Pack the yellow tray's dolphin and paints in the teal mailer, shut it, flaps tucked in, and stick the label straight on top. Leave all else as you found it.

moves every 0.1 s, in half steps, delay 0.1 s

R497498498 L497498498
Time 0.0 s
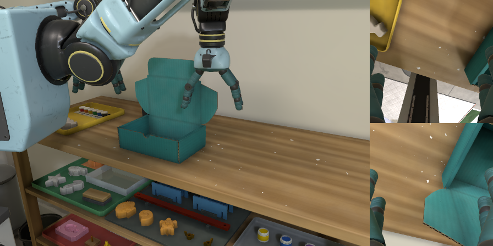C519 R514557446500600500402500520112t519434631i519566631m481566631r481434631e512477373 L435555486500600500598500480112t519566631i519434631m481434631r481566631e359510486

R498494499 L497494498
R498480499e502484501 L498482499e503482500
R498462499e502466501 L498464499e503466500
R497444498e500450500 L498444499e503448500
R497436498e498446499 L497436498e503444500
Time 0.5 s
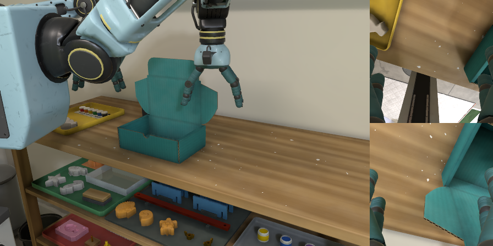C519 R515554446500600500402500520112t519434631i519566631m481566631r481434631e512475373 L435553486500600500598500480112t519566631i519434631m481434631r481566631e359507486

R497438498e500448500 L497438498e501444498
R498442499e502448501 L497444498e503448500
R498446499e502448501 L498446499e503448500
R498448499e502448501 L498448499e502448501
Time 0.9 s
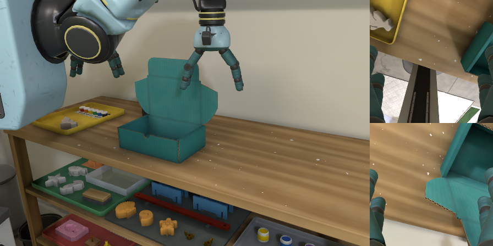C519 R514544446500600500402500520112t519434631i519566631m481566631r481434631e511466373 L435543486500600500598500480112t519566631i519434631m481434631r481566631e359498486

R497452498e502448504 L497450498e500450500
R497460498e505450506 L497462498e499454502
L497478498
hold
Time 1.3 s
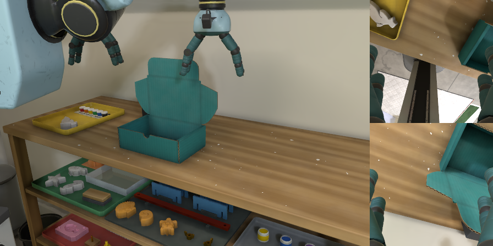C519 R514535446500600500402500520112t519434631i519566631m481566631r481434631e512456373 L435534486500600500598500480112t519566631i519434631m481434631r481566631e359488486

hold
hold
hold
hold
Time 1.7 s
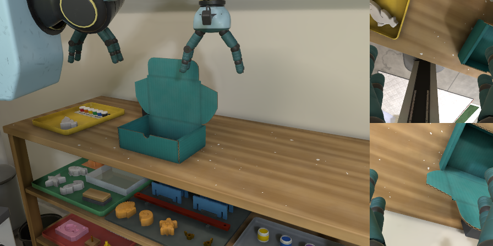C519 R515535446500600500402500520112t519434631i519566631m481566631r481434631e512455373 L435534486500600500598500480112t519566631i519434631m481434631r481566631e359488486

B500499499
B497495490
B491488474
B485480456
B480474443
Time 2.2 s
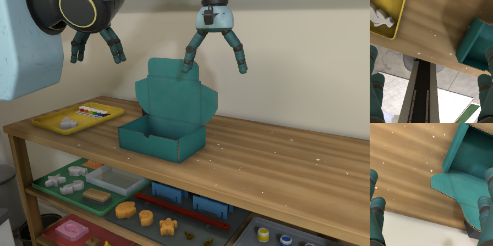C519 R517535441500600499403500523112t519434631i519566631m481566631r481434631e513455368 L439534484500600499597500477112t519566631i519434631m481434631r481566631e364488485

B477470434
B475469430
B476469432
B478472439
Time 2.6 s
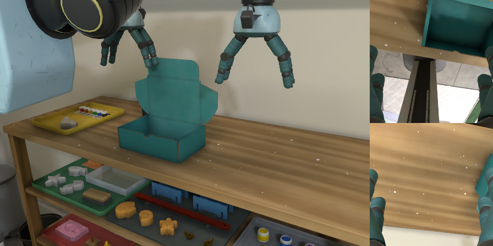C519 R535535406500600500409500541112t519434631i519566631m481566631r481434631e516455336 L466533462499600500591500459112t519566631i519434631m481434631r481566631e391488478

B483478450
B488485465
B494493483
hold
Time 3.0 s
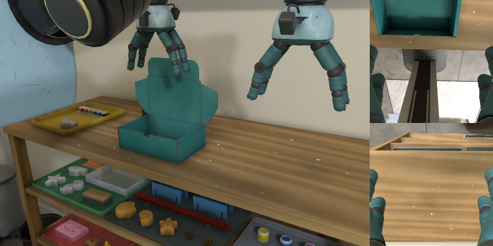C519 R543535376500600500416499554112t519434631i519566631m481566631r481434631e515455310 L484533442499600500584501446112t519566631i519434631m481434631r481566631e412488469

hold
hold
hold
hold
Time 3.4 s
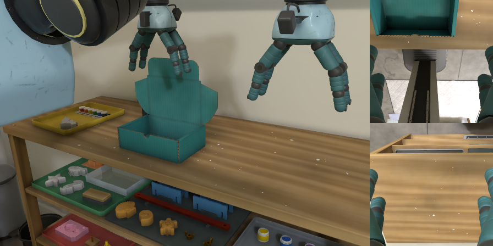C519 R543535376500600500416500554112t519434631i519566631m481566631r481434631e514455308 L483534442500600500584500446112t519566631i519434631m481434631r481566631e413488469

hold
hold
hold
hold
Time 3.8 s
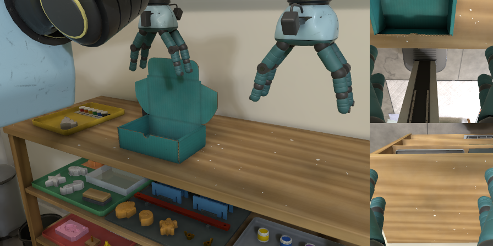C519 R543535375500600500416500554112t519434631i519566631m481566631r481434631e514455308 L484533441500600500584500446112t519566631i519434631m481434631r481566631e413488469

hold
hold
hold
hold
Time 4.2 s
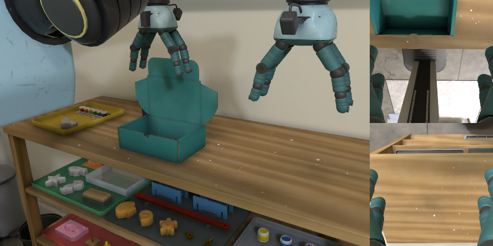C519 R543535375500600500416500554112t519434631i519566631m481566631r481434631e514455308 L484534441500600500584500446112t519566631i519434631m481434631r481566631e413488469

R499500502503496502500e507516493
R502504504510492507500e515536482
R506510509516484512500e525562471
R506516516521476515500e536584469
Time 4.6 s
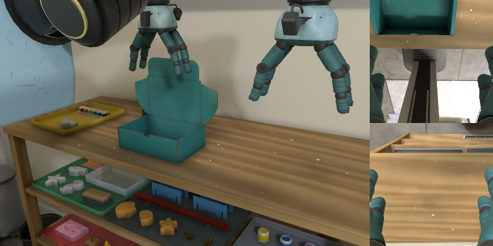C519 R544535376497600503415496552112t519434631i519566631m481566631r481434631e516460306 L484534442500600500584500446112t519566631i519434631m481434631r481566631e413488469

R504524530526466516500e546606476
R495528548527454517500e557626492
R486530571528442515500e566634517
R475528595526428511500e574632548
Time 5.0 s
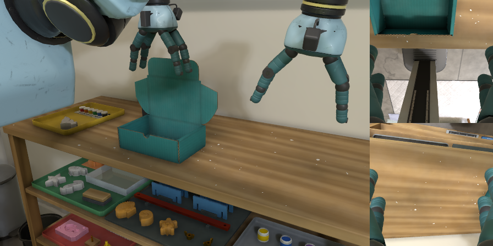C519 R544539381486598516407481532112t519434631i519566631m481566631r481434631e525479303 L484533441500600500584500446112t519566631i519434631m481434631r481566631e413488469

R464520614523416506500e577614581
R455508625520406497500e574592611
R452494627515402489500e569566632
R451480625509402480500e556534642
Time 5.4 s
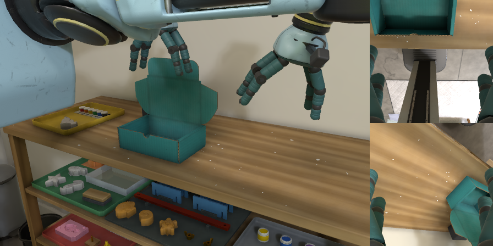C519 R540543397474595519404476489112t519434631i519566631m481566631r481434631e535494313 L484533441500600500584500446112t519566631i519434631m481434631r481566631e413488469

R455466613504406471500e540490644 Le501500498
R463456597499414463500e525462635
R473450579496426460500e512446619
R482452561495442462500e502446594
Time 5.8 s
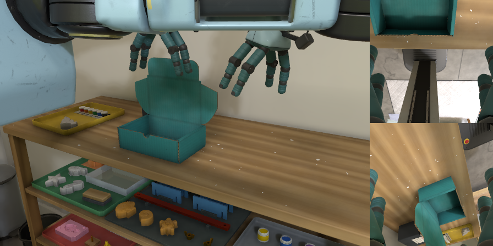C519 R533539417479598508423489438112t519434631i519566631m481566631r481434631e543496337 L484534442500600500584500446112t519566631i519434631m481434631r481566631e413487469

R489458544493456468500e496452571
R493468527495470477500e494462550
R495482514498484486500
R497492505
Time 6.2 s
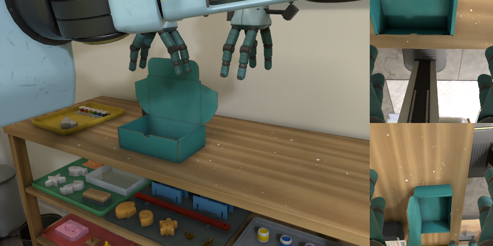C519 R532532426497600500443499418112t519434631i519566631m481566631r481434631e543488350 L484533442500600500584500446112t519566631i519434631m481434631r481566631e413487468

hold
hold
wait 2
R496498499
R494496498
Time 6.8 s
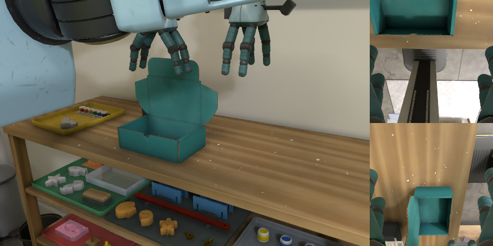C519 R532531427500600500446500416112t519434631i519566631m481566631r481434631e543486352 L484533441500600500584500446112t519566631i519434631m481434631r481566631e413487468

hold
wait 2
Rt500501500i500499500m500499500r500501500 L493500503500498500500t500499500i500501500m500501500r500499500
Rt500512500i500488500m500488500r500512500 L470508518500488500500t500496501i500506502m500506502r500494502
L443518538500476500500t500488504i500519505m500519505r500481505
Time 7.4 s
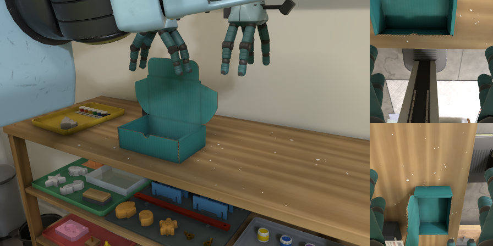C519 R531531427500600500446500416112t519434631i519566631m481566631r481434631e543486351 L484534442500600500584500446112t519566631i519434631m481434631r481566631e413487469

Rt500511500i500489500m500489500r500511500 L425526555500466500500t500496501i500504501m500504501r500496501
Rt500510499i500490499m500490499r500510499 L416528560500464500500t500490502i500516503m500516503r500484503
Rt500511500i500489500m500489500r500511500 L416528560500462500500t500502498i500495497m500495497r500505497
Rt500511500i500489500m500489500r500511500 L417528559500462500500t500501498i500496497m500496497r500503497
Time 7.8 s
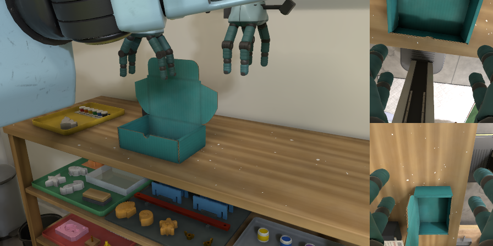C519 R531531427500600500446500416084t519450631i519551631m481551631r481449631e543486351 L472538451500600500593500463093t519556634i519447635m481447635r481553634e398490476

Rt500504500i500494500m500494500r500506500 L417528559500462500500t500502498i500494497m500494497r500506497
Rt500514499i500479498m500479498r500521498 L417528559499462502500t500499499i500499498m500499498r500501498
Rt500503500i500495500m500495500r500505500 L416528560500464503500t500497499i500502499m500502499r500497499
Rt500515498i500478497m500478497r500522497 L416528560500464503500t500496499i500504499m500504499
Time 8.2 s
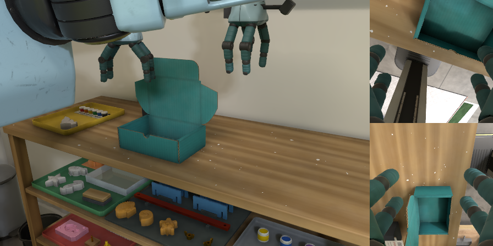C519 R531531427500600500445500416065t519459631i519541631m481541631r481459631e543486351 L460542460501600500598499481099t519558632i519442632m481442632r481558632e386492479

Rt500495500i500507500m500507500r500493500 L416528560502464501500t500496500i500504500m500504500r500496500
L417528559500462500500t500495500i500505500m500505500r500495500
L417528559500462500500t500494500i500505500m500505500r500495500
L417528559500462500500i500505500m500505500r500495500
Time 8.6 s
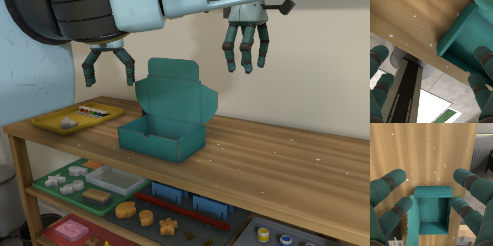C519 R531531427500600500445500416060t519461631i519537631m481537631r481463631e543486351 L445548472501600500600499506088t519552631i519447631m481447631r481552631e366496479

L417528559502462501500t500495500i500505500m500505500r500495500
L418528560502462501500t500495500i500505500m500505500r500495500
L418528560500462503500t500495500i500505500m500505500r500495500
R498500499 L417528559499462502500t500495500i500505500m500505500r500495500
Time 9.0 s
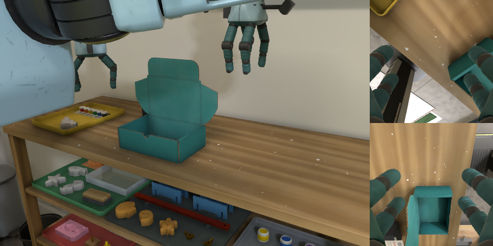C519 R531531427500600500445500416065t519459631i519541631m481541631r481459631e543486351 L433552481501600500597499525078t519546631i519452631m481452631r481548631e356497477

L418528557500464500500t500495500i500505500m500505500r500495500
L418530557500464500500t500495500i500505500m500505500r500495500
L418528560502464501500t500495500i500505500m500505500r500495500
L418528560502462501500t500495500i500505500m500505500r500495500
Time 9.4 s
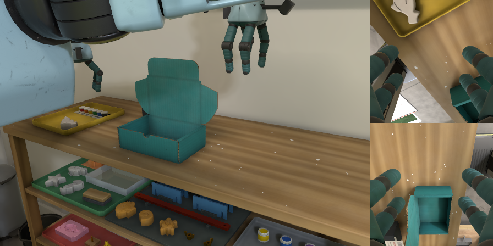C519 R531531427500600500445500416065t519459631i519541631m481541631r481459631e543486352 L418558492501600499588500548065t519540631i519458631m481458631r481542631e343499471

L420528558502462501500t500495500i500505500m500505500r500495500
L423526553502464501500t500496500i500505500m500505500r500495500
L445518537502476501500t500497500i500505500m500505500r500495500
Lt500495499i500508499m500508499r500492499
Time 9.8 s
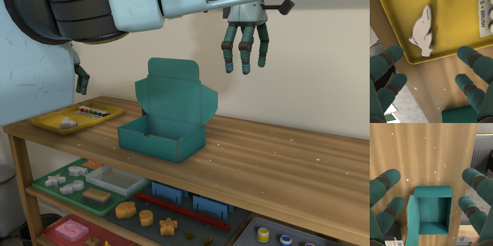C519 R531531427500600500445500416065t519459631i519541631m481541631r481459631e543486352 L405562502500600500576500565055t519534631i519463631m481463631r481536631e336499467

Lt500486497i500520496m500520496r500480496
L498498499t500495499i500507499m500507499r500493499
Lt500504501i500496501m500496501r500504501
hold
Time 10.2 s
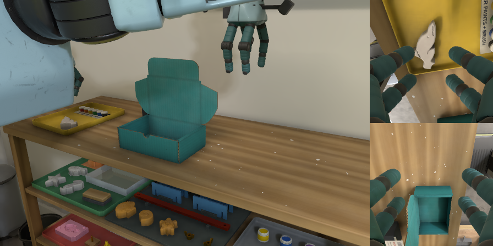C519 R531531427500600500445500416065t519459631i519541631m481541631r481459631e543486352 L403563504500600500574500568033t519525629i519476629m481476629r481524629e336499467

hold
Li500497500m500497500
R501498496 Li500499500m500499500
hold
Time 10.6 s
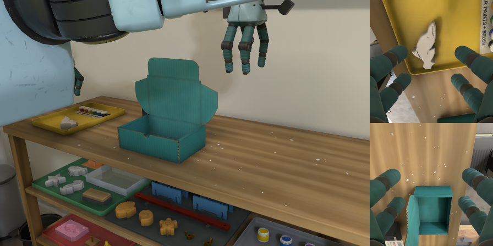C519 R531531427500600500446500416065t519459631i519541631m481541631r481459631e543486352 L402563504500600500574500568049t519533631i519467631m481467631r481533631e336499467

hold
L500498497
R500500497
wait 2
L503518490500498500500
L507540483e508504506
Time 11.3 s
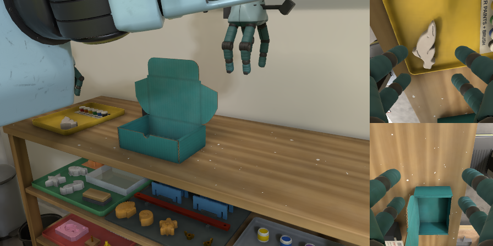C519 R531531427500600500445500416065t519459631i519541631m481541631r481459631e543486351 L403563504500600500574500568049t519533631i519467631m481467631r481533631e336500467

L510566475498496499500e508506506
L511576474e510510507
L508578479e514520508
L505570486t500495500i500505500m500505500r500495500e514520508
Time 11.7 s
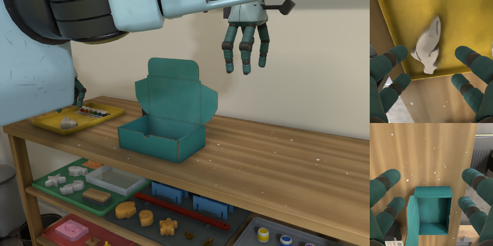C519 R531531426500600500445500416065t519459631i519541631m481541631r481459631e543486351 L404574501500600500572500569049t519533631i519467631m481467631r481533631e337500468

L500560493
L499552494t500495500i500505500m500505500r500495500
L498534496t500495500i500505500m500505500r500494500
L498516496t500495500i500505500m500505500r500494500
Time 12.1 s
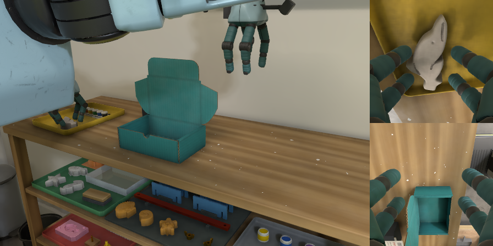C519 R531531427500600500445500416065t519459631i519541631m481541631r481459631e543486351 L405584499500600499572500569040t519528631i519472631m481472631r481529631e339503469

Lt500495500i500505500m500505500r500494500
Lt500495500i500505500m500505500r500494500
Lt500495500i500505500m500505500r500494500
Lt500499500i500501500m500505500r500494500
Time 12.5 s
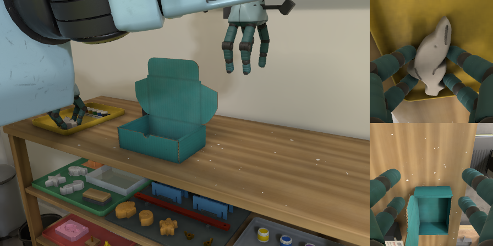C519 R531531426500600500445500416065t519459631i519541631m481541631r481459631e543486351 L404585499500600500572500569030t519522631i519476631m481477631r481522631e339504469

Lt500501500m500505500r500499500
Lt500497499i500505499m500503499r500496499
Lt500493498i500510497m500507497r500492497
L498494499t500489497i500514496m500511496r500486495
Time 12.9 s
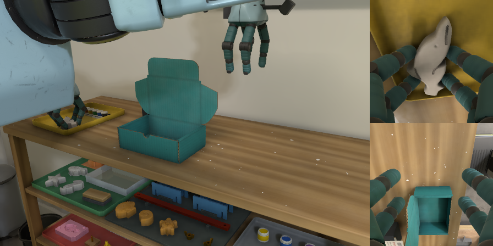C519 R531531427500600500445500416065t519459631i519541631m481541631r481459631e543486351 L404585499500600500572500569030t519522631i519476631m481480631r481521632e339504469

L498472499i500515495m500512496r500486495
L500442497
L506410492500498500500
L516392487500496500500
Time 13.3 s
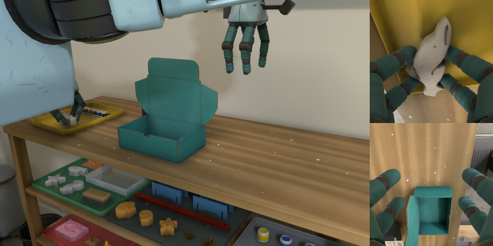C519 R531531427500600500445500416065t519459631i519541631m481541631r481459631e543486351 L404580499501600500572500569027t518520631i519477631m481481631r481518631e338503468

L545400471500492500500
L573420456499488502500
L596448443499484502500
L608468437499480502500e579498544
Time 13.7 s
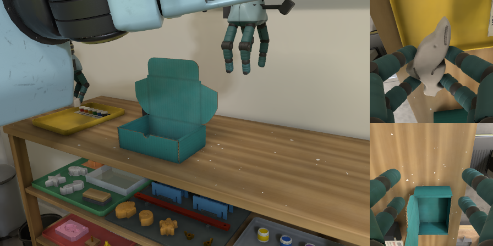C519 R531531426500600500445500416065t519459631i519541631m481541631r481459631e543486351 L412564494500600500569500573027t518520631i519477631m481481631r481518631e339500469

L613482433500480500500e588498542
L615488432500482500500
L615492432501486498500
L615496432498488499500
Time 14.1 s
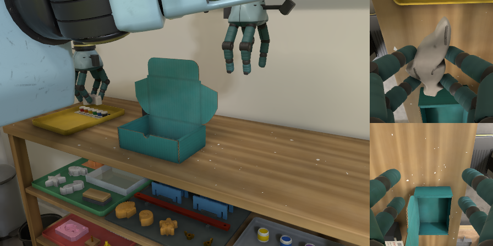C519 R531531427500600500445500416065t519459631i519541631m481541631r481459631e543486351 L431561483500600500560500580027t518520631i519477631m481481631r481518631e353500476

L613500433498492499500
L613502433498494499500
L615504434501496498500
L615506434
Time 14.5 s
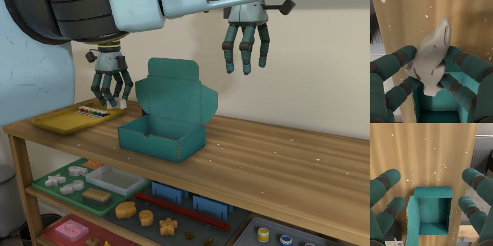C519 R532531427500600500445500416065t519459631i519541631m481541631r481459631e543486351 L451561472499600499556501583027t518520631i519477631m481481631r481518631e372501480

L614506436501498498500
L614506436500498497500
L614506436
L613506438500498497500
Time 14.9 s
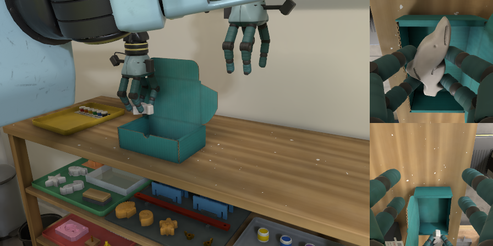C519 R532531426500600500445500416065t519459631i519541631m481541631r481459631e543486351 L470562461499600500555501584027t518520631i519477631m481481631r481518631e393503477

L602506442
L586506451501498498500
L555504468
hold
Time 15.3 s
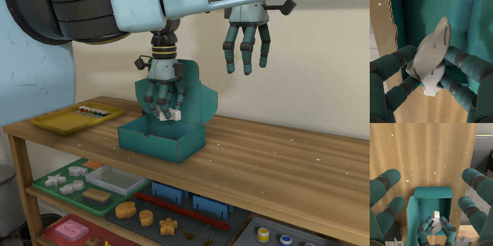C519 R532531426500600500445500416065t519459631i519541631m481541631r481459631e543486351 L487564451499600499554501584027t518520631i519477631m481481631r481518631e411504469

hold
hold
hold
hold
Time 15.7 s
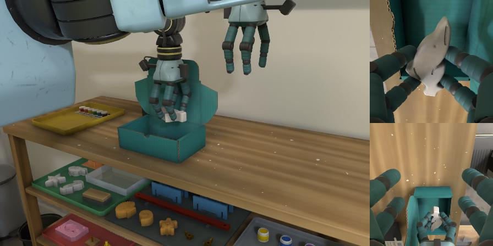C519 R531531426500600500446500416065t519459631i519541631m481541631r481459631e543486351 L489564450500600500554500584027t518520631i519477631m481481631r481518631e415504467

L498498499
hold
L497498500
L496498502
hold
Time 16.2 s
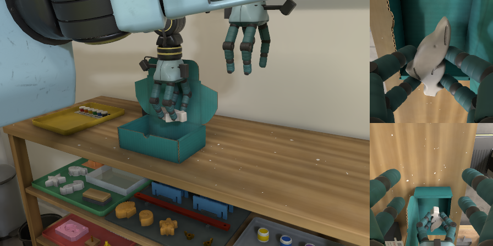C519 R532531426500600500445500416065t519459631i519541631m481541631r481459631e543486351 L490564450500600500554500584027t518520631i519477631m481481631r481518631e415504467

hold
hold
L498518503
L500540507
L501562508
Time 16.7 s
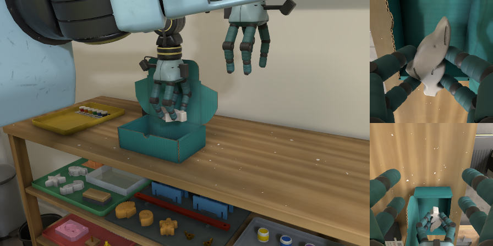C519 R532531426500600500445500416065t519459631i519541631m481541631r481459631e543486351 L489565451500600500554500584027t518520631i519477631m481481631r481518631e415506467

L501570508501500498500
L501570506
L498564503
L497556500
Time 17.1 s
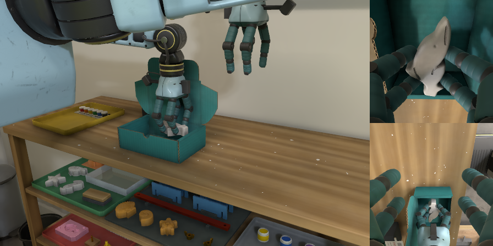C519 R532531426500600500445500416065t519459631i519541631m481541631r481459631e543486351 L490576452500600500554500584027t518520631i519477631m481481631r481518631e415510466

L496550499t500493498i500511497m500509497r500491497
L497532500t500498499i500504499m500503499r500497499
Lt500501500i500499500m500499500r500501500
Lt500503500i500497500m500497500r500503500
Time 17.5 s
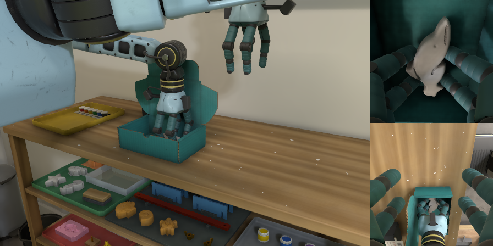C519 R532531426500600500445500416065t519459631i519541631m481541631r481459631e543486351 L490585453500600500554500584028t518521631i519476631m481480631r481519631e416514464

L497500498
hold
L496498499501500498500
L497496500513500492500i500501500
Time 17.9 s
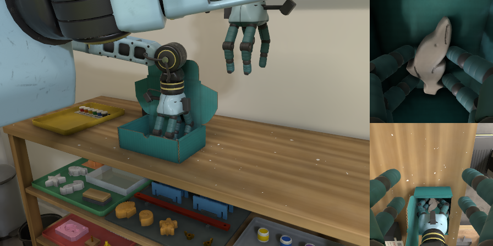C519 R532531426500600500445500416065t519459631i519541631m481541631r481459631e543486351 L490585452500600500554500584033t518524631i519474631m481478631r481522631e416514464

L499496502526500484500m500499500r500502500
L501494506536500477500
L503492510540500474500i500501500r500502500e495478511
L505490511540500474500
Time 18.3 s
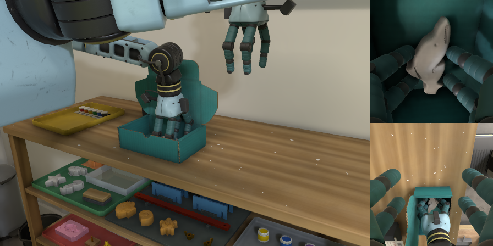C519 R532531426500600500445500416065t519459631i519541631m481541631r481459631e543486351 L491585453509598515553483583033t518524631i519474631m481477631r481523631e414512466

L506490512540500474500
L505492513540500474500
L505492513540500474500
L505494513540500474500
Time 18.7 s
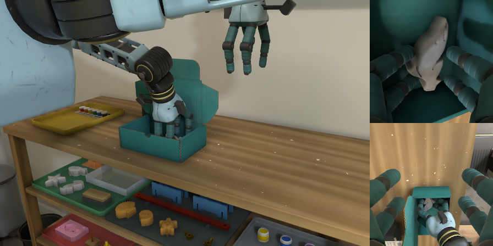C519 R532531426500600500445500416065t519459631i519541631m481541631r481459631e543486351 L493583456524590537548456576033t518524631i519475631m481476631r481524631e414509467

L506494512540500474500
L506494512540500474500
L507490510539500476500
L500472503526500484500
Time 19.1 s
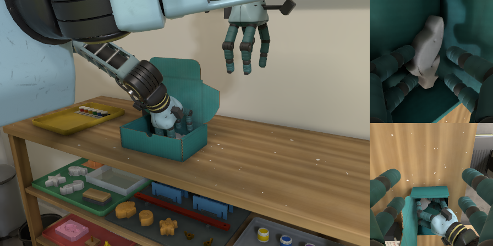C519 R532531426500600500445500416065t519459631i519541631m481541631r481459631e543486351 L494582459535577554541436565033t518524631i519475631m481476631r481524631e415510466

L493446490512502494500
L483412483495502504500
L474392482483502510500m500499500e472436529
L445400498477500515500t500501500e447434541
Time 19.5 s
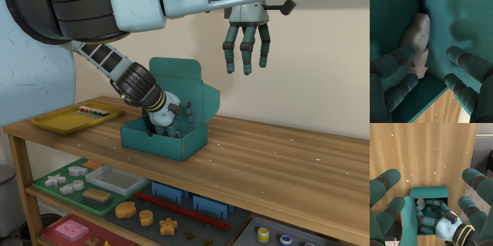C519 R532531426500600500446500416065t519459631i519541631m481541631r481459631e543486351 L493572458539570560538428558033t518524631i519475631m481476631r481524631e414504468

L414422518473500518500r500501500
L387454535472502519500
L373478548472502519500
L368490551473502518500
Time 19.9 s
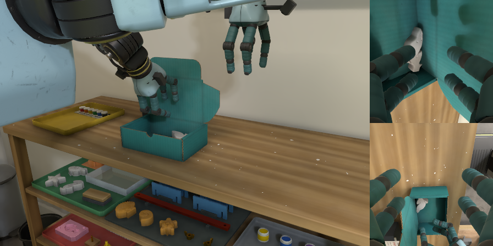C519 R532531426500600500445500416065t519459631i519541631m481541631r481459631e543486351 L482561460533580550544440567033t518525631i519475631m481476631r481524631e403497474

L367496553473500518500
Re499500504 L368496551475500519500e357482512
L369496554475500519500
L371498558475502519500
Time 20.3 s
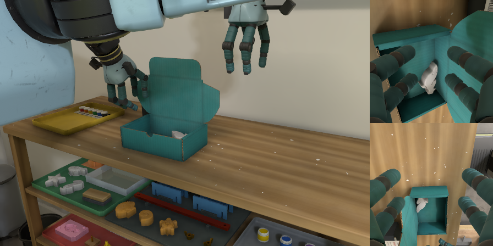C519 R532531426500600500445500416065t519459631i519541631m481541631r481459631e543486351 L458560470524590536551457575033t518525631i519475631m481476631r481525631e373494480

L375498566473502518500m500499500
L383500579476502517500
L395502593478500514500
L409504607482500512500
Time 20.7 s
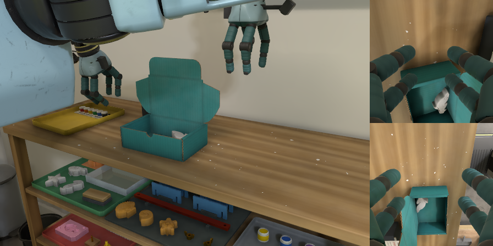C519 R531531426500600500445500416065t519459631i519541631m481541631r481459631e543486351 L440560479517596524555471579033t518525631i519475631m481475631r481525631e356494477

L421506615485500511500t500501500i500499500r500501500e461496482
L429508621487500511500
L435508623487500511500
L437508624489500509500
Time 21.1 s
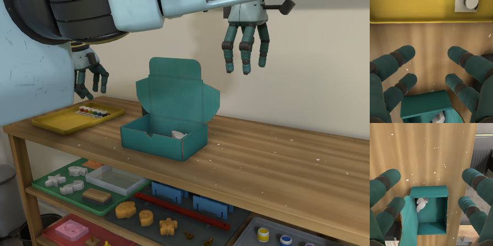C519 R531531427500600500445500416065t519459631i519541631m481541631r481459631e543486351 L425561501509599513557484581035t518525631i519474631m481475631r481525631e346494474

L437506624489500509500
L437506624489500509500
L438506623489500509500
L443508612490500507500
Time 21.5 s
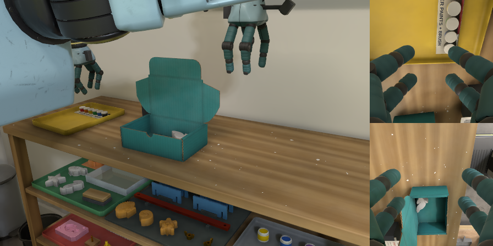C519 R531531427500600500445500416065t519459631i519541631m481541631r481459631e543486351 L415562519505600506557493582035t518526631i519474631m481475631r481525631e349495475

L451506597493500507500
L469502564
L485500531
hold
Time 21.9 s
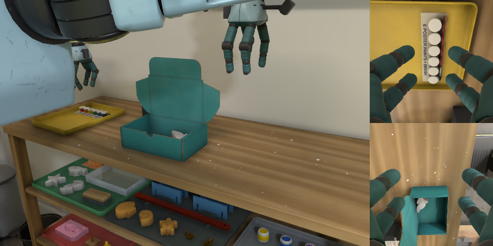C519 R531531427500600500445500416065t519459631i519541631m481541631r481459631e543486351 L407563537501600499558500582035t518526631i519474631m481475631r481526631e358496478

L498498499502500501500
hold
hold
hold
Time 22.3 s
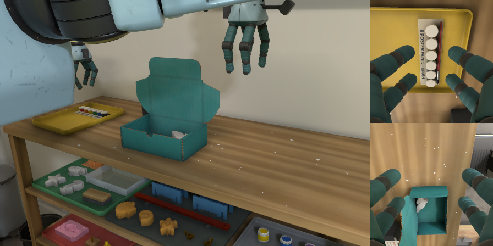C519 R531531426500600500445500416065t519459631i519541631m481541631r481459631e543486351 L406563538500600500558500582035t518526631i519474631m481475631r481526631e359496478

hold
hold
L501498496
hold
hold
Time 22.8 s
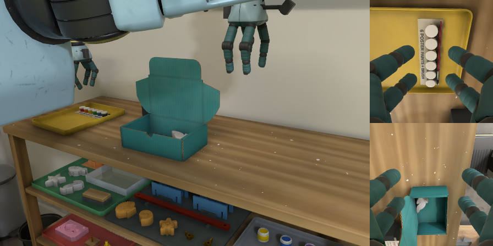C519 R531531427500600500445500416065t519459631i519541631m481541631r481459631e543486351 L407563538500600500558500582035t518526631i519474631m481475631r481526631e359496478

L500500497
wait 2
L507526490
L515556486500502500500
L519582484
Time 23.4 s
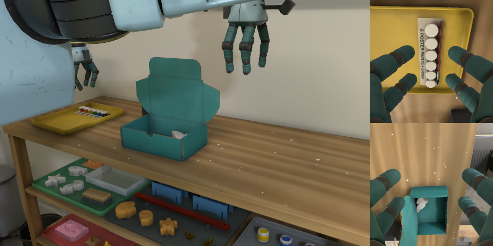C519 R531531426500600500445500416065t519459631i519541631m481541631r481459631e543486351 L407566537500600500558500582035t518526631i519474631m481475631r481526631e359497478

L516590487t500495500i500506500m500504500r500495500
L509584491
L503572495m500504500r500495500
L500546497t500495500i500506500m500504500r500495500
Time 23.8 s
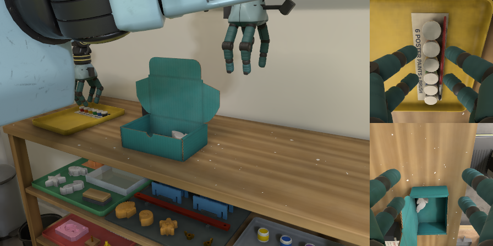C519 R531531427500600500445500416065t519459631i519541631m481541631r481459631e543486351 L410580536500600499558500581027t518522631i519479631m481478631r481522631e363502479

Lt500495500i500506500m500504500r500495500
L500506497502500501500m500504500r500495500
L498500496t500495500i500506500m500504500r500495500
Lt501500500i500501499m500504500r500498500
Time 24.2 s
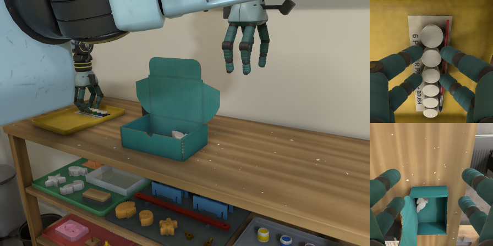C519 R531531426500600500445500416065t519459631i519541631m481541631r481459631e543486351 L410585536500600500558500581018t518517631i519483632m481482631r481517631e364505479

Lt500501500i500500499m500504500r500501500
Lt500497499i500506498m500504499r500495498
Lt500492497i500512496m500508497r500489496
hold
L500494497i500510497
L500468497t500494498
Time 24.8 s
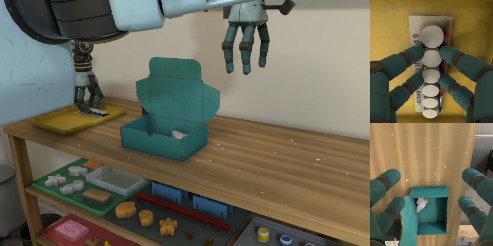C519 R531531427500600500445500416065t519459631i519541631m481541631r481459631e543486351 L410585536500600500558500581014t519516631i519485631m481484631r481516631e364505478

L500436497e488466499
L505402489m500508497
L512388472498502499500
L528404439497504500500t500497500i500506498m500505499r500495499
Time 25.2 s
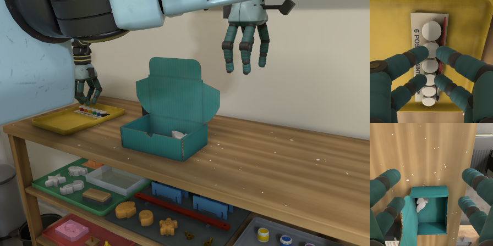C519 R531531427500600500445500416065t519459631i519541631m481541631r481459631e543486351 L410576535500600500558500581003t519511629i519491629m481489629r481509629e362500478

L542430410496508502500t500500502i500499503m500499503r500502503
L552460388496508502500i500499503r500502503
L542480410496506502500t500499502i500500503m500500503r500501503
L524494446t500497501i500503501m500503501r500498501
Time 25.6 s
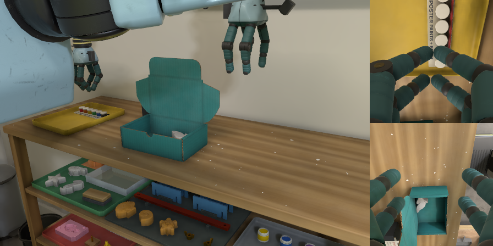C519 R531531426500600500445500416065t519459631i519541631m481541631r481459631e543486351 L416563523499600500561501579000t519510630i519493630m481490630r481508630e356495477

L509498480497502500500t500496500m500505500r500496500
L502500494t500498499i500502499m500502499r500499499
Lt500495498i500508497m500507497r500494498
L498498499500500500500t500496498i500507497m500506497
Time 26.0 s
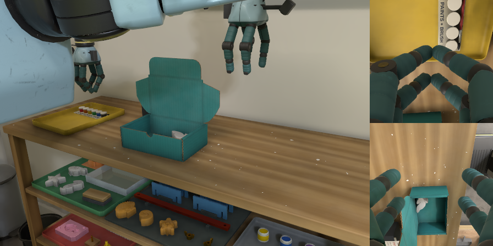C519 R531531427500600500445500416065t519459631i519541631m481541631r481459631e543486351 L419562517499600499562502578000t519508631i519494632m481492631r481507631e355494477

L495502504t500497499i500505498m500504499r500496499
L490510515t500498499i500501498m500502499r500499499
L485518524501498498500t500505500i500493500m500495500r500506500
L482522529t500504500i500494500m500496500r500505500
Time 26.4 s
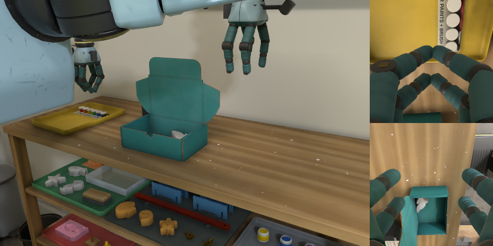C519 R531531426500600500445500416065t519459631i519541631m481541631r481459631e543486351 L419563517499600498562502578000t519508631i519495631m481493631r481506631e356495477

L481522531t500508500i500490500m500491500r500509500
L481520531503498500500t500504500i500495500m500496500r500504500
L481520531t500507500i500492500m500492500r500508500
L481520531t500502500i500498500m500497500r500503500
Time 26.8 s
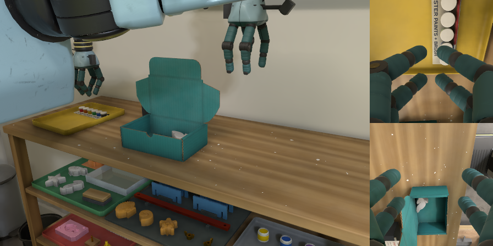C519 R531531427500600500445500416065t519459631i519541631m481541631r481459631e543486351 L416567523499600499561501579012t519514631i519486631m481486631r481513631e356496477

L482520529501498498500t500506500i500493500m500493500r500507500
L484520530t500502500i500498500m500498500r500502500
L482522529501498498500t500507500i500493500m500493500r500507500
L481522531t500502500i500498500m500498500r500502500
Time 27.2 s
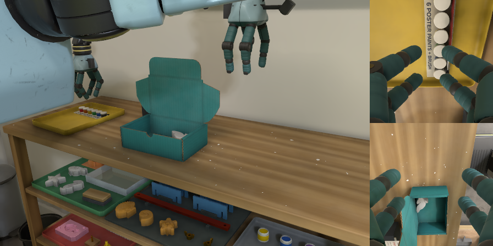C519 R531531427500600500445500416065t519459631i519541631m481541631r481459631e543486351 L413571529500600499561501580022t519520631i519481631m481481631r481519631e359498478

L482530529503498500500t500506500i500494500m500494500r500506500
L485544524t500501500i500499500m500499500r500501500
L490556515502498501500t500495500i500506500m500505500r500495500
L494560508t500495500i500506500m500505500r500495500
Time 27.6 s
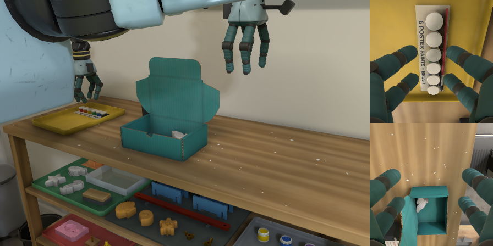C519 R531531426500600500445500416065t519459631i519541631m481541631r481459631e543486351 L410577534500600500560500580031t519524631i519477631m481477631r481523631e362502478

L499548502t500495500i500506500m500505500r500495500
L498530499t500495500i500506500m500505500r500495500
Lt500495500i500506500m500505500r500495500
Lt500495500i500501500m500505500r500498500
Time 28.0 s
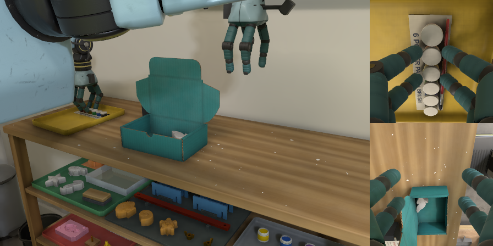C519 R531531427500600500445500416065t519459631i519541631m481541631r481459631e543486351 L410584535500600500559501580018t519518631i519483631m481482631r481518631e364504478

Lt500497499i500505498m500504498r500495498
Lt500493496i500513494m500511495r500488495
Lt500488495i500520491m500518492r500481492
Lt500488495i500521491m500519492r500481492
Li500520491r500481492
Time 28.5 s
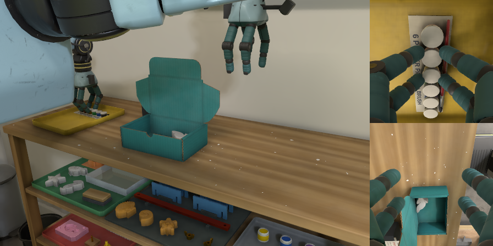C519 R531531427500600500445500416065t519459631i519541631m481541631r481459631e543486351 L410585535500600500559500580013t519515630i519485631m481485631r481516631e364505478

hold
L500480497
L500450497
L503416492
L507390480
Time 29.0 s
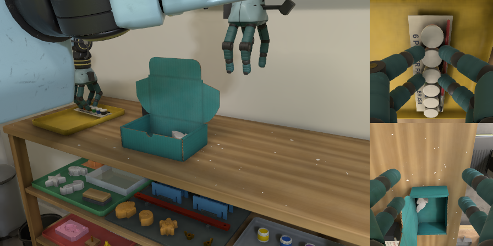C519 R531531427500600500445500416065t519459631i519541631m481541631r481459631e543486351 L410579535500600500559500581013t519515630i519486631m481485631r481516631e362502478

L521394453498504499500
L537416423497506500500
L551448397496508502500e481474496
Re499496504 L560472381496510502500e490480497
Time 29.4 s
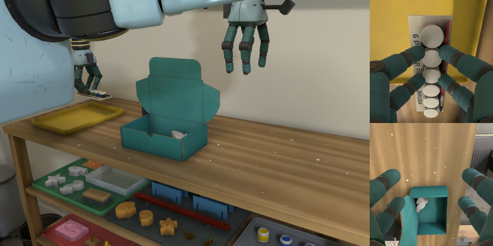C519 R531531426500600500445500416065t519459631i519541631m481541631r481459631e543486351 L414565527500600500561500579013t519515630i519486631m481485631r481516631e357497477

L563486373494510501500
L564492371493510503500
L564492371493510503500
L563492373494510501500
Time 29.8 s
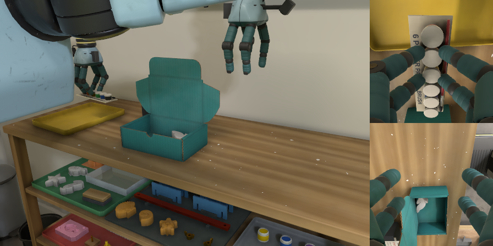C519 R531531426500600500445500416065t519459631i519541631m481541631r481459631e543485351 L425562504498600498566503575013t519515630i519486631m481485631r481516631e356494477

L571494376494510501500
L577496381494508501500
Re499500504 L589500391494508501500e580496515
L599502401
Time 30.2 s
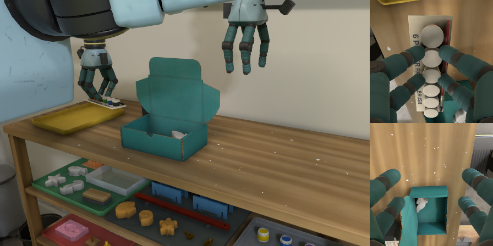C519 R531531426500600500445500416065t519459631i519541631m481541631r481459631e543485351 L438561484497600496569505572013t519515630i519486631m481485631r481516631e364494479

L609506415497504500500
L619508425
L623510433498504499500
L624510436
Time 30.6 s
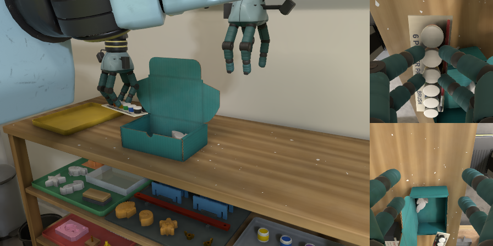C519 R532531426500600500445500416065t519459631i519541631m481541631r481459631e543485351 L457562471496600495571507570013t519515630i519486631m481485631r481516631e384494480

L616510440
L603508448498502499500
L574506462
L541504477
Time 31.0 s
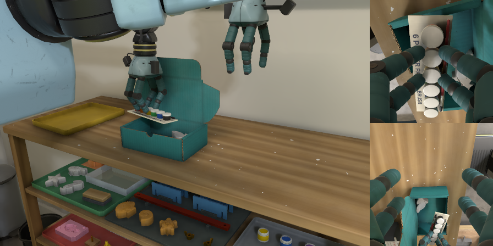C519 R532531426500600500445500416065t519459631i519541631m481541631r481459631e543485351 L473564462495600494572507569013t519515630i519486631m481485631r481516631e398496476

hold
hold
hold
hold
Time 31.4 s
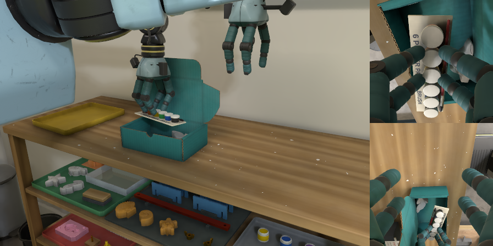C519 R532531426500600500446500416065t519459631i519541631m481541631r481459631e543485351 L477564461496600494572507569013t519515630i519486631m481485631r481516631e404497474

hold
hold
L496498502
hold
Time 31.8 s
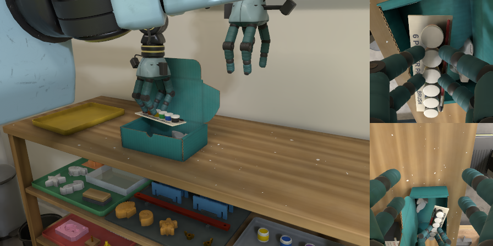C519 R532531426500600500445500416065t519459631i519541631m481541631r481459631e543485351 L477564460496600494572507569013t519515630i519486631m481485631r481516631e404497474

hold
hold
hold
L499520502501498498500
L500542503
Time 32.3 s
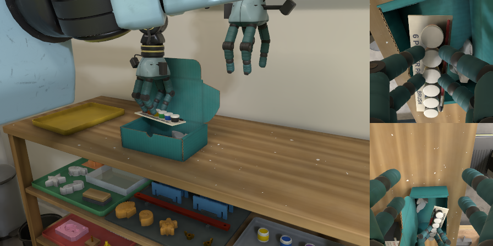C519 R532531426500600500445500416065t519459631i519541631m481541631r481459631e543485351 L477565461496600494572507569013t519515630i519486631m481485631r481516631e404497474

L501564506
L501570506500498500500
L502566504
L499560502
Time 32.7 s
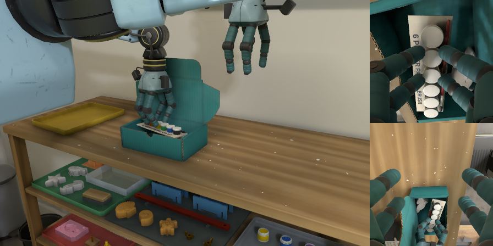C519 R532531426500600500445500416065t519459631i519541631m481541631r481459631e543485351 L478574462496600494571507570013t519515630i519486631m481485631r481516631e405501473

L498552499
L496546499t499492497i501515494m501514494r501485494
L497532500t500497499i500505498m500505498r500495498
L498514503t500501500i500499500m500499500r500501500
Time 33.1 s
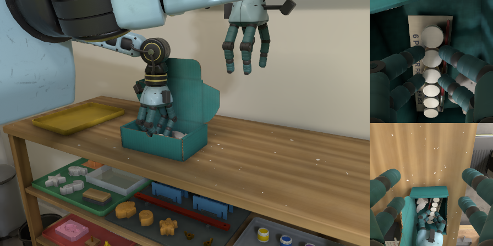C519 R532531426500600500445500416065t519459631i519541631m481541631r481459631e543485351 L478584462496600494571507570014t519515630i519486631m481485631r481516631e406506472

L499502502t500503500i500497500m500497500r500503500
L499496502
L498478499
L497456498
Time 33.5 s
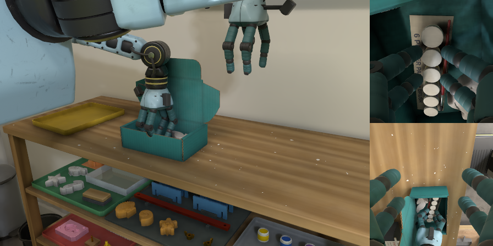C519 R532531426500600500445500416065t519459631i519541631m481541631r481459631e543485351 L478584463496600494571507570019t519518630i519483631m481482631r481519631e407507472

L493428493i500498500m500499500r500501500
L491408489t500502500i500496500m500497500r500502500
L487394484
L487392481t499504501i500496500m500496500r500504500e486444510
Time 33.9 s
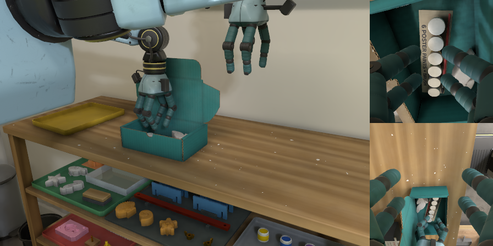C519 R532531426500600500445500416065t519459631i519541631m481541631r481459631e543485351 L477573461497600494571506570023t519519630i519480631m481481631r481520631e405502473

L487404484
L489424487
L491452491t500501500
hold
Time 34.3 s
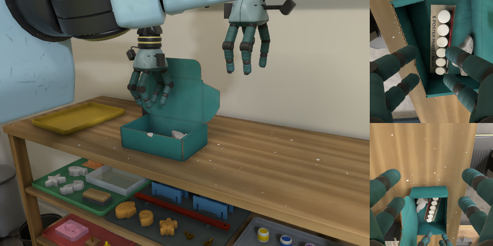C519 R532531426500600500445500416065t519459631i519541631m481541631r481459631e543485351 L476557459497600494571506570029t518523631i519477631m481478631r481523631e402493475

L497492498
hold
hold
hold
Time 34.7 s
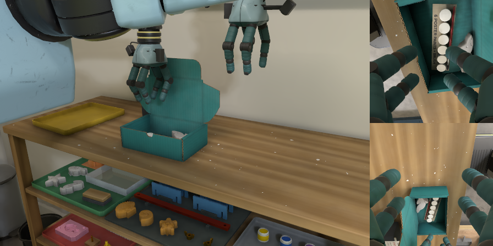C519 R532531426500600500445500416065t519459631i519541631m481541631r481459631e543485351 L476556459496600494571507570029t518523631i519477631m481477631r481523631e402492475

B496498501
B485492504
B472485508
B464480511
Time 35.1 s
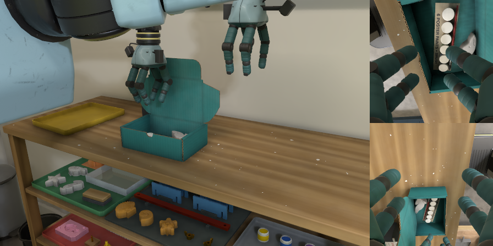C519 R531531425500600499446499416065t519459631i519541631m481541631r481459631e542485349 L475556456496600493570507571029t518523631i519477631m481477631r481523631e401492472

B465481510
B475487507
hold
hold
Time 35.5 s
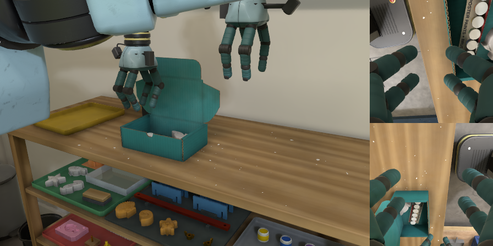C519 R528530409500600501448501414065t519459631i519541631m481541631r481459631e541485337 L471555440497600495569506573029t518523631i519477631m481477631r481523631e397493456

hold
hold
hold
hold
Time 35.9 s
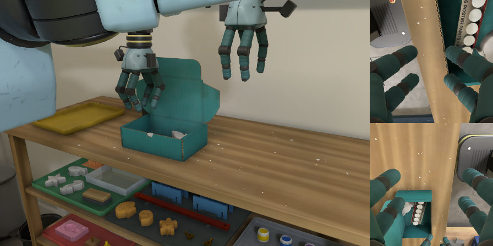C519 R528531414500600500448500414065t519459631i519541631m481541631r481459631e542485338 L471556444497600493568507573029t518523631i519477631m481477631r481523631e397493456

hold
hold
hold
hold
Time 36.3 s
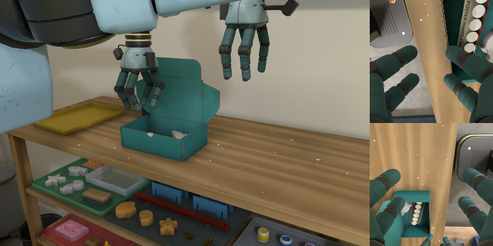C519 R528531412500600500448500414065t519459631i519541631m481541631r481459631e542485337 L471556443497600494569507572029t518523631i519477631m481477631r481523631e397492456

hold
hold
R491502516502500504500t500503500i500496500m500496500r500504500 L483490520498496496500t500498500i500503500m500502500r500498500
R485508538504502505500t500510499i500486499m500486499r500514499 L470480545497492490500t500495499i500508498m500507498r500492498
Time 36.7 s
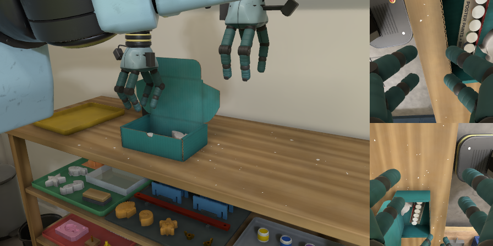C519 R528531412499600500448500414065t519460631i519540631m481540631r481460631e542485338 L471555443497600494568507573029t518523631i519478631m481478631r481523631e397492457

R482510556506502509500t500503500i500495500m500495500r500505500 L454470575495486487500t500498500i500503500m500502500r500498500
R479510561506502509500t500513498i500482497m500482497r500518497 L445462591493484483500t500494499i500508498m500508498r500492498
R480510559507502510500t500501500i500499500m500499500r500501500 L441458598493482483500t500499500i500501500m500500501r500500501
R480510557507502510500t500509499i500488498m500488498r500512498 L441456598491482481500t500495499i500507498m500507499r500493499
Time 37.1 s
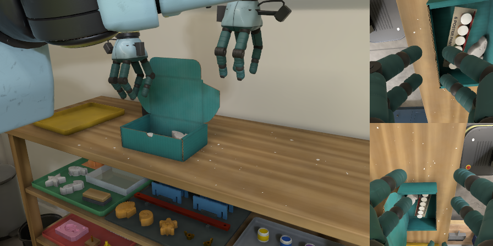C519 R525533423494600503447499415040t519470630i519527630m481527630r481473630e540486345 L463550457507599490562504578017t518517630i519484630m481483630r481517630e383492460

R481510555509502509500t500500501i500503501m500503501r500497501 L453458601494482481500t500499500i500500501m500500501r500500501
R482512556509502509500t500503501i500500501m500500501r500500501 L468460605492480480500t500496499i500506498m500506498r500494498
R481512558507502510500t500504500i500494500m500494500r500506500 L499466605493482483500t500499500i500500501m500501500r500499500
R483512559507502510500t500504501i500498501m500498501r500502501 L527472600493482483500t500495498i500508497m500508497r500492497
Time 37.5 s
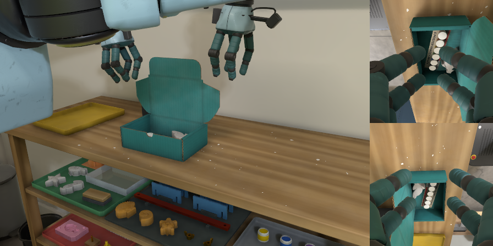C519 R523535431489599507446500416039t519472631i519527631m481527631r481473631e539486351 L458544472518598487555501584012t518515630i519487629m481486630r481514630e374492461

R483512559507502510500t500506499i500491498m500491498r500509498 L543480584495486487500t500500501i500500501m500500501r500499500
R482512556507502510500t500514496i500480493m500480493r500520493 L543486564498488489500t500502502i500496502m500496502r500503502
R481510555509502509500t500504499i500495499m500495499r500505499 L528492537500492493500t500504502
R481510555509502509500t500509498i500486496m500486496r500514496 L514496515
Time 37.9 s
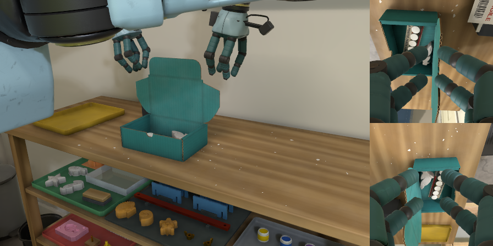C519 R520537442483598510446500416015t519482629i519514628m481514628r481486628e537488358 L465540487526595485548501588011t518515631i519487630m481487630r481513630e380492460

R481510555509502509500t500498502i500503503m500503503r500497503 Lt500501500
R482510556507502510500t500506499i500491498m500491498r500509498
R482512556507502510500t500498502i500504503m500504503r500496503 Li500499500r500501500
R484510554506502509500t500508497i500490496m500490496r500510496
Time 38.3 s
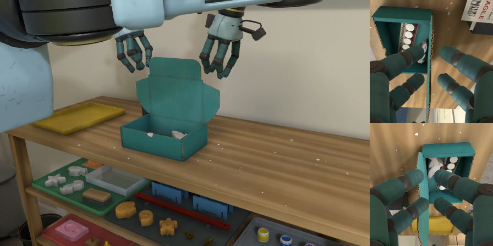C519 R517539451478596514445500417007t519486629i519509628m481509628r481491628e533490366 L466540488527595486547500588016t518516631i519484631m481484631r481516631e382492460

R488508538505502506500t500498502i500508503m500508503r500492503
hold
hold
hold
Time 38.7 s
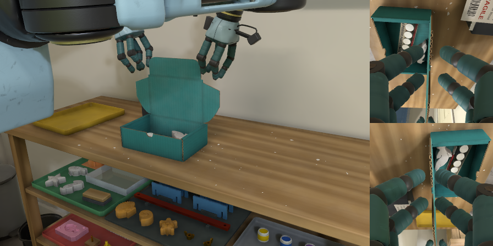C519 R515540458474595517444500417012t519485631i519513630m481513630r481487630e529492371 L466540488527595486547500588016t518516631i519484631m481484631r481516631e382492460

hold
hold
R489520505 L509522494
R480542511500502500500 L519542487
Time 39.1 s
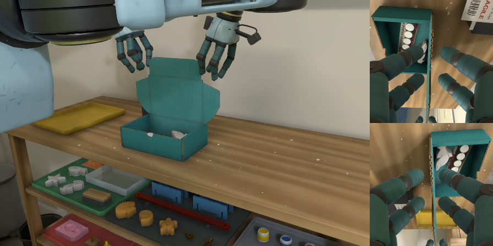C519 R516540458474595517444500417015t519484631i519516631m481516631r481484631e530492371 L466540488527595486547500588016t518516631i519484631m481484631r481516631e382492460

R471558514500514500500 L527558482500488500500
R471558514500528500500 L525556481500474500500
R475540507501540498500 L518540481500460500500
R482520502501546498500 L510518485500454500500
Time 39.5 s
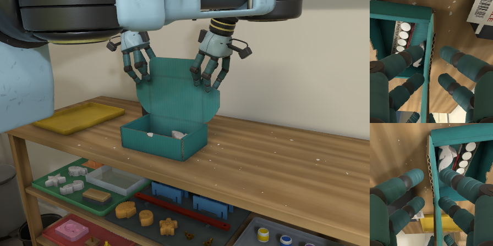C519 R512549461476595519436500423016t519484631i519516631m481516631r481484631e528495373 L470549486528595488539500592016t518516631i519484631m481484631r481516631e385496460

R485504497503550500500 L506504485500450500500
R483498496502550501500e506488492 L503500485500450500500
R481498496502550501500e503482495 L505498482500450500500
R480498498500550500500e500484500 L507498480498450499500e496486499
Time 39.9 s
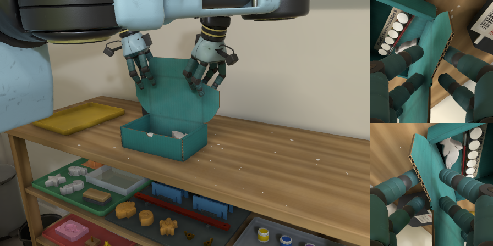C519 R509551461483595526417501444017t519483631i519516631m481517631r481484631e530495371 L472551483530595496512500599017t518517631i519484631m481483631r481516631e382496460

R475498497500550500500m500499500 L511498478500448497500
R471498499499550502500 L512498476500448500500t500497499
R467498501500552503500t500505499m500497500 L514498473500448500500t500495499m500503499
R466500500503550500500t500509497i500496499m500494498r500504499 L515500472501452498500t500493498i500502500r500498500
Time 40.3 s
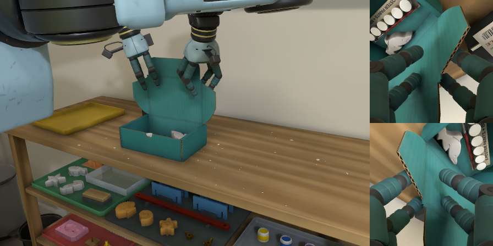C519 R506551461491595530405501470023t519477633i519516631m481519632r481484631e530492370 L473551481530595506482500598024t518524633i519484631m481480632r481516631e381493460

R468504487515536493500t500517495i500488496m500487496r500512496 L507504466511466491500t500487496i500510497m500511497r500491497
R467510474526518487500t500523491i500480491m500479491r500520491 L496510458524480483500t500479493i500518493m500519493r500482493
R468514462534506483500t500525490i500479489m500479490r500521489 L485514452532492479500t500471488i500526486m500527487r500475486
R468518458535500481500t500515494i500489494m500484493r500516492 L479518451536498477500i500521487m500526487r500479488
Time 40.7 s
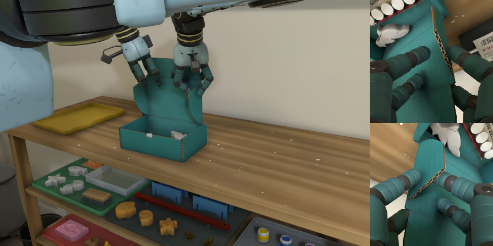C519 R502552459503592539401508489006t519484631i519506627m481513630r481489629e531490369 L473551476533592520464493593010t519521632i519495628m481485630r481508629e380491460

R469522461535500481500t499510497i500496499m500489496r500511496 L479522453533500477500t500482493i500510494m500522490r500483491
R471526462533500481500t499508498i500499500m500492497r500508497 L481526457532500479500t499486495i500505497m500518492r500488494
R473532466532500483500t499506498i500501500m500495498r500506498e508520486 L483532458530500482500t499488496i500503498m500515494r500490495
R473534469532500483500t499505499i500502501m500498500r500504499 L485534462530500482500t499489497i500502499m500513495r500492496e489526502
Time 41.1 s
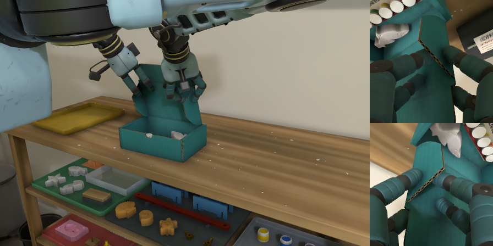C519 R497555452514580559403523492007t519483631i519506628m481512629r481489629e535491361 L469555469546580540462477590004t519518630i519498626m481486630r481508628e371493461

R476538471529500484500t499504499i500503501m500501501r500502499 L487538466527500482500i500502499m500512496r500493497
R480538476526500484500m500502502 L488538472523498485500t499489497i500502499m500511496
R482538480524500487500m500503501r500502499 L490540476522498486500i500502499m500510497r500494498
R486534482521498488500t500503499m500501501r500502500 L491536481520500489500t500490497i500501499m500509497
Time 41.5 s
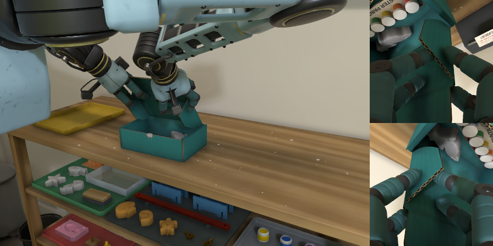C519 R495559448521569570405532496011t519482631i519509629m481514630r481487630e536495361 L466559464552569550460469586006t519519631i519497627m481486630r481508628e369497461

R494522484512490486500t500501500m500499500r500501500 L486526492518512498500m500508497r500496498
R504510483500480486500t500499500m500499499r500499500 L480514503515524510500t500491497i500501499m500507498r500497499
R509500487495482487500t500497500i500502500m500502499r500497500 L484506508511522513500t499493498i500501499m500507498
R508494486t500495500i500505500m500504499r500495500 Lt499496499m500506499r500500501
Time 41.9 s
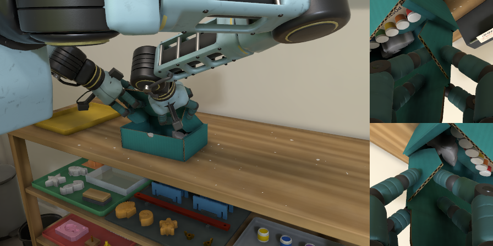C519 R495563445520563575409540491013t519480631i519510629m481514630r481486630e537499358 L464563463557564552468459586005t519516630i519494627m481486630r481508628e366500460

R500488483t500492499i500513501m500509500r500489500 Lt499498500i501500500m500504499r500501501
R493482478t500495500i500513502m500509501r500490501 Lt500499500i500499500m500501500r500502501
R489472468496500502500t500498500 Lt499500500i500497501m500499500r500503501
R493466458492500504500i500506501m500504501e512474472 Lt500501500i500496501m500498500
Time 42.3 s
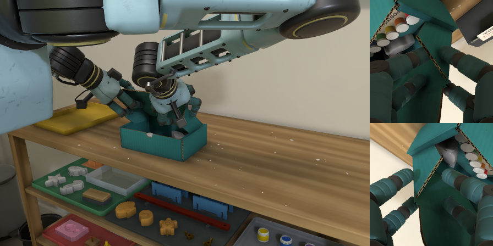C519 R494560442520564574409541489032t519474631i519522631m481523630r481476631e538497356 L464563464557564551471458586007t519516630i519492628m481486630r481510629e365499460

R518468447487500508500m500503501e519466442 Li500496502r500503501e503500500
R547476440479500512500i500502500e524460414 Lm500500501r500501500
R573486439471500516500 Lt500498500i500499501m500503500
R581490447466500520500t500498500i500504500m500503500r500497500 Lt500500501i500495502m500499501r500505502
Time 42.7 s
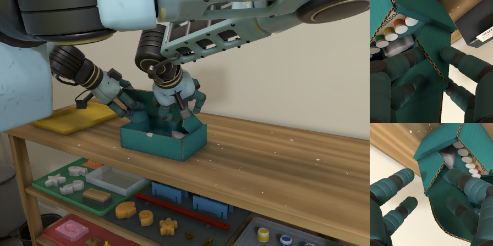C519 R500556432516572567407534485034t519474631i519525631m481525631r481475631e541491343 L464563464557564551471458586012t519517630i519489630m481485631r481512630e365499460

R563486481473492525500 Lt500500501r500505502
R538480519485486528500t500495500i500505500m500505500r500495500 Lr500505502
R518472547495480531500i500504500 Lr500503501
R512470560500480532500t500495500i500505500m500505500r500494500 Li500499500r500502500
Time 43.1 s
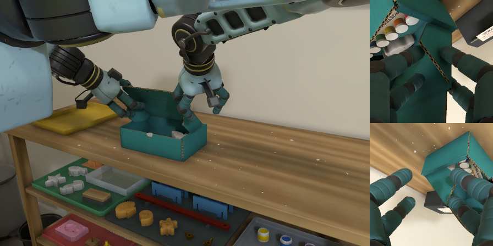C519 R508554432499581558405517475043t519470631i519529631m481529631r481471631e542488335 L464563464557564551471458586016t519517631i519485631m481484631r481518632e365499460

R509468563501478533500i500504500m500504500
R508470562501478533500t500495500i500506500m500506500r500494500
R508472562501478533500 Lr500499500
R504476564502478531500t500495500i500506500m500506500r500495500 Lr500498500
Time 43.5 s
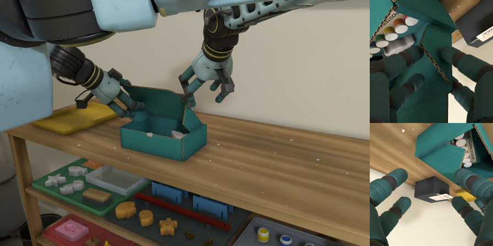C519 R509550441479579557406501465051t519466631i519534631m481534631r481466631e542488338 L464563464557564551471458586016t519517631i519484631m481484631r481519632e365499460

R495486565503476534500t500496500r500496500 Lr500497499
R484498567502474536500t500495500i500505500m500505500r500495500
R470514570502474538500 Lr500497499
R458530570502474538500t500496500i500504500m500504500r500495500 Lr500497499
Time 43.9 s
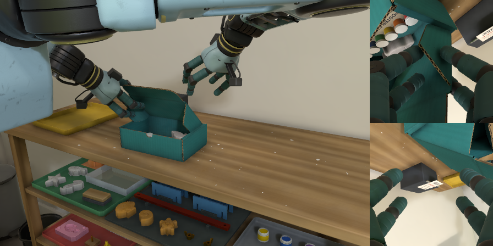C519 R508548453457573553414483452062t519461631i519539631m481539631r481461631e541492347 L464563464557564551471458586016t519517631i519484631m481484631r481518632e365499460

R449544569502474538500i500503500m500503500 Lr500497499
R444554566503476537500t500498500i500503500m500503500
R444556551502482528500 Lr500497499
R451554531502488518500 Lr500497499
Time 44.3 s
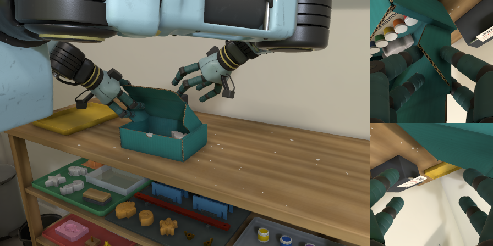C519 R500555465434560545428466440068t519458631i519542631m481542631r481458631e534504363 L464563464557564551471458586016t519517631i519484631m481484631r481517631e365499460

R466538513 Lr500496499
hold
R494506498
hold
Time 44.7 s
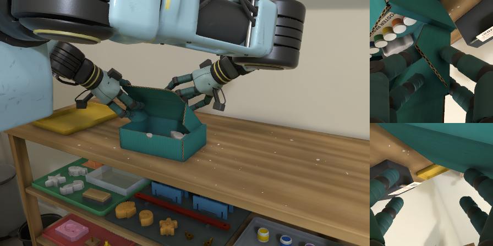C519 R495561468429556543432462437069t519458631i519543631m481543631r481457631e528511370 L463563464557564551471458586016t519517631i519484631m481484631r481515631e365499460

Lr500499500
Lr500501500
L500498497498498499500t500509500i500490500m500490500r500511501
R500502497 L501498496497496498500r500513501
R498504496 L499496494498494496500r500510501
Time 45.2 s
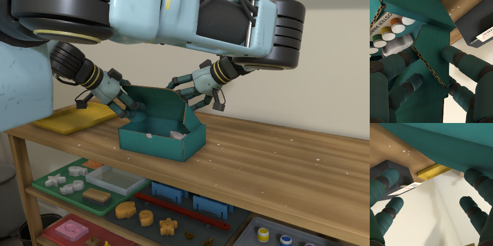C519 R495561468429556543432462437069t519458631i519543631m481543631r481457631e528511370 L464563464557564551470458586024t519521632i519480631m481480631r481519631e365499460

L496496495r500505500
L491492491r500501500
L488486486
L481476479499500502500e487480501
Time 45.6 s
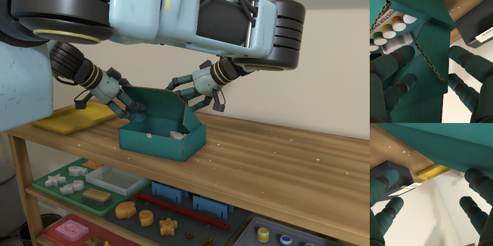C519 R495561468429556543432462437070t519458631i519544631m481543631r481457631e528511370 L463562463557564552467459585035t519526631i519474631m481474631r481526631e365500460

Re498498506 L472468470495500504500
Ri500499501 L455466480490500507500
L434470500483500510500
L417480524475500514500
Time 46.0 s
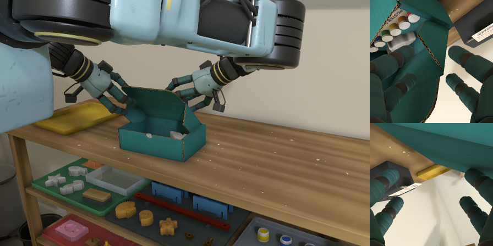C519 R495561468429556543432462437070t519458631i519544631m481543631r481457631e528511370 L458557460555567550468462587035t519526631i519474631m481474631r481526631e362496460

L408488543467500519500
R498504499i500499500 L423488533465494519500
R500510497503498500500 L452484505467484516500
R500518497i500499500 L480480476471474514500e512472504
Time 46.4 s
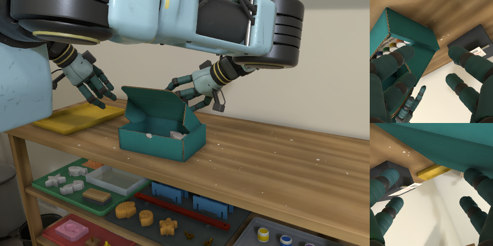C519 R495561468429556543432463437069t519458631i519543631m481543631r481457631e528511370 L443555465546581536469476592035t519526631i519474631m481474631r481526631e344491455

R501524496 L495478462476468513500
R503528495t500502500i500497500m500496500r500504500 L501478457476466513500
R506532495t500506500i500491500m500490500r500510500 L501478457477464511500
R506532495498502499500t500511499i500483499m500483499r500518499 L507482456477464511500
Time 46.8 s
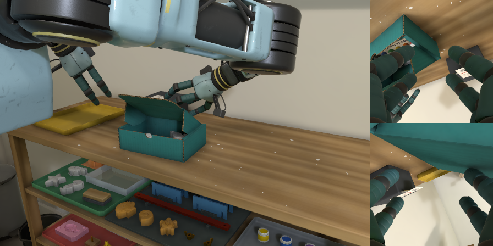C519 R495565468429555543433463436068t519458631i519543631m481541631r481459631e527513370 L442552459535588533455485588035t519526631i519474631m481474631r481526631e348487456

R506530495501502498500t500499500i500499500m500501500r500499500 L512488455477466511500
R506524492502500497500t500498500i500500499m500504500r500495500 L526498452476466513500
R506522492505498496500i500503499 L541506448476466513500
R506516487506494495500t500502500i500497500m500500499r500499500 L561520445477466511500t500501500i500499500m500499500r500501500
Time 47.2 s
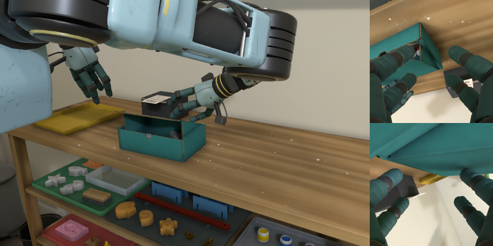C519 R496569467429556543432463436063t519461631i519540631m481537631r481463631e526515371 L444551452523594526439493579035t519526631i519474631m481474631r481526631e358485458

R505514486510492493500i500494500m500498500r500502500 L578532442479468509500e621506509
R503510485510492493500i500492500 L586540444480470508500t500502500r500502500
R504506488509494494500i500492500 L584540447483474507500i500499500m500499500
Re500506497 L583540448483476507500i500498500m500498500e600582490
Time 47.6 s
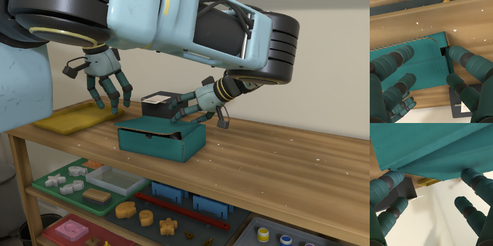C519 R497571465429556543434468432059t519463631i519539631m481536631r481463631e527516369 L458557441511598517424497565038t519527631i519473631m481473631r481527631e383486460

Ri500493500 L585542450484476506500e587658478
R500502497i500493500 L586544451481474506500m500499500e584694457
L561536465485478504500e561652455
Ri500493500 L533522481e533584467
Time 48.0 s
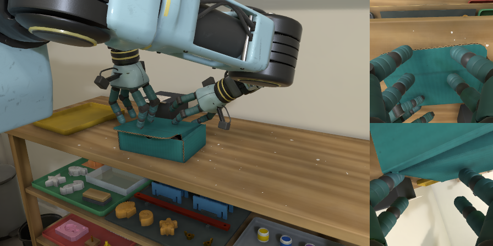C519 R497571465429556543434469431057t519463631i519537631m481536631r481464631e527517369 L471563433505599509417499555039t519528631i519472631m481472631r481527631e395505457

Le509530487
hold
Ri500493500 L497500500
hold
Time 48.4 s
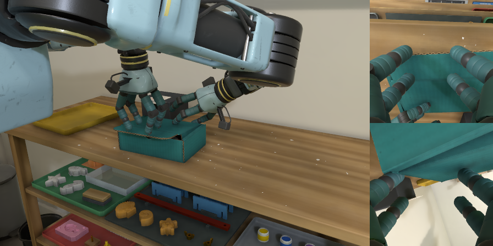C519 R497571465429556543434469431056t519463631i519536631m481536631r481464631e527517369 L473565432504600507415500552040t519528631i519472631m481472631r481527631e399515452

hold
R491502491500494500500i500496500 L506498485503496500500e512558472
R487502484500490500500t500504499i500492499m500493499r500507499 L505504476501488498500e516606443
R487502484500490500500t500510499i500486498m500485498r500515498 L502528477500486500500e509612438
Rt500501500i500503500m500500501r500501500 L495554487e495578455
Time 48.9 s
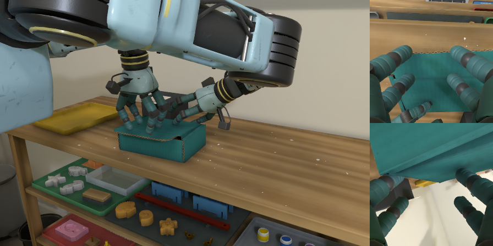C519 R496571464428556541436469430052t519464631i519532631m481535631r481465631e527517369 L474565430505600507414500551040t519528631i519472631m481472631r481528631e400523449

Rm500504501 L494568491
Rt499496501i500508501m500508501r500493501 L494568491
Ri500505500 L493560490
Rt500499500i500502500 L491556489
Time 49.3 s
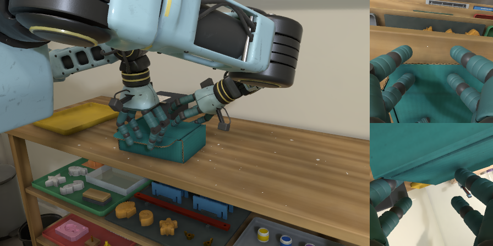C519 R495572463427556539438468428052t519466631i519534631m481533631r481467631e527517369 L474574428504600508412500547040t519528631i519472631m481472631r481528631e399533443

Ri500499500 L491554491
R499500502498500499500m500501500r500498500 L493548495r500501500
R498498503493504503500 L499528504m500499500
R497496505485510507500t500499500i500501500m500502500r500498500 L505508511
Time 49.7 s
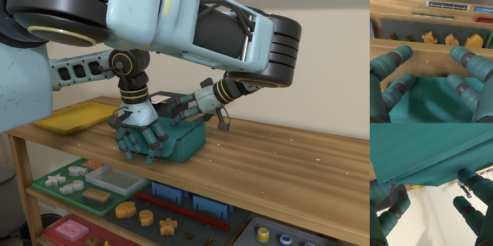C519 R495572463427556539438468428056t519463631i519536631m481535631r481465631e527517369 L473583427504600508412500547040t519528631i519472631m481472631r481528631e397537441

R497492505480514511500 L507490515
R495492504477516511500i500502500m500502500r500498500 L507484517
R495494504477516511500 L508478520
R495494504477518511500t500504500i500502500m500502500r500498500 L508472520
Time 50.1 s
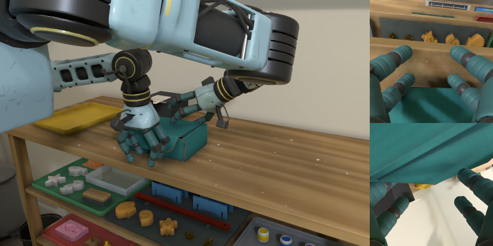C519 R496571464427556539435459436061t518458631i519536631m481536631r481464631e526516370 L474583428504600508412500547040t519528631i519472631m481472631r481528631e397536442

R495494504476518513500t500506500 L508466520
R495494504476518513500t500506500i500502500m500502500r500498500 L508464520
R497494505472520515500 L509456521
R497494508471520514500t501507500 L511450523m500499501
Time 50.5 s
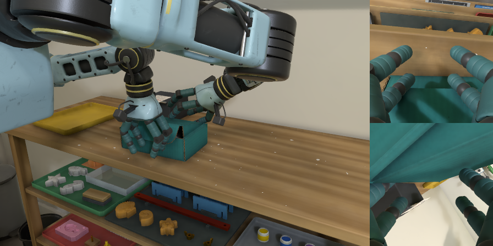C519 R496570466427556539432448448064t518457631i519538631m481538631r481462631e526515371 L475579431504600508412500547040t519528631i519472631m481472631r481528631e398534443

R497494505476518513500t501508500 L513452524
R496496502484512508500 L513458524m500498501
R496498499492506504500t501504500i500498500m500498500r500502500 L509466519
R495500497497500500500t500506499i500489499m500490499r500510499 L505470513m500498500
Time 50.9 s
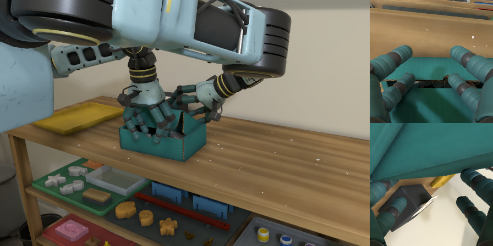C519 R496569467427556539432436463064t518460631i519540631m481539631r481461631e525515373 L477571436504600507412500547040t519528631i519472631m481472632r481529631e401530444

R491504491506492495500t500510499i500480498m500482498r500519498 L501484508
R492506487517486490500t500513498i500475496m500478496r500522496 L499500504
R494510484522482486500t500509499i500481498m500489498r500511498 L499512502
R494508484525482486500t500511498i500485497m500492498r500507498 L498516499m500500499r500499500
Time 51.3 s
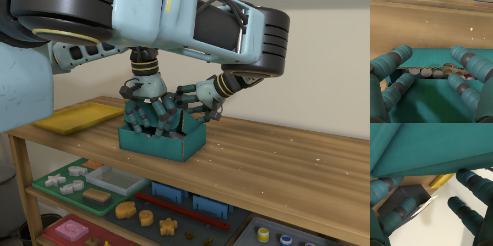C519 R496569467426556538432440458046t518466630i519528630m481521629r481479629e525515373 L478569437504600507412500547040t519528631i519472631m481471632r481529631e401529444

R496508485528480485500t500506500i500495500m500502501r500498501 L498512496
R496510485528480485500t500500501i500505501m500511502r500489502 L496506495m500501499
R496508488520484489500t500495501i500511502m500517503r500483503
R497508490i500512501m500515502r500484502
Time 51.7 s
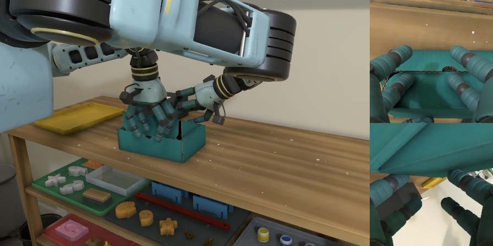C519 R495570465427555539433453442041t518469631i519526630m481524630r481476630e526516371 L478572436504600507412500547040t519528631i519472631m481471631r481528631e401530444

Ri500513501m500510501r500490501 Lm500501500
Ri500514501 L500496500m500502500
Ri500513501
Ri500513501
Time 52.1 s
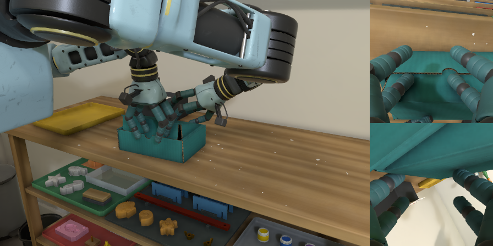C519 R496570465426555539434455440052t518464631i519532630m481535631r481464631e526516371 L478572436504600507412500547040t519528631i519472631m481471631r481528631e401530444

R495506494506494495500t500501500i500509501m500499500r500501500 L495494497498500496500
R496508492517488490500 L488492486495500489500
R497510490525480486500t500503500i500497500m500496500r500504500 L482490480491498479500i500501500m500502501r500498500
R498508489530478485500t500509499i500482498m500485498r500515498 L482490480486498468500r500499500
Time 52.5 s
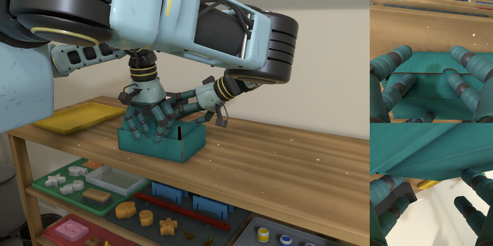C519 R496571464426556538435458437060t518464631i519541631m481536631r481464631e526516370 L477571435506600506412502547040t519528631i519472631m481472631r481528631e400531444

R498508489530478485500t500515497i500471495m500477495r500523495 L482490487481498462500t500499500m500501500r500499500
R500508490528480485500t500520495i500464491m500471491r500529491 L484492491478500458500
R502496497521486488500t500494501i500501500m500509501r500491501 L486494492478500458500i500501500r500499500
R503470502513490492500t501488502i500511502 L486494492478498458500
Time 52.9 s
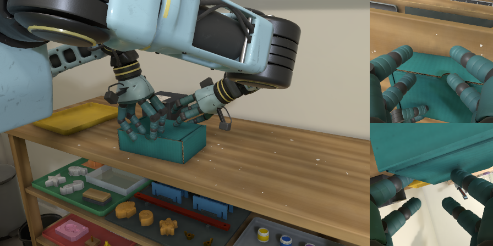C519 R495572463426556538442476422029t518477629i519523629m481512626r481488626e527518369 L475570432529596495415528544038t519527631i519472631m481474631r481527631e384537445

R504456505509490491500i500513503m500520505r500480505 L486494492480498459500t500499500i500502500
R501448508506482487500t500496501i500507502 L486494492481498457500i500501500
R498458506508472481500t500502500i500501500m500503500r500497500 L484494491481498457500i500501500m500501500r500499500
R495470507511466478500i500498500 L486494492480498456500
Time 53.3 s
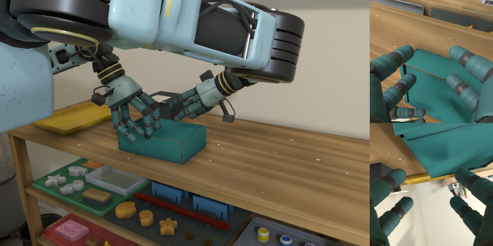C519 R496566464427557537445483418052t519465631i519534631m481531631r481469631e527515369 L474569431548587486422549539036t519526631i519474631m481474631r481526631e373541444

R495482504512462476500i500496499m500495499r500504499 L486494492478498458500t500499500i500501500r500499500
R494488501512462476500t500508498i500486497m500485497r500515497 L486494492480498456500
R494490501510462475500t500503500i500495499m500495500r500505500 L485496494481498457500t500499500i500501500m500501500r500499500
R494490501510464475500t500511498i500485497m500486497r500514497 L485496494481496457500i500501500
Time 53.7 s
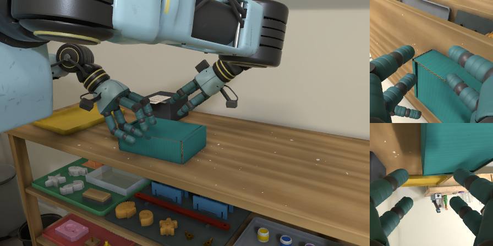C519 R496562464429566524464495407039t519471630i519527630m481525630r481475630e522510378 L472567430570567476439574530035t519525631i519474631m481475631r481526631e356544437

R494490501510464475500t500499501i500504501m500506501r500495502 L483496496481494457500t500499500i500501500m500501500r500499500
R493492500510464475500m500506501 L482494497481492457500r500499500
R493492500510462475500t500496501i500507502m500508502r500493502 L480494501481490457500t500499500i500501500m500501500r500499500
R493492500510462475500i500503501 L475494504481488457500i500501500r500499500
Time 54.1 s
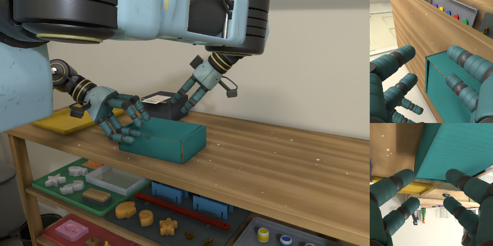C519 R495561465434574515482504402035t519473631i519525630m481524630r481476630e518507382 L470566429583548472456588520033t519525631i519475631m481475631r481525631e348545432

R494490498512462476500t500501500i500500501m500500501 L471494509482484460500t500499500i500501500m500501500r500499500
R494490498512462476500i500499500m500499500 L467494516483478461500i500501500
R494490498512464476500t500503499i500496499m500495499r500505499 L463492525486470468500
R494490498510462475500t500508498i500487497m500487497r500513497 L456494535490464476500
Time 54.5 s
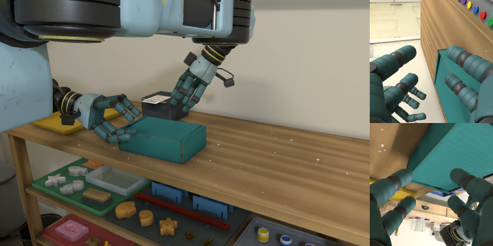C519 R494560465444583505509511401038t519473631i519528631m481527631r481473631e512503388 L465564431595521477479598505031t519524631i519476631m481476631r481524631e338547421

R493492500510464475500t500503500i500495499m500495499r500505499 L450492543493458485500
R496492499511462474500t500509498i500486496m500486496r500513496 L448492549496456495500
R493492500512462476500t500498501i500504501m500504501r500495501 L449494552499454502500
R494490498512462476500r500495502 L456492552499454504500
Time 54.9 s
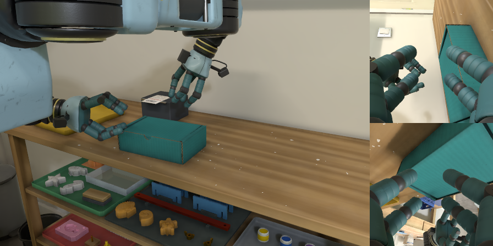C519 R494559465456590499532514406021t519480630i519517629m481517629r481483629e508500390 L456563440599513500487599497031t519523631i519476631m481476631r481524631e330544414

R494492498512464476500t500497501i500507502m500507502 L461490556498454503500i500501500m500501500r500499500
R494492498510464475500t500499501r500497501 L465492563498454503500
R494492498510464475500t500502500i500497500m500497500r500503500 L471498572498452506500t500499500
R495492497510462475500t500507498i500488497m500487497r500513496e495474504 L482504578497450508500e515474548
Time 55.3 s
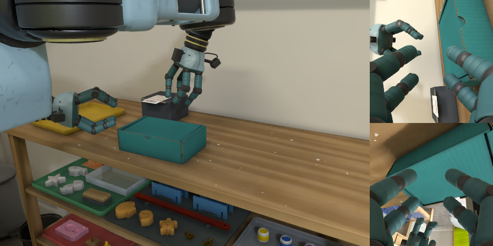C519 R493558466470595496553514416030t519477631i519523631m481522631r481477631e507497391 L450562451595516525486599492030t519523631i519477631m481477631r481523631e325530427

R495492497512462476500t500503499i500496499m500496499r500505499 L498508582499452509500i500501500m500501500r500499500
R495490497512462476500t500509498i500487496m500488496r500513496 L517512590499452509500t500499500
R494492498512462476500t500498502i500504502m500505502r500495502 L533516599497454508500t500497499i500504499m500503499r500496499
R495492497512464476500 L545518606497454508500t500499500i500501500m500501500r500499500
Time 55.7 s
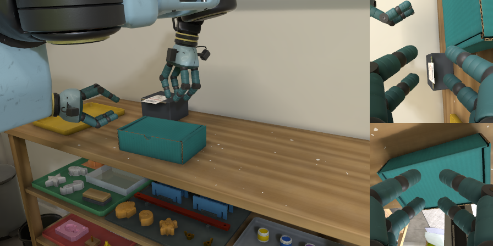C519 R493557466482598497570510429017t519482629i519515629m481515629r481485629e508494391 L449563464586520548484598488028t519522631i519478631m481478631r481522631e329531431

R495492497512464476500t500497502i500506503m500506503r500493503 L551518607498454506500t500497499i500504499m500503499r500497499e600560524
R495492497510464475500r500497501 L554518607498452506500t500494499i500509498m500508498r500492498e613556524
R495492497508468481500 L553516601498454506500t500498500i500503500m500502500r500497500
R497496498505480489500 L549514593498458506500t500501501i500498501m500499501r500501501
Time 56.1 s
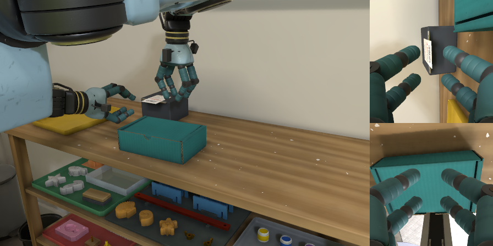C519 R492556466497600501584503446022t519481631i519519631m481519631r481481631e508490390 L456567483569523568485597482021t519519631i519482630m481481630r481519630e344540435

L539510569498470503500
R501498496501498498500 L524504539499482502500t500502500
hold
hold
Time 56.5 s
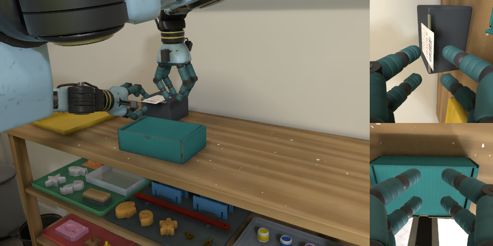C519 R492556466502600503589500454022t519481631i519519631m481519631r481481631e509489390 L463569496554526580486597478023t519520631i519481631m481480631r481519631e359546436

hold
hold
hold
hold
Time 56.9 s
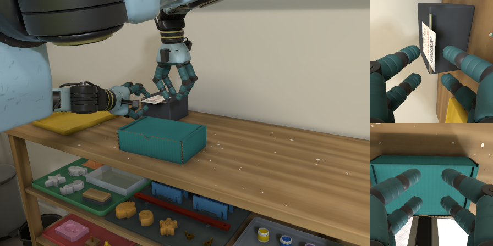C519 R492556466502600503589500454022t519481631i519519631m481519631r481481631e509489390 L463569497553526581486597478024t519520631i519480631m481480631r481520631e360546436

L502498497
R500498497
L502498497
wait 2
L511504515t500498500i500504499m500503499r500496499
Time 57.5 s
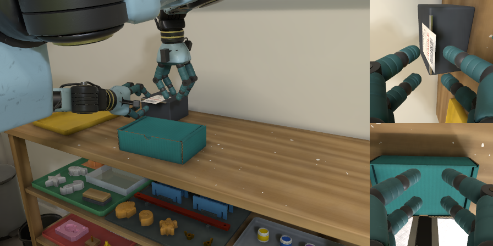C519 R492556466502600503589500454022t519481631i519519631m481519631r481481631e509489390 L464569497553526581486597478024t519520631i519480631m481480631r481520631e360546436

L520510534t500495498i500509497m500508497r500491497
L528514544t500499500i500503500m500502500r500498500
L526512543t500497499i500506498m500505499r500495498
L518508527t500501501i500499501m500499501r500501501
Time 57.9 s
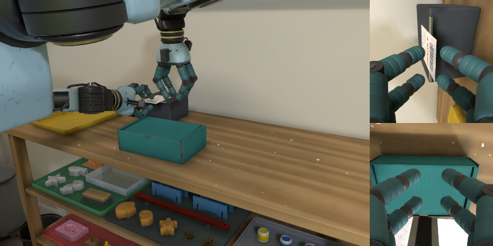C519 R492556466502600503589500454022t519481631i519519631m481519631r481481631e509489390 L467571502553526581486597478016t519517630i519485630m481484630r481515630e364546437

Lt500497500i500505499m500504499r500495499
Lt500501501i500500501m500499501r500501501
Lt500497499i500505499m500505499r500495499
Lt500496500i500502501m500502501r500498501
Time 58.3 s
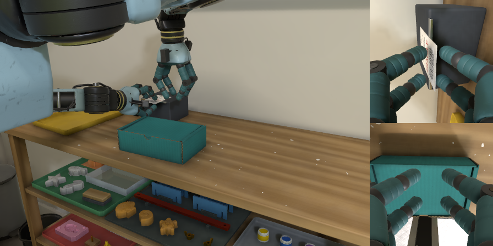C519 R492556466502600503589500454022t519481631i519519631m481519631r481481631e509489390 L469572505553526581486597478013t519516631i519487630m481486630r481513630e367546437

Li500503501r500498501
Lt500497501i500502501m500502501r500498501
Lt500497501i500503501m500503501r500497501
Lt500496500i500504500m500504500r500496500
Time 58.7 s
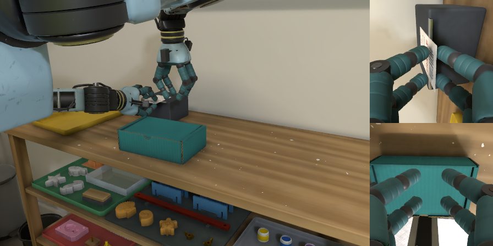C519 R492556466502600503589500454022t519481631i519519631m481519631r481481631e509489390 L469572505553526581486597478005t519512631i519490631m481488631r481510631e367546438

Lt500495500i500505500m500504500r500496500
Lt500495500m500505500r500495500
L500496497t500495500i500501500
L495480489t500499499i500504498m500503499r500498499e494492508
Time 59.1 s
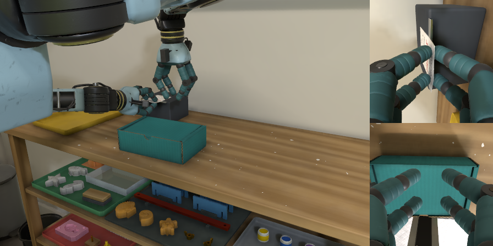C519 R492556466502600503589500454022t519481631i519519631m481519631r481481631e509489390 L469572505553526581486597478000t519507631i519493632m481492631r481507631e367546437

L491462479t500497497i500510495m500507496r500493496e485488511
L490450456499498502500t500494496i500515493m500512494r500487493
L490448434498498503500t500493496r500487493
L497462407495496504500i500512494r500488494
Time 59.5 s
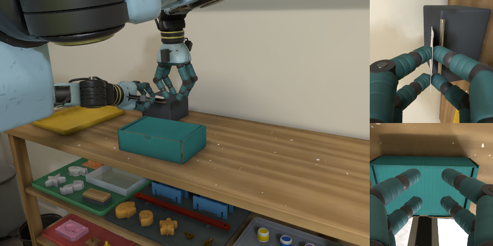C519 R492556466502600503589500454022t519481631i519519631m481519631r481481631e509489390 L467565499552527581485596478000t519507630i519495631m481493631r481506631e363545439

L506476384492496504500
L511488370491496506500e516526474
L514490366490496507500t500493497e524528473
L513490364490494507500e532530469
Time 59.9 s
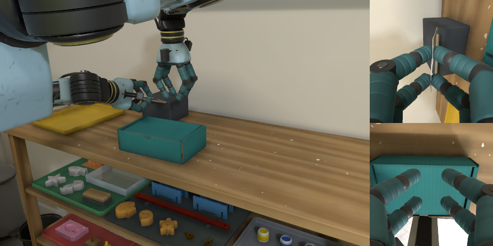C519 R492556466502600503589500454022t519481631i519519631m481519631r481481631e509489390 L468562482550532581483595473000t519507630i519495631m481494631r481506630e363547436

L514492366488494506500e542532461
L524494370489494505500e556532456
R497500498 L537500379489496505500e570530454
R484500498500504500500 L551504404492496504500e578524459
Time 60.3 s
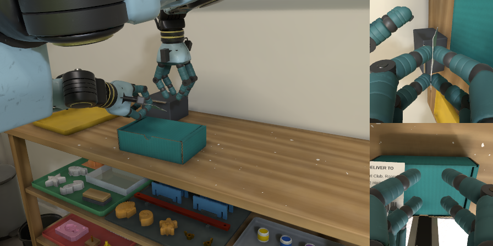C519 R492556466502600503589500454022t519481631i519519631m481519631r481481631e508489390 L471561458546539580481592466000t519507630i519495631m481494631r481506630e372554428

R471500499500506500500 L557508433494498505500
R474500499500506500500 L543508464
L522502483
L505500493
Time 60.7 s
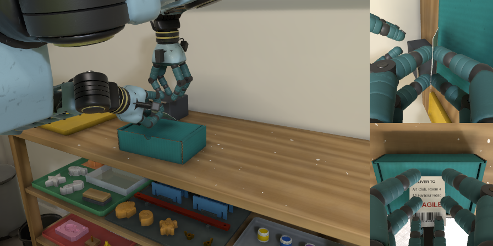C519 R488556466502600503587500451022t519481631i519519631m481519631r481481631e507489391 L478563450544542579479591463000t519507630i519495631m481494631r481506630e382556423

hold
R497498498
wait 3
L498500499
hold
hold
R498518496 L497510498498498499500
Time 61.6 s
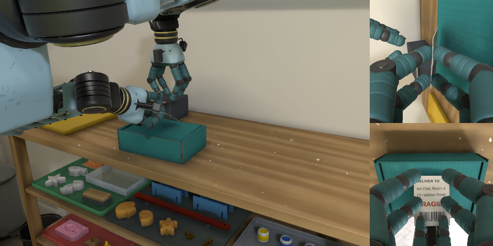C519 R488556466502600503587500451022t519481631i519519631m481519631r481481631e507489391 L478563449544542579479591463000t519507630i519495631m481494631r481506630e381556423

R496538495 L496522499494498501500
R497554493 L497530498489498505500
R497556493 L497530498481500509500
R499554494 L500524497477500511500
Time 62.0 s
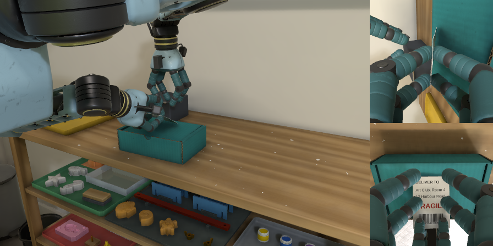C519 R487561466502600503587500451022t519481631i519519631m481519631r481481631e507491391 L478566449543545578478589461000t519507630i519495631m481494631r481506630e381556422

R498552496500500500500 L498520499477500511500
R498548496 L500512497484500508500
R498542496 L498506499491500506500t500495498i500508496m500508496r500491496
R500526497 L500498500488500506500t500498500i500503499m500503499r500497499
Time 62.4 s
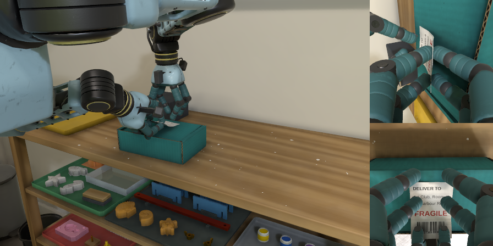C519 R487570466502600503587500451022t519481631i519519631m481519631r481481631e506496392 L478570449540556572473583450000t519507630i519495631m481494631r481506630e382556422

R500512497 L502492504480500511500t500501500i500499500m500499500r500501500
L503490507474500513500t500503500i500497500m500497500r500503500
L504488508472500515500t500505500i500495500m500495500r500505500
L504484508476500513500t500517500i500483500m500484500r500518500
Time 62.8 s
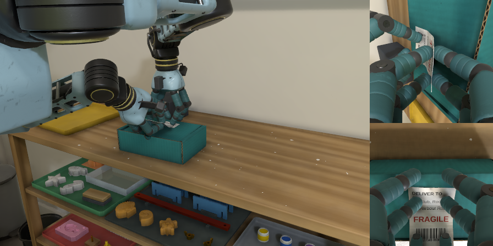C519 R487572465502600503587500451021t519481631i519519631m481519631r481481631e505497392 L478570449537565566469576443000t519509630i519494631m481492631r481507631e385556422

Rr500500501 L503480507480500511500t500518500m500486500r500520500e530486514
Rt500499499m500501500 L502480504487500508500t500517499m500489500r500519499
L500478500491500506500t500511499r500513498
L498476496
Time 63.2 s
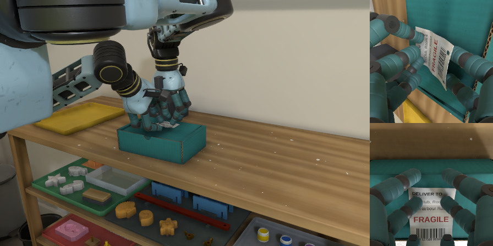C519 R487572465501600503587500451021t519481631i519519631m481519631r481481631e505497392 L479568451532575558464566434030t519526631i519479631m481479631r481524631e390554423

L497474493t500499500i500505499m500504499r500497499
Rt500501501r500498502 L497476493t500492500i500510498m500510498r500487499
Rr500497502 L496478492t500488499i500515496m500514496r500481497
Rr500496502
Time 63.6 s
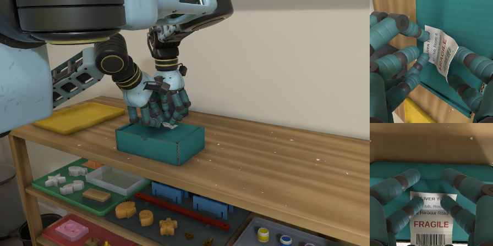C519 R487573465501600503587500451022t519481631i519519631m481519631r481484630e505497392 L479564451531577556463564433027t518526630i519483630m481483630r481524630e392553424

Rr500495502 Lt500492499i500509497m500509497r500488497
Rr500494502 Lt500496500i500503500m500503500r500493498
L499494494t500499500i500499501m500500501r500496499
Rm500502501r500493502 Lt500500501i500497502m500498502r500498500
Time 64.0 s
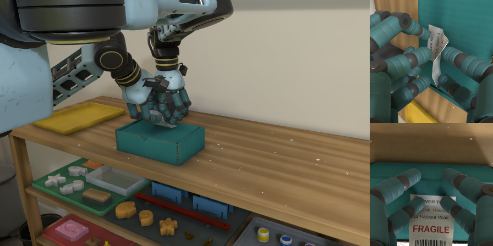C519 R487572465501600503587500451021t519481631i519519631m481519631r481484630e505497392 L479563451531577556463564433008t518517629i519493627m481492627r481515629e392553424

Rr500492502 Lt500501501i500497502m500497502r500499500
L500496497501500498500t501501501i500496502m500496502r500499500
Rr500492503 L500496497504500498500t501505500i500490502m500490502r500505500
Rm500503502r500492503 L497498498507500497500t500509501i500484502m500484502r500510501
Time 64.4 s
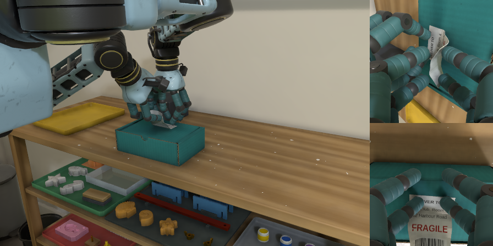C519 R487572465501600502587500451021t519481631i519519631m481518630r481483630e505498392 L479562450531577556463564433012t518519631i519490629m481489629r481516630e392553424

L498498499508500496500t500510500i500483501m500484501r500513501
Lm500488501
L500496500504500498500t500503500
Rm500504502r500492502 L498494499m500497500
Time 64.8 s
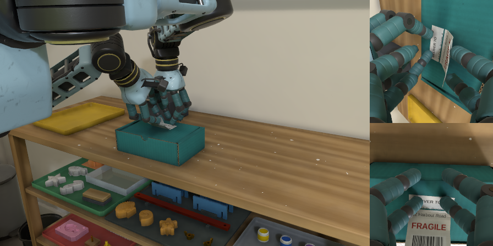C519 R487572465501600503587500451021t519481631i519519631m481518631r481482631e505498392 L479562450533574559465567435038t519528631i519474631m481474631r481527631e391553424

L498492499
Rm500505501
L500496500
Rm500506501
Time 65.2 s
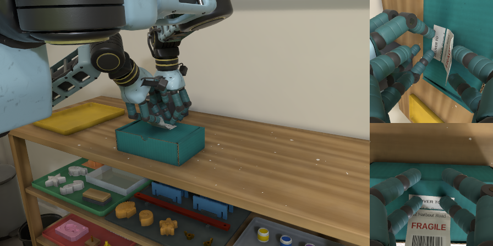C519 R487572465502600503587500451021t519481631i519519631m481517631r481481631e505498392 L478561450533573559465568436042t519529631i519471631m481471631r481529631e391553424

L500498500
hold
hold
L487496484501506498500
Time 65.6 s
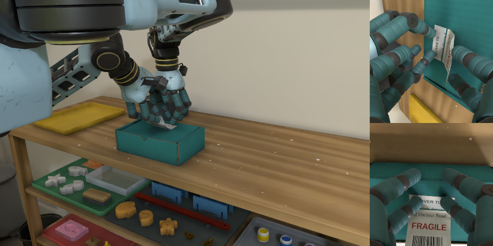C519 R487572465501600503587500451021t519481631i519519631m481518631r481481631e505498392 L479561450533573559465568436042t519529631i519471631m481471631r481529631e392553424

R498506499m500506501 L474494467505510496500
R498496499 L464492450509508494500
R495486494r500492502 L461490441512504494500
R479484463501506498500r500492501 L458488431516502492500
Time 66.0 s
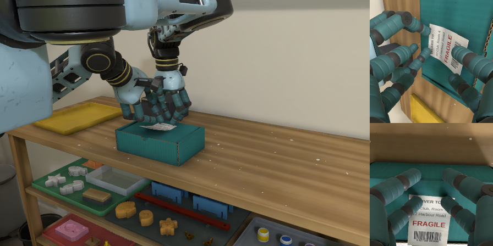C519 R487572465501600503587500451021t519481631i519519631m481520631r481481631e505497392 L475560446537571560463570439042t519529631i519471631m481471631r481529631e388554424

R464488433500510500500m500498500r500499500 L455488424517500490500e463512486
R466504434m500496500r500505499 L455488422518500488500e465510487
R477518457m500496500r500506499 L457492426517500490500e470508486
R490512483500502500500m500497500r500505499 L462494436513500492500
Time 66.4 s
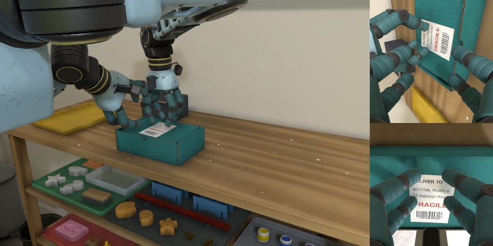C519 R483571458502600503585500448021t519481631i519519631m481522632r481475632e511493389 L468558435541563566467577446042t519529631i519471631m481471631r481529631e381557421

R496498495m500498499r500503499 L467498450508498496500e483512476
R492488487m500499499 L478498465e489510477
R487490476 Le496506485
R487502476 L496498492502500501500
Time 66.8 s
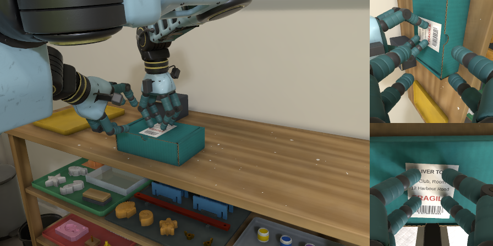C519 R481572455502600503585500447021t519481631i519519631m481519631r481480631e513493388 L462557425543558569470582450042t519529631i519471631m481471631r481529631e377559417

R490514483
R496508492
R496496495 L500500500
R492488487t500499500
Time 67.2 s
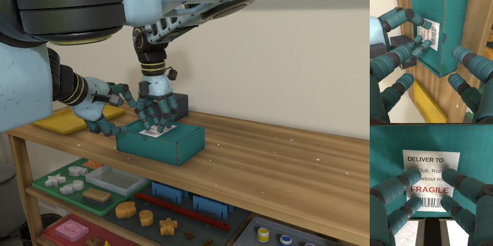C519 R480573453502600503585500447021t519482631i519519631m481519631r481480631e513493387 L462557425543558570470582451042t519529631i519471631m481471631r481529631e377559417

R487490476
R487502476
R492514484
R495516494
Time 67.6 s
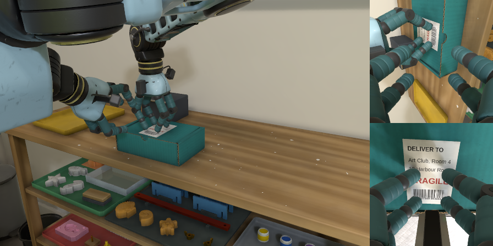C519 R478572450502600503585500447022t519481631i519519631m481519631r481480631e515492386 L462557425543558570470582451042t519529631i519471631m481471631r481529631e378559417

R497506498
R498482499
R500458500t500498500i500502500m500502500r500498500
R504434505
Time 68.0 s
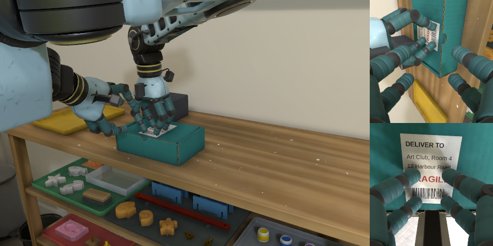C519 R478573450502600503585500447022t519481631i519519631m481519631r481481631e515492386 L462557425543558570470582451042t519529631i519471631m481471631r481529631e378559417

R507422510t500496500i500504500m500504500r500496500
R510422517
R514428522t500495500i500505500m500505500r500495500
R514432525
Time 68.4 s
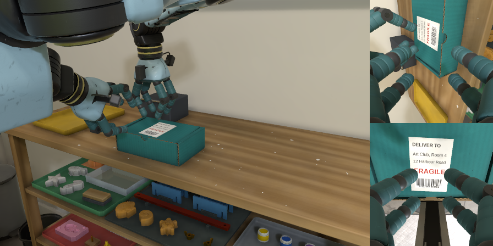C519 R479560452502600503585500447029t519477631i519523631m481523631r481477631e515486385 L462557425543558570470582451042t519529631i519471631m481471631r481529631e378559417

R514434525t500496500i500505500m500505500r500495500
R513434524
R512440521
R508458513
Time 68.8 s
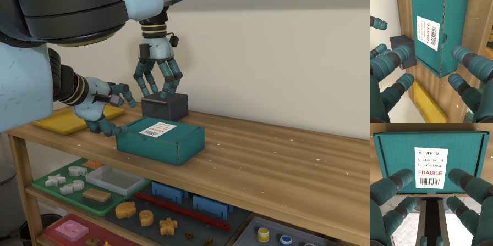C519 R482550456502600503585500447038t519473631i519527631m481527631r481473631e514483386 L462557425543558570470582451042t519529631i519471631m481471631r481529631e378559417

hold
hold
hold
hold
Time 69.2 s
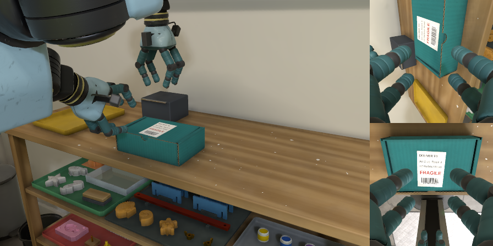C519 R483545458502600503585500447039t519472631i519528631m481528631r481472631e513481386 L462557425543558570470582451042t519529631i519471631m481471631r481529631e378559417

hold
hold
hold
hold
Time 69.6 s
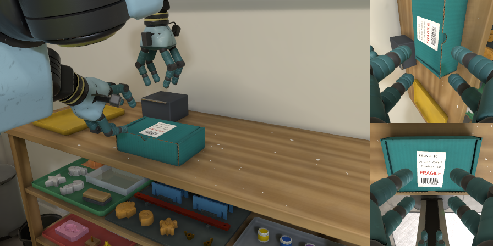C519 R483545458502600503585500447039t519472631i519528631m481528631r481472631e513481386 L462557425543558570470582451042t519529631i519471631m481471631r481529631e378559417

hold
hold
hold
hold
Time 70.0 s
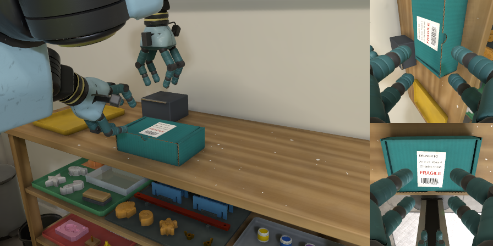C519 R483545458502600503585500447039t519472631i519528631m481528631r481472631e513481386 L462557425543558570470582451042t519529631i519471631m481471631r481529631e378559417

done
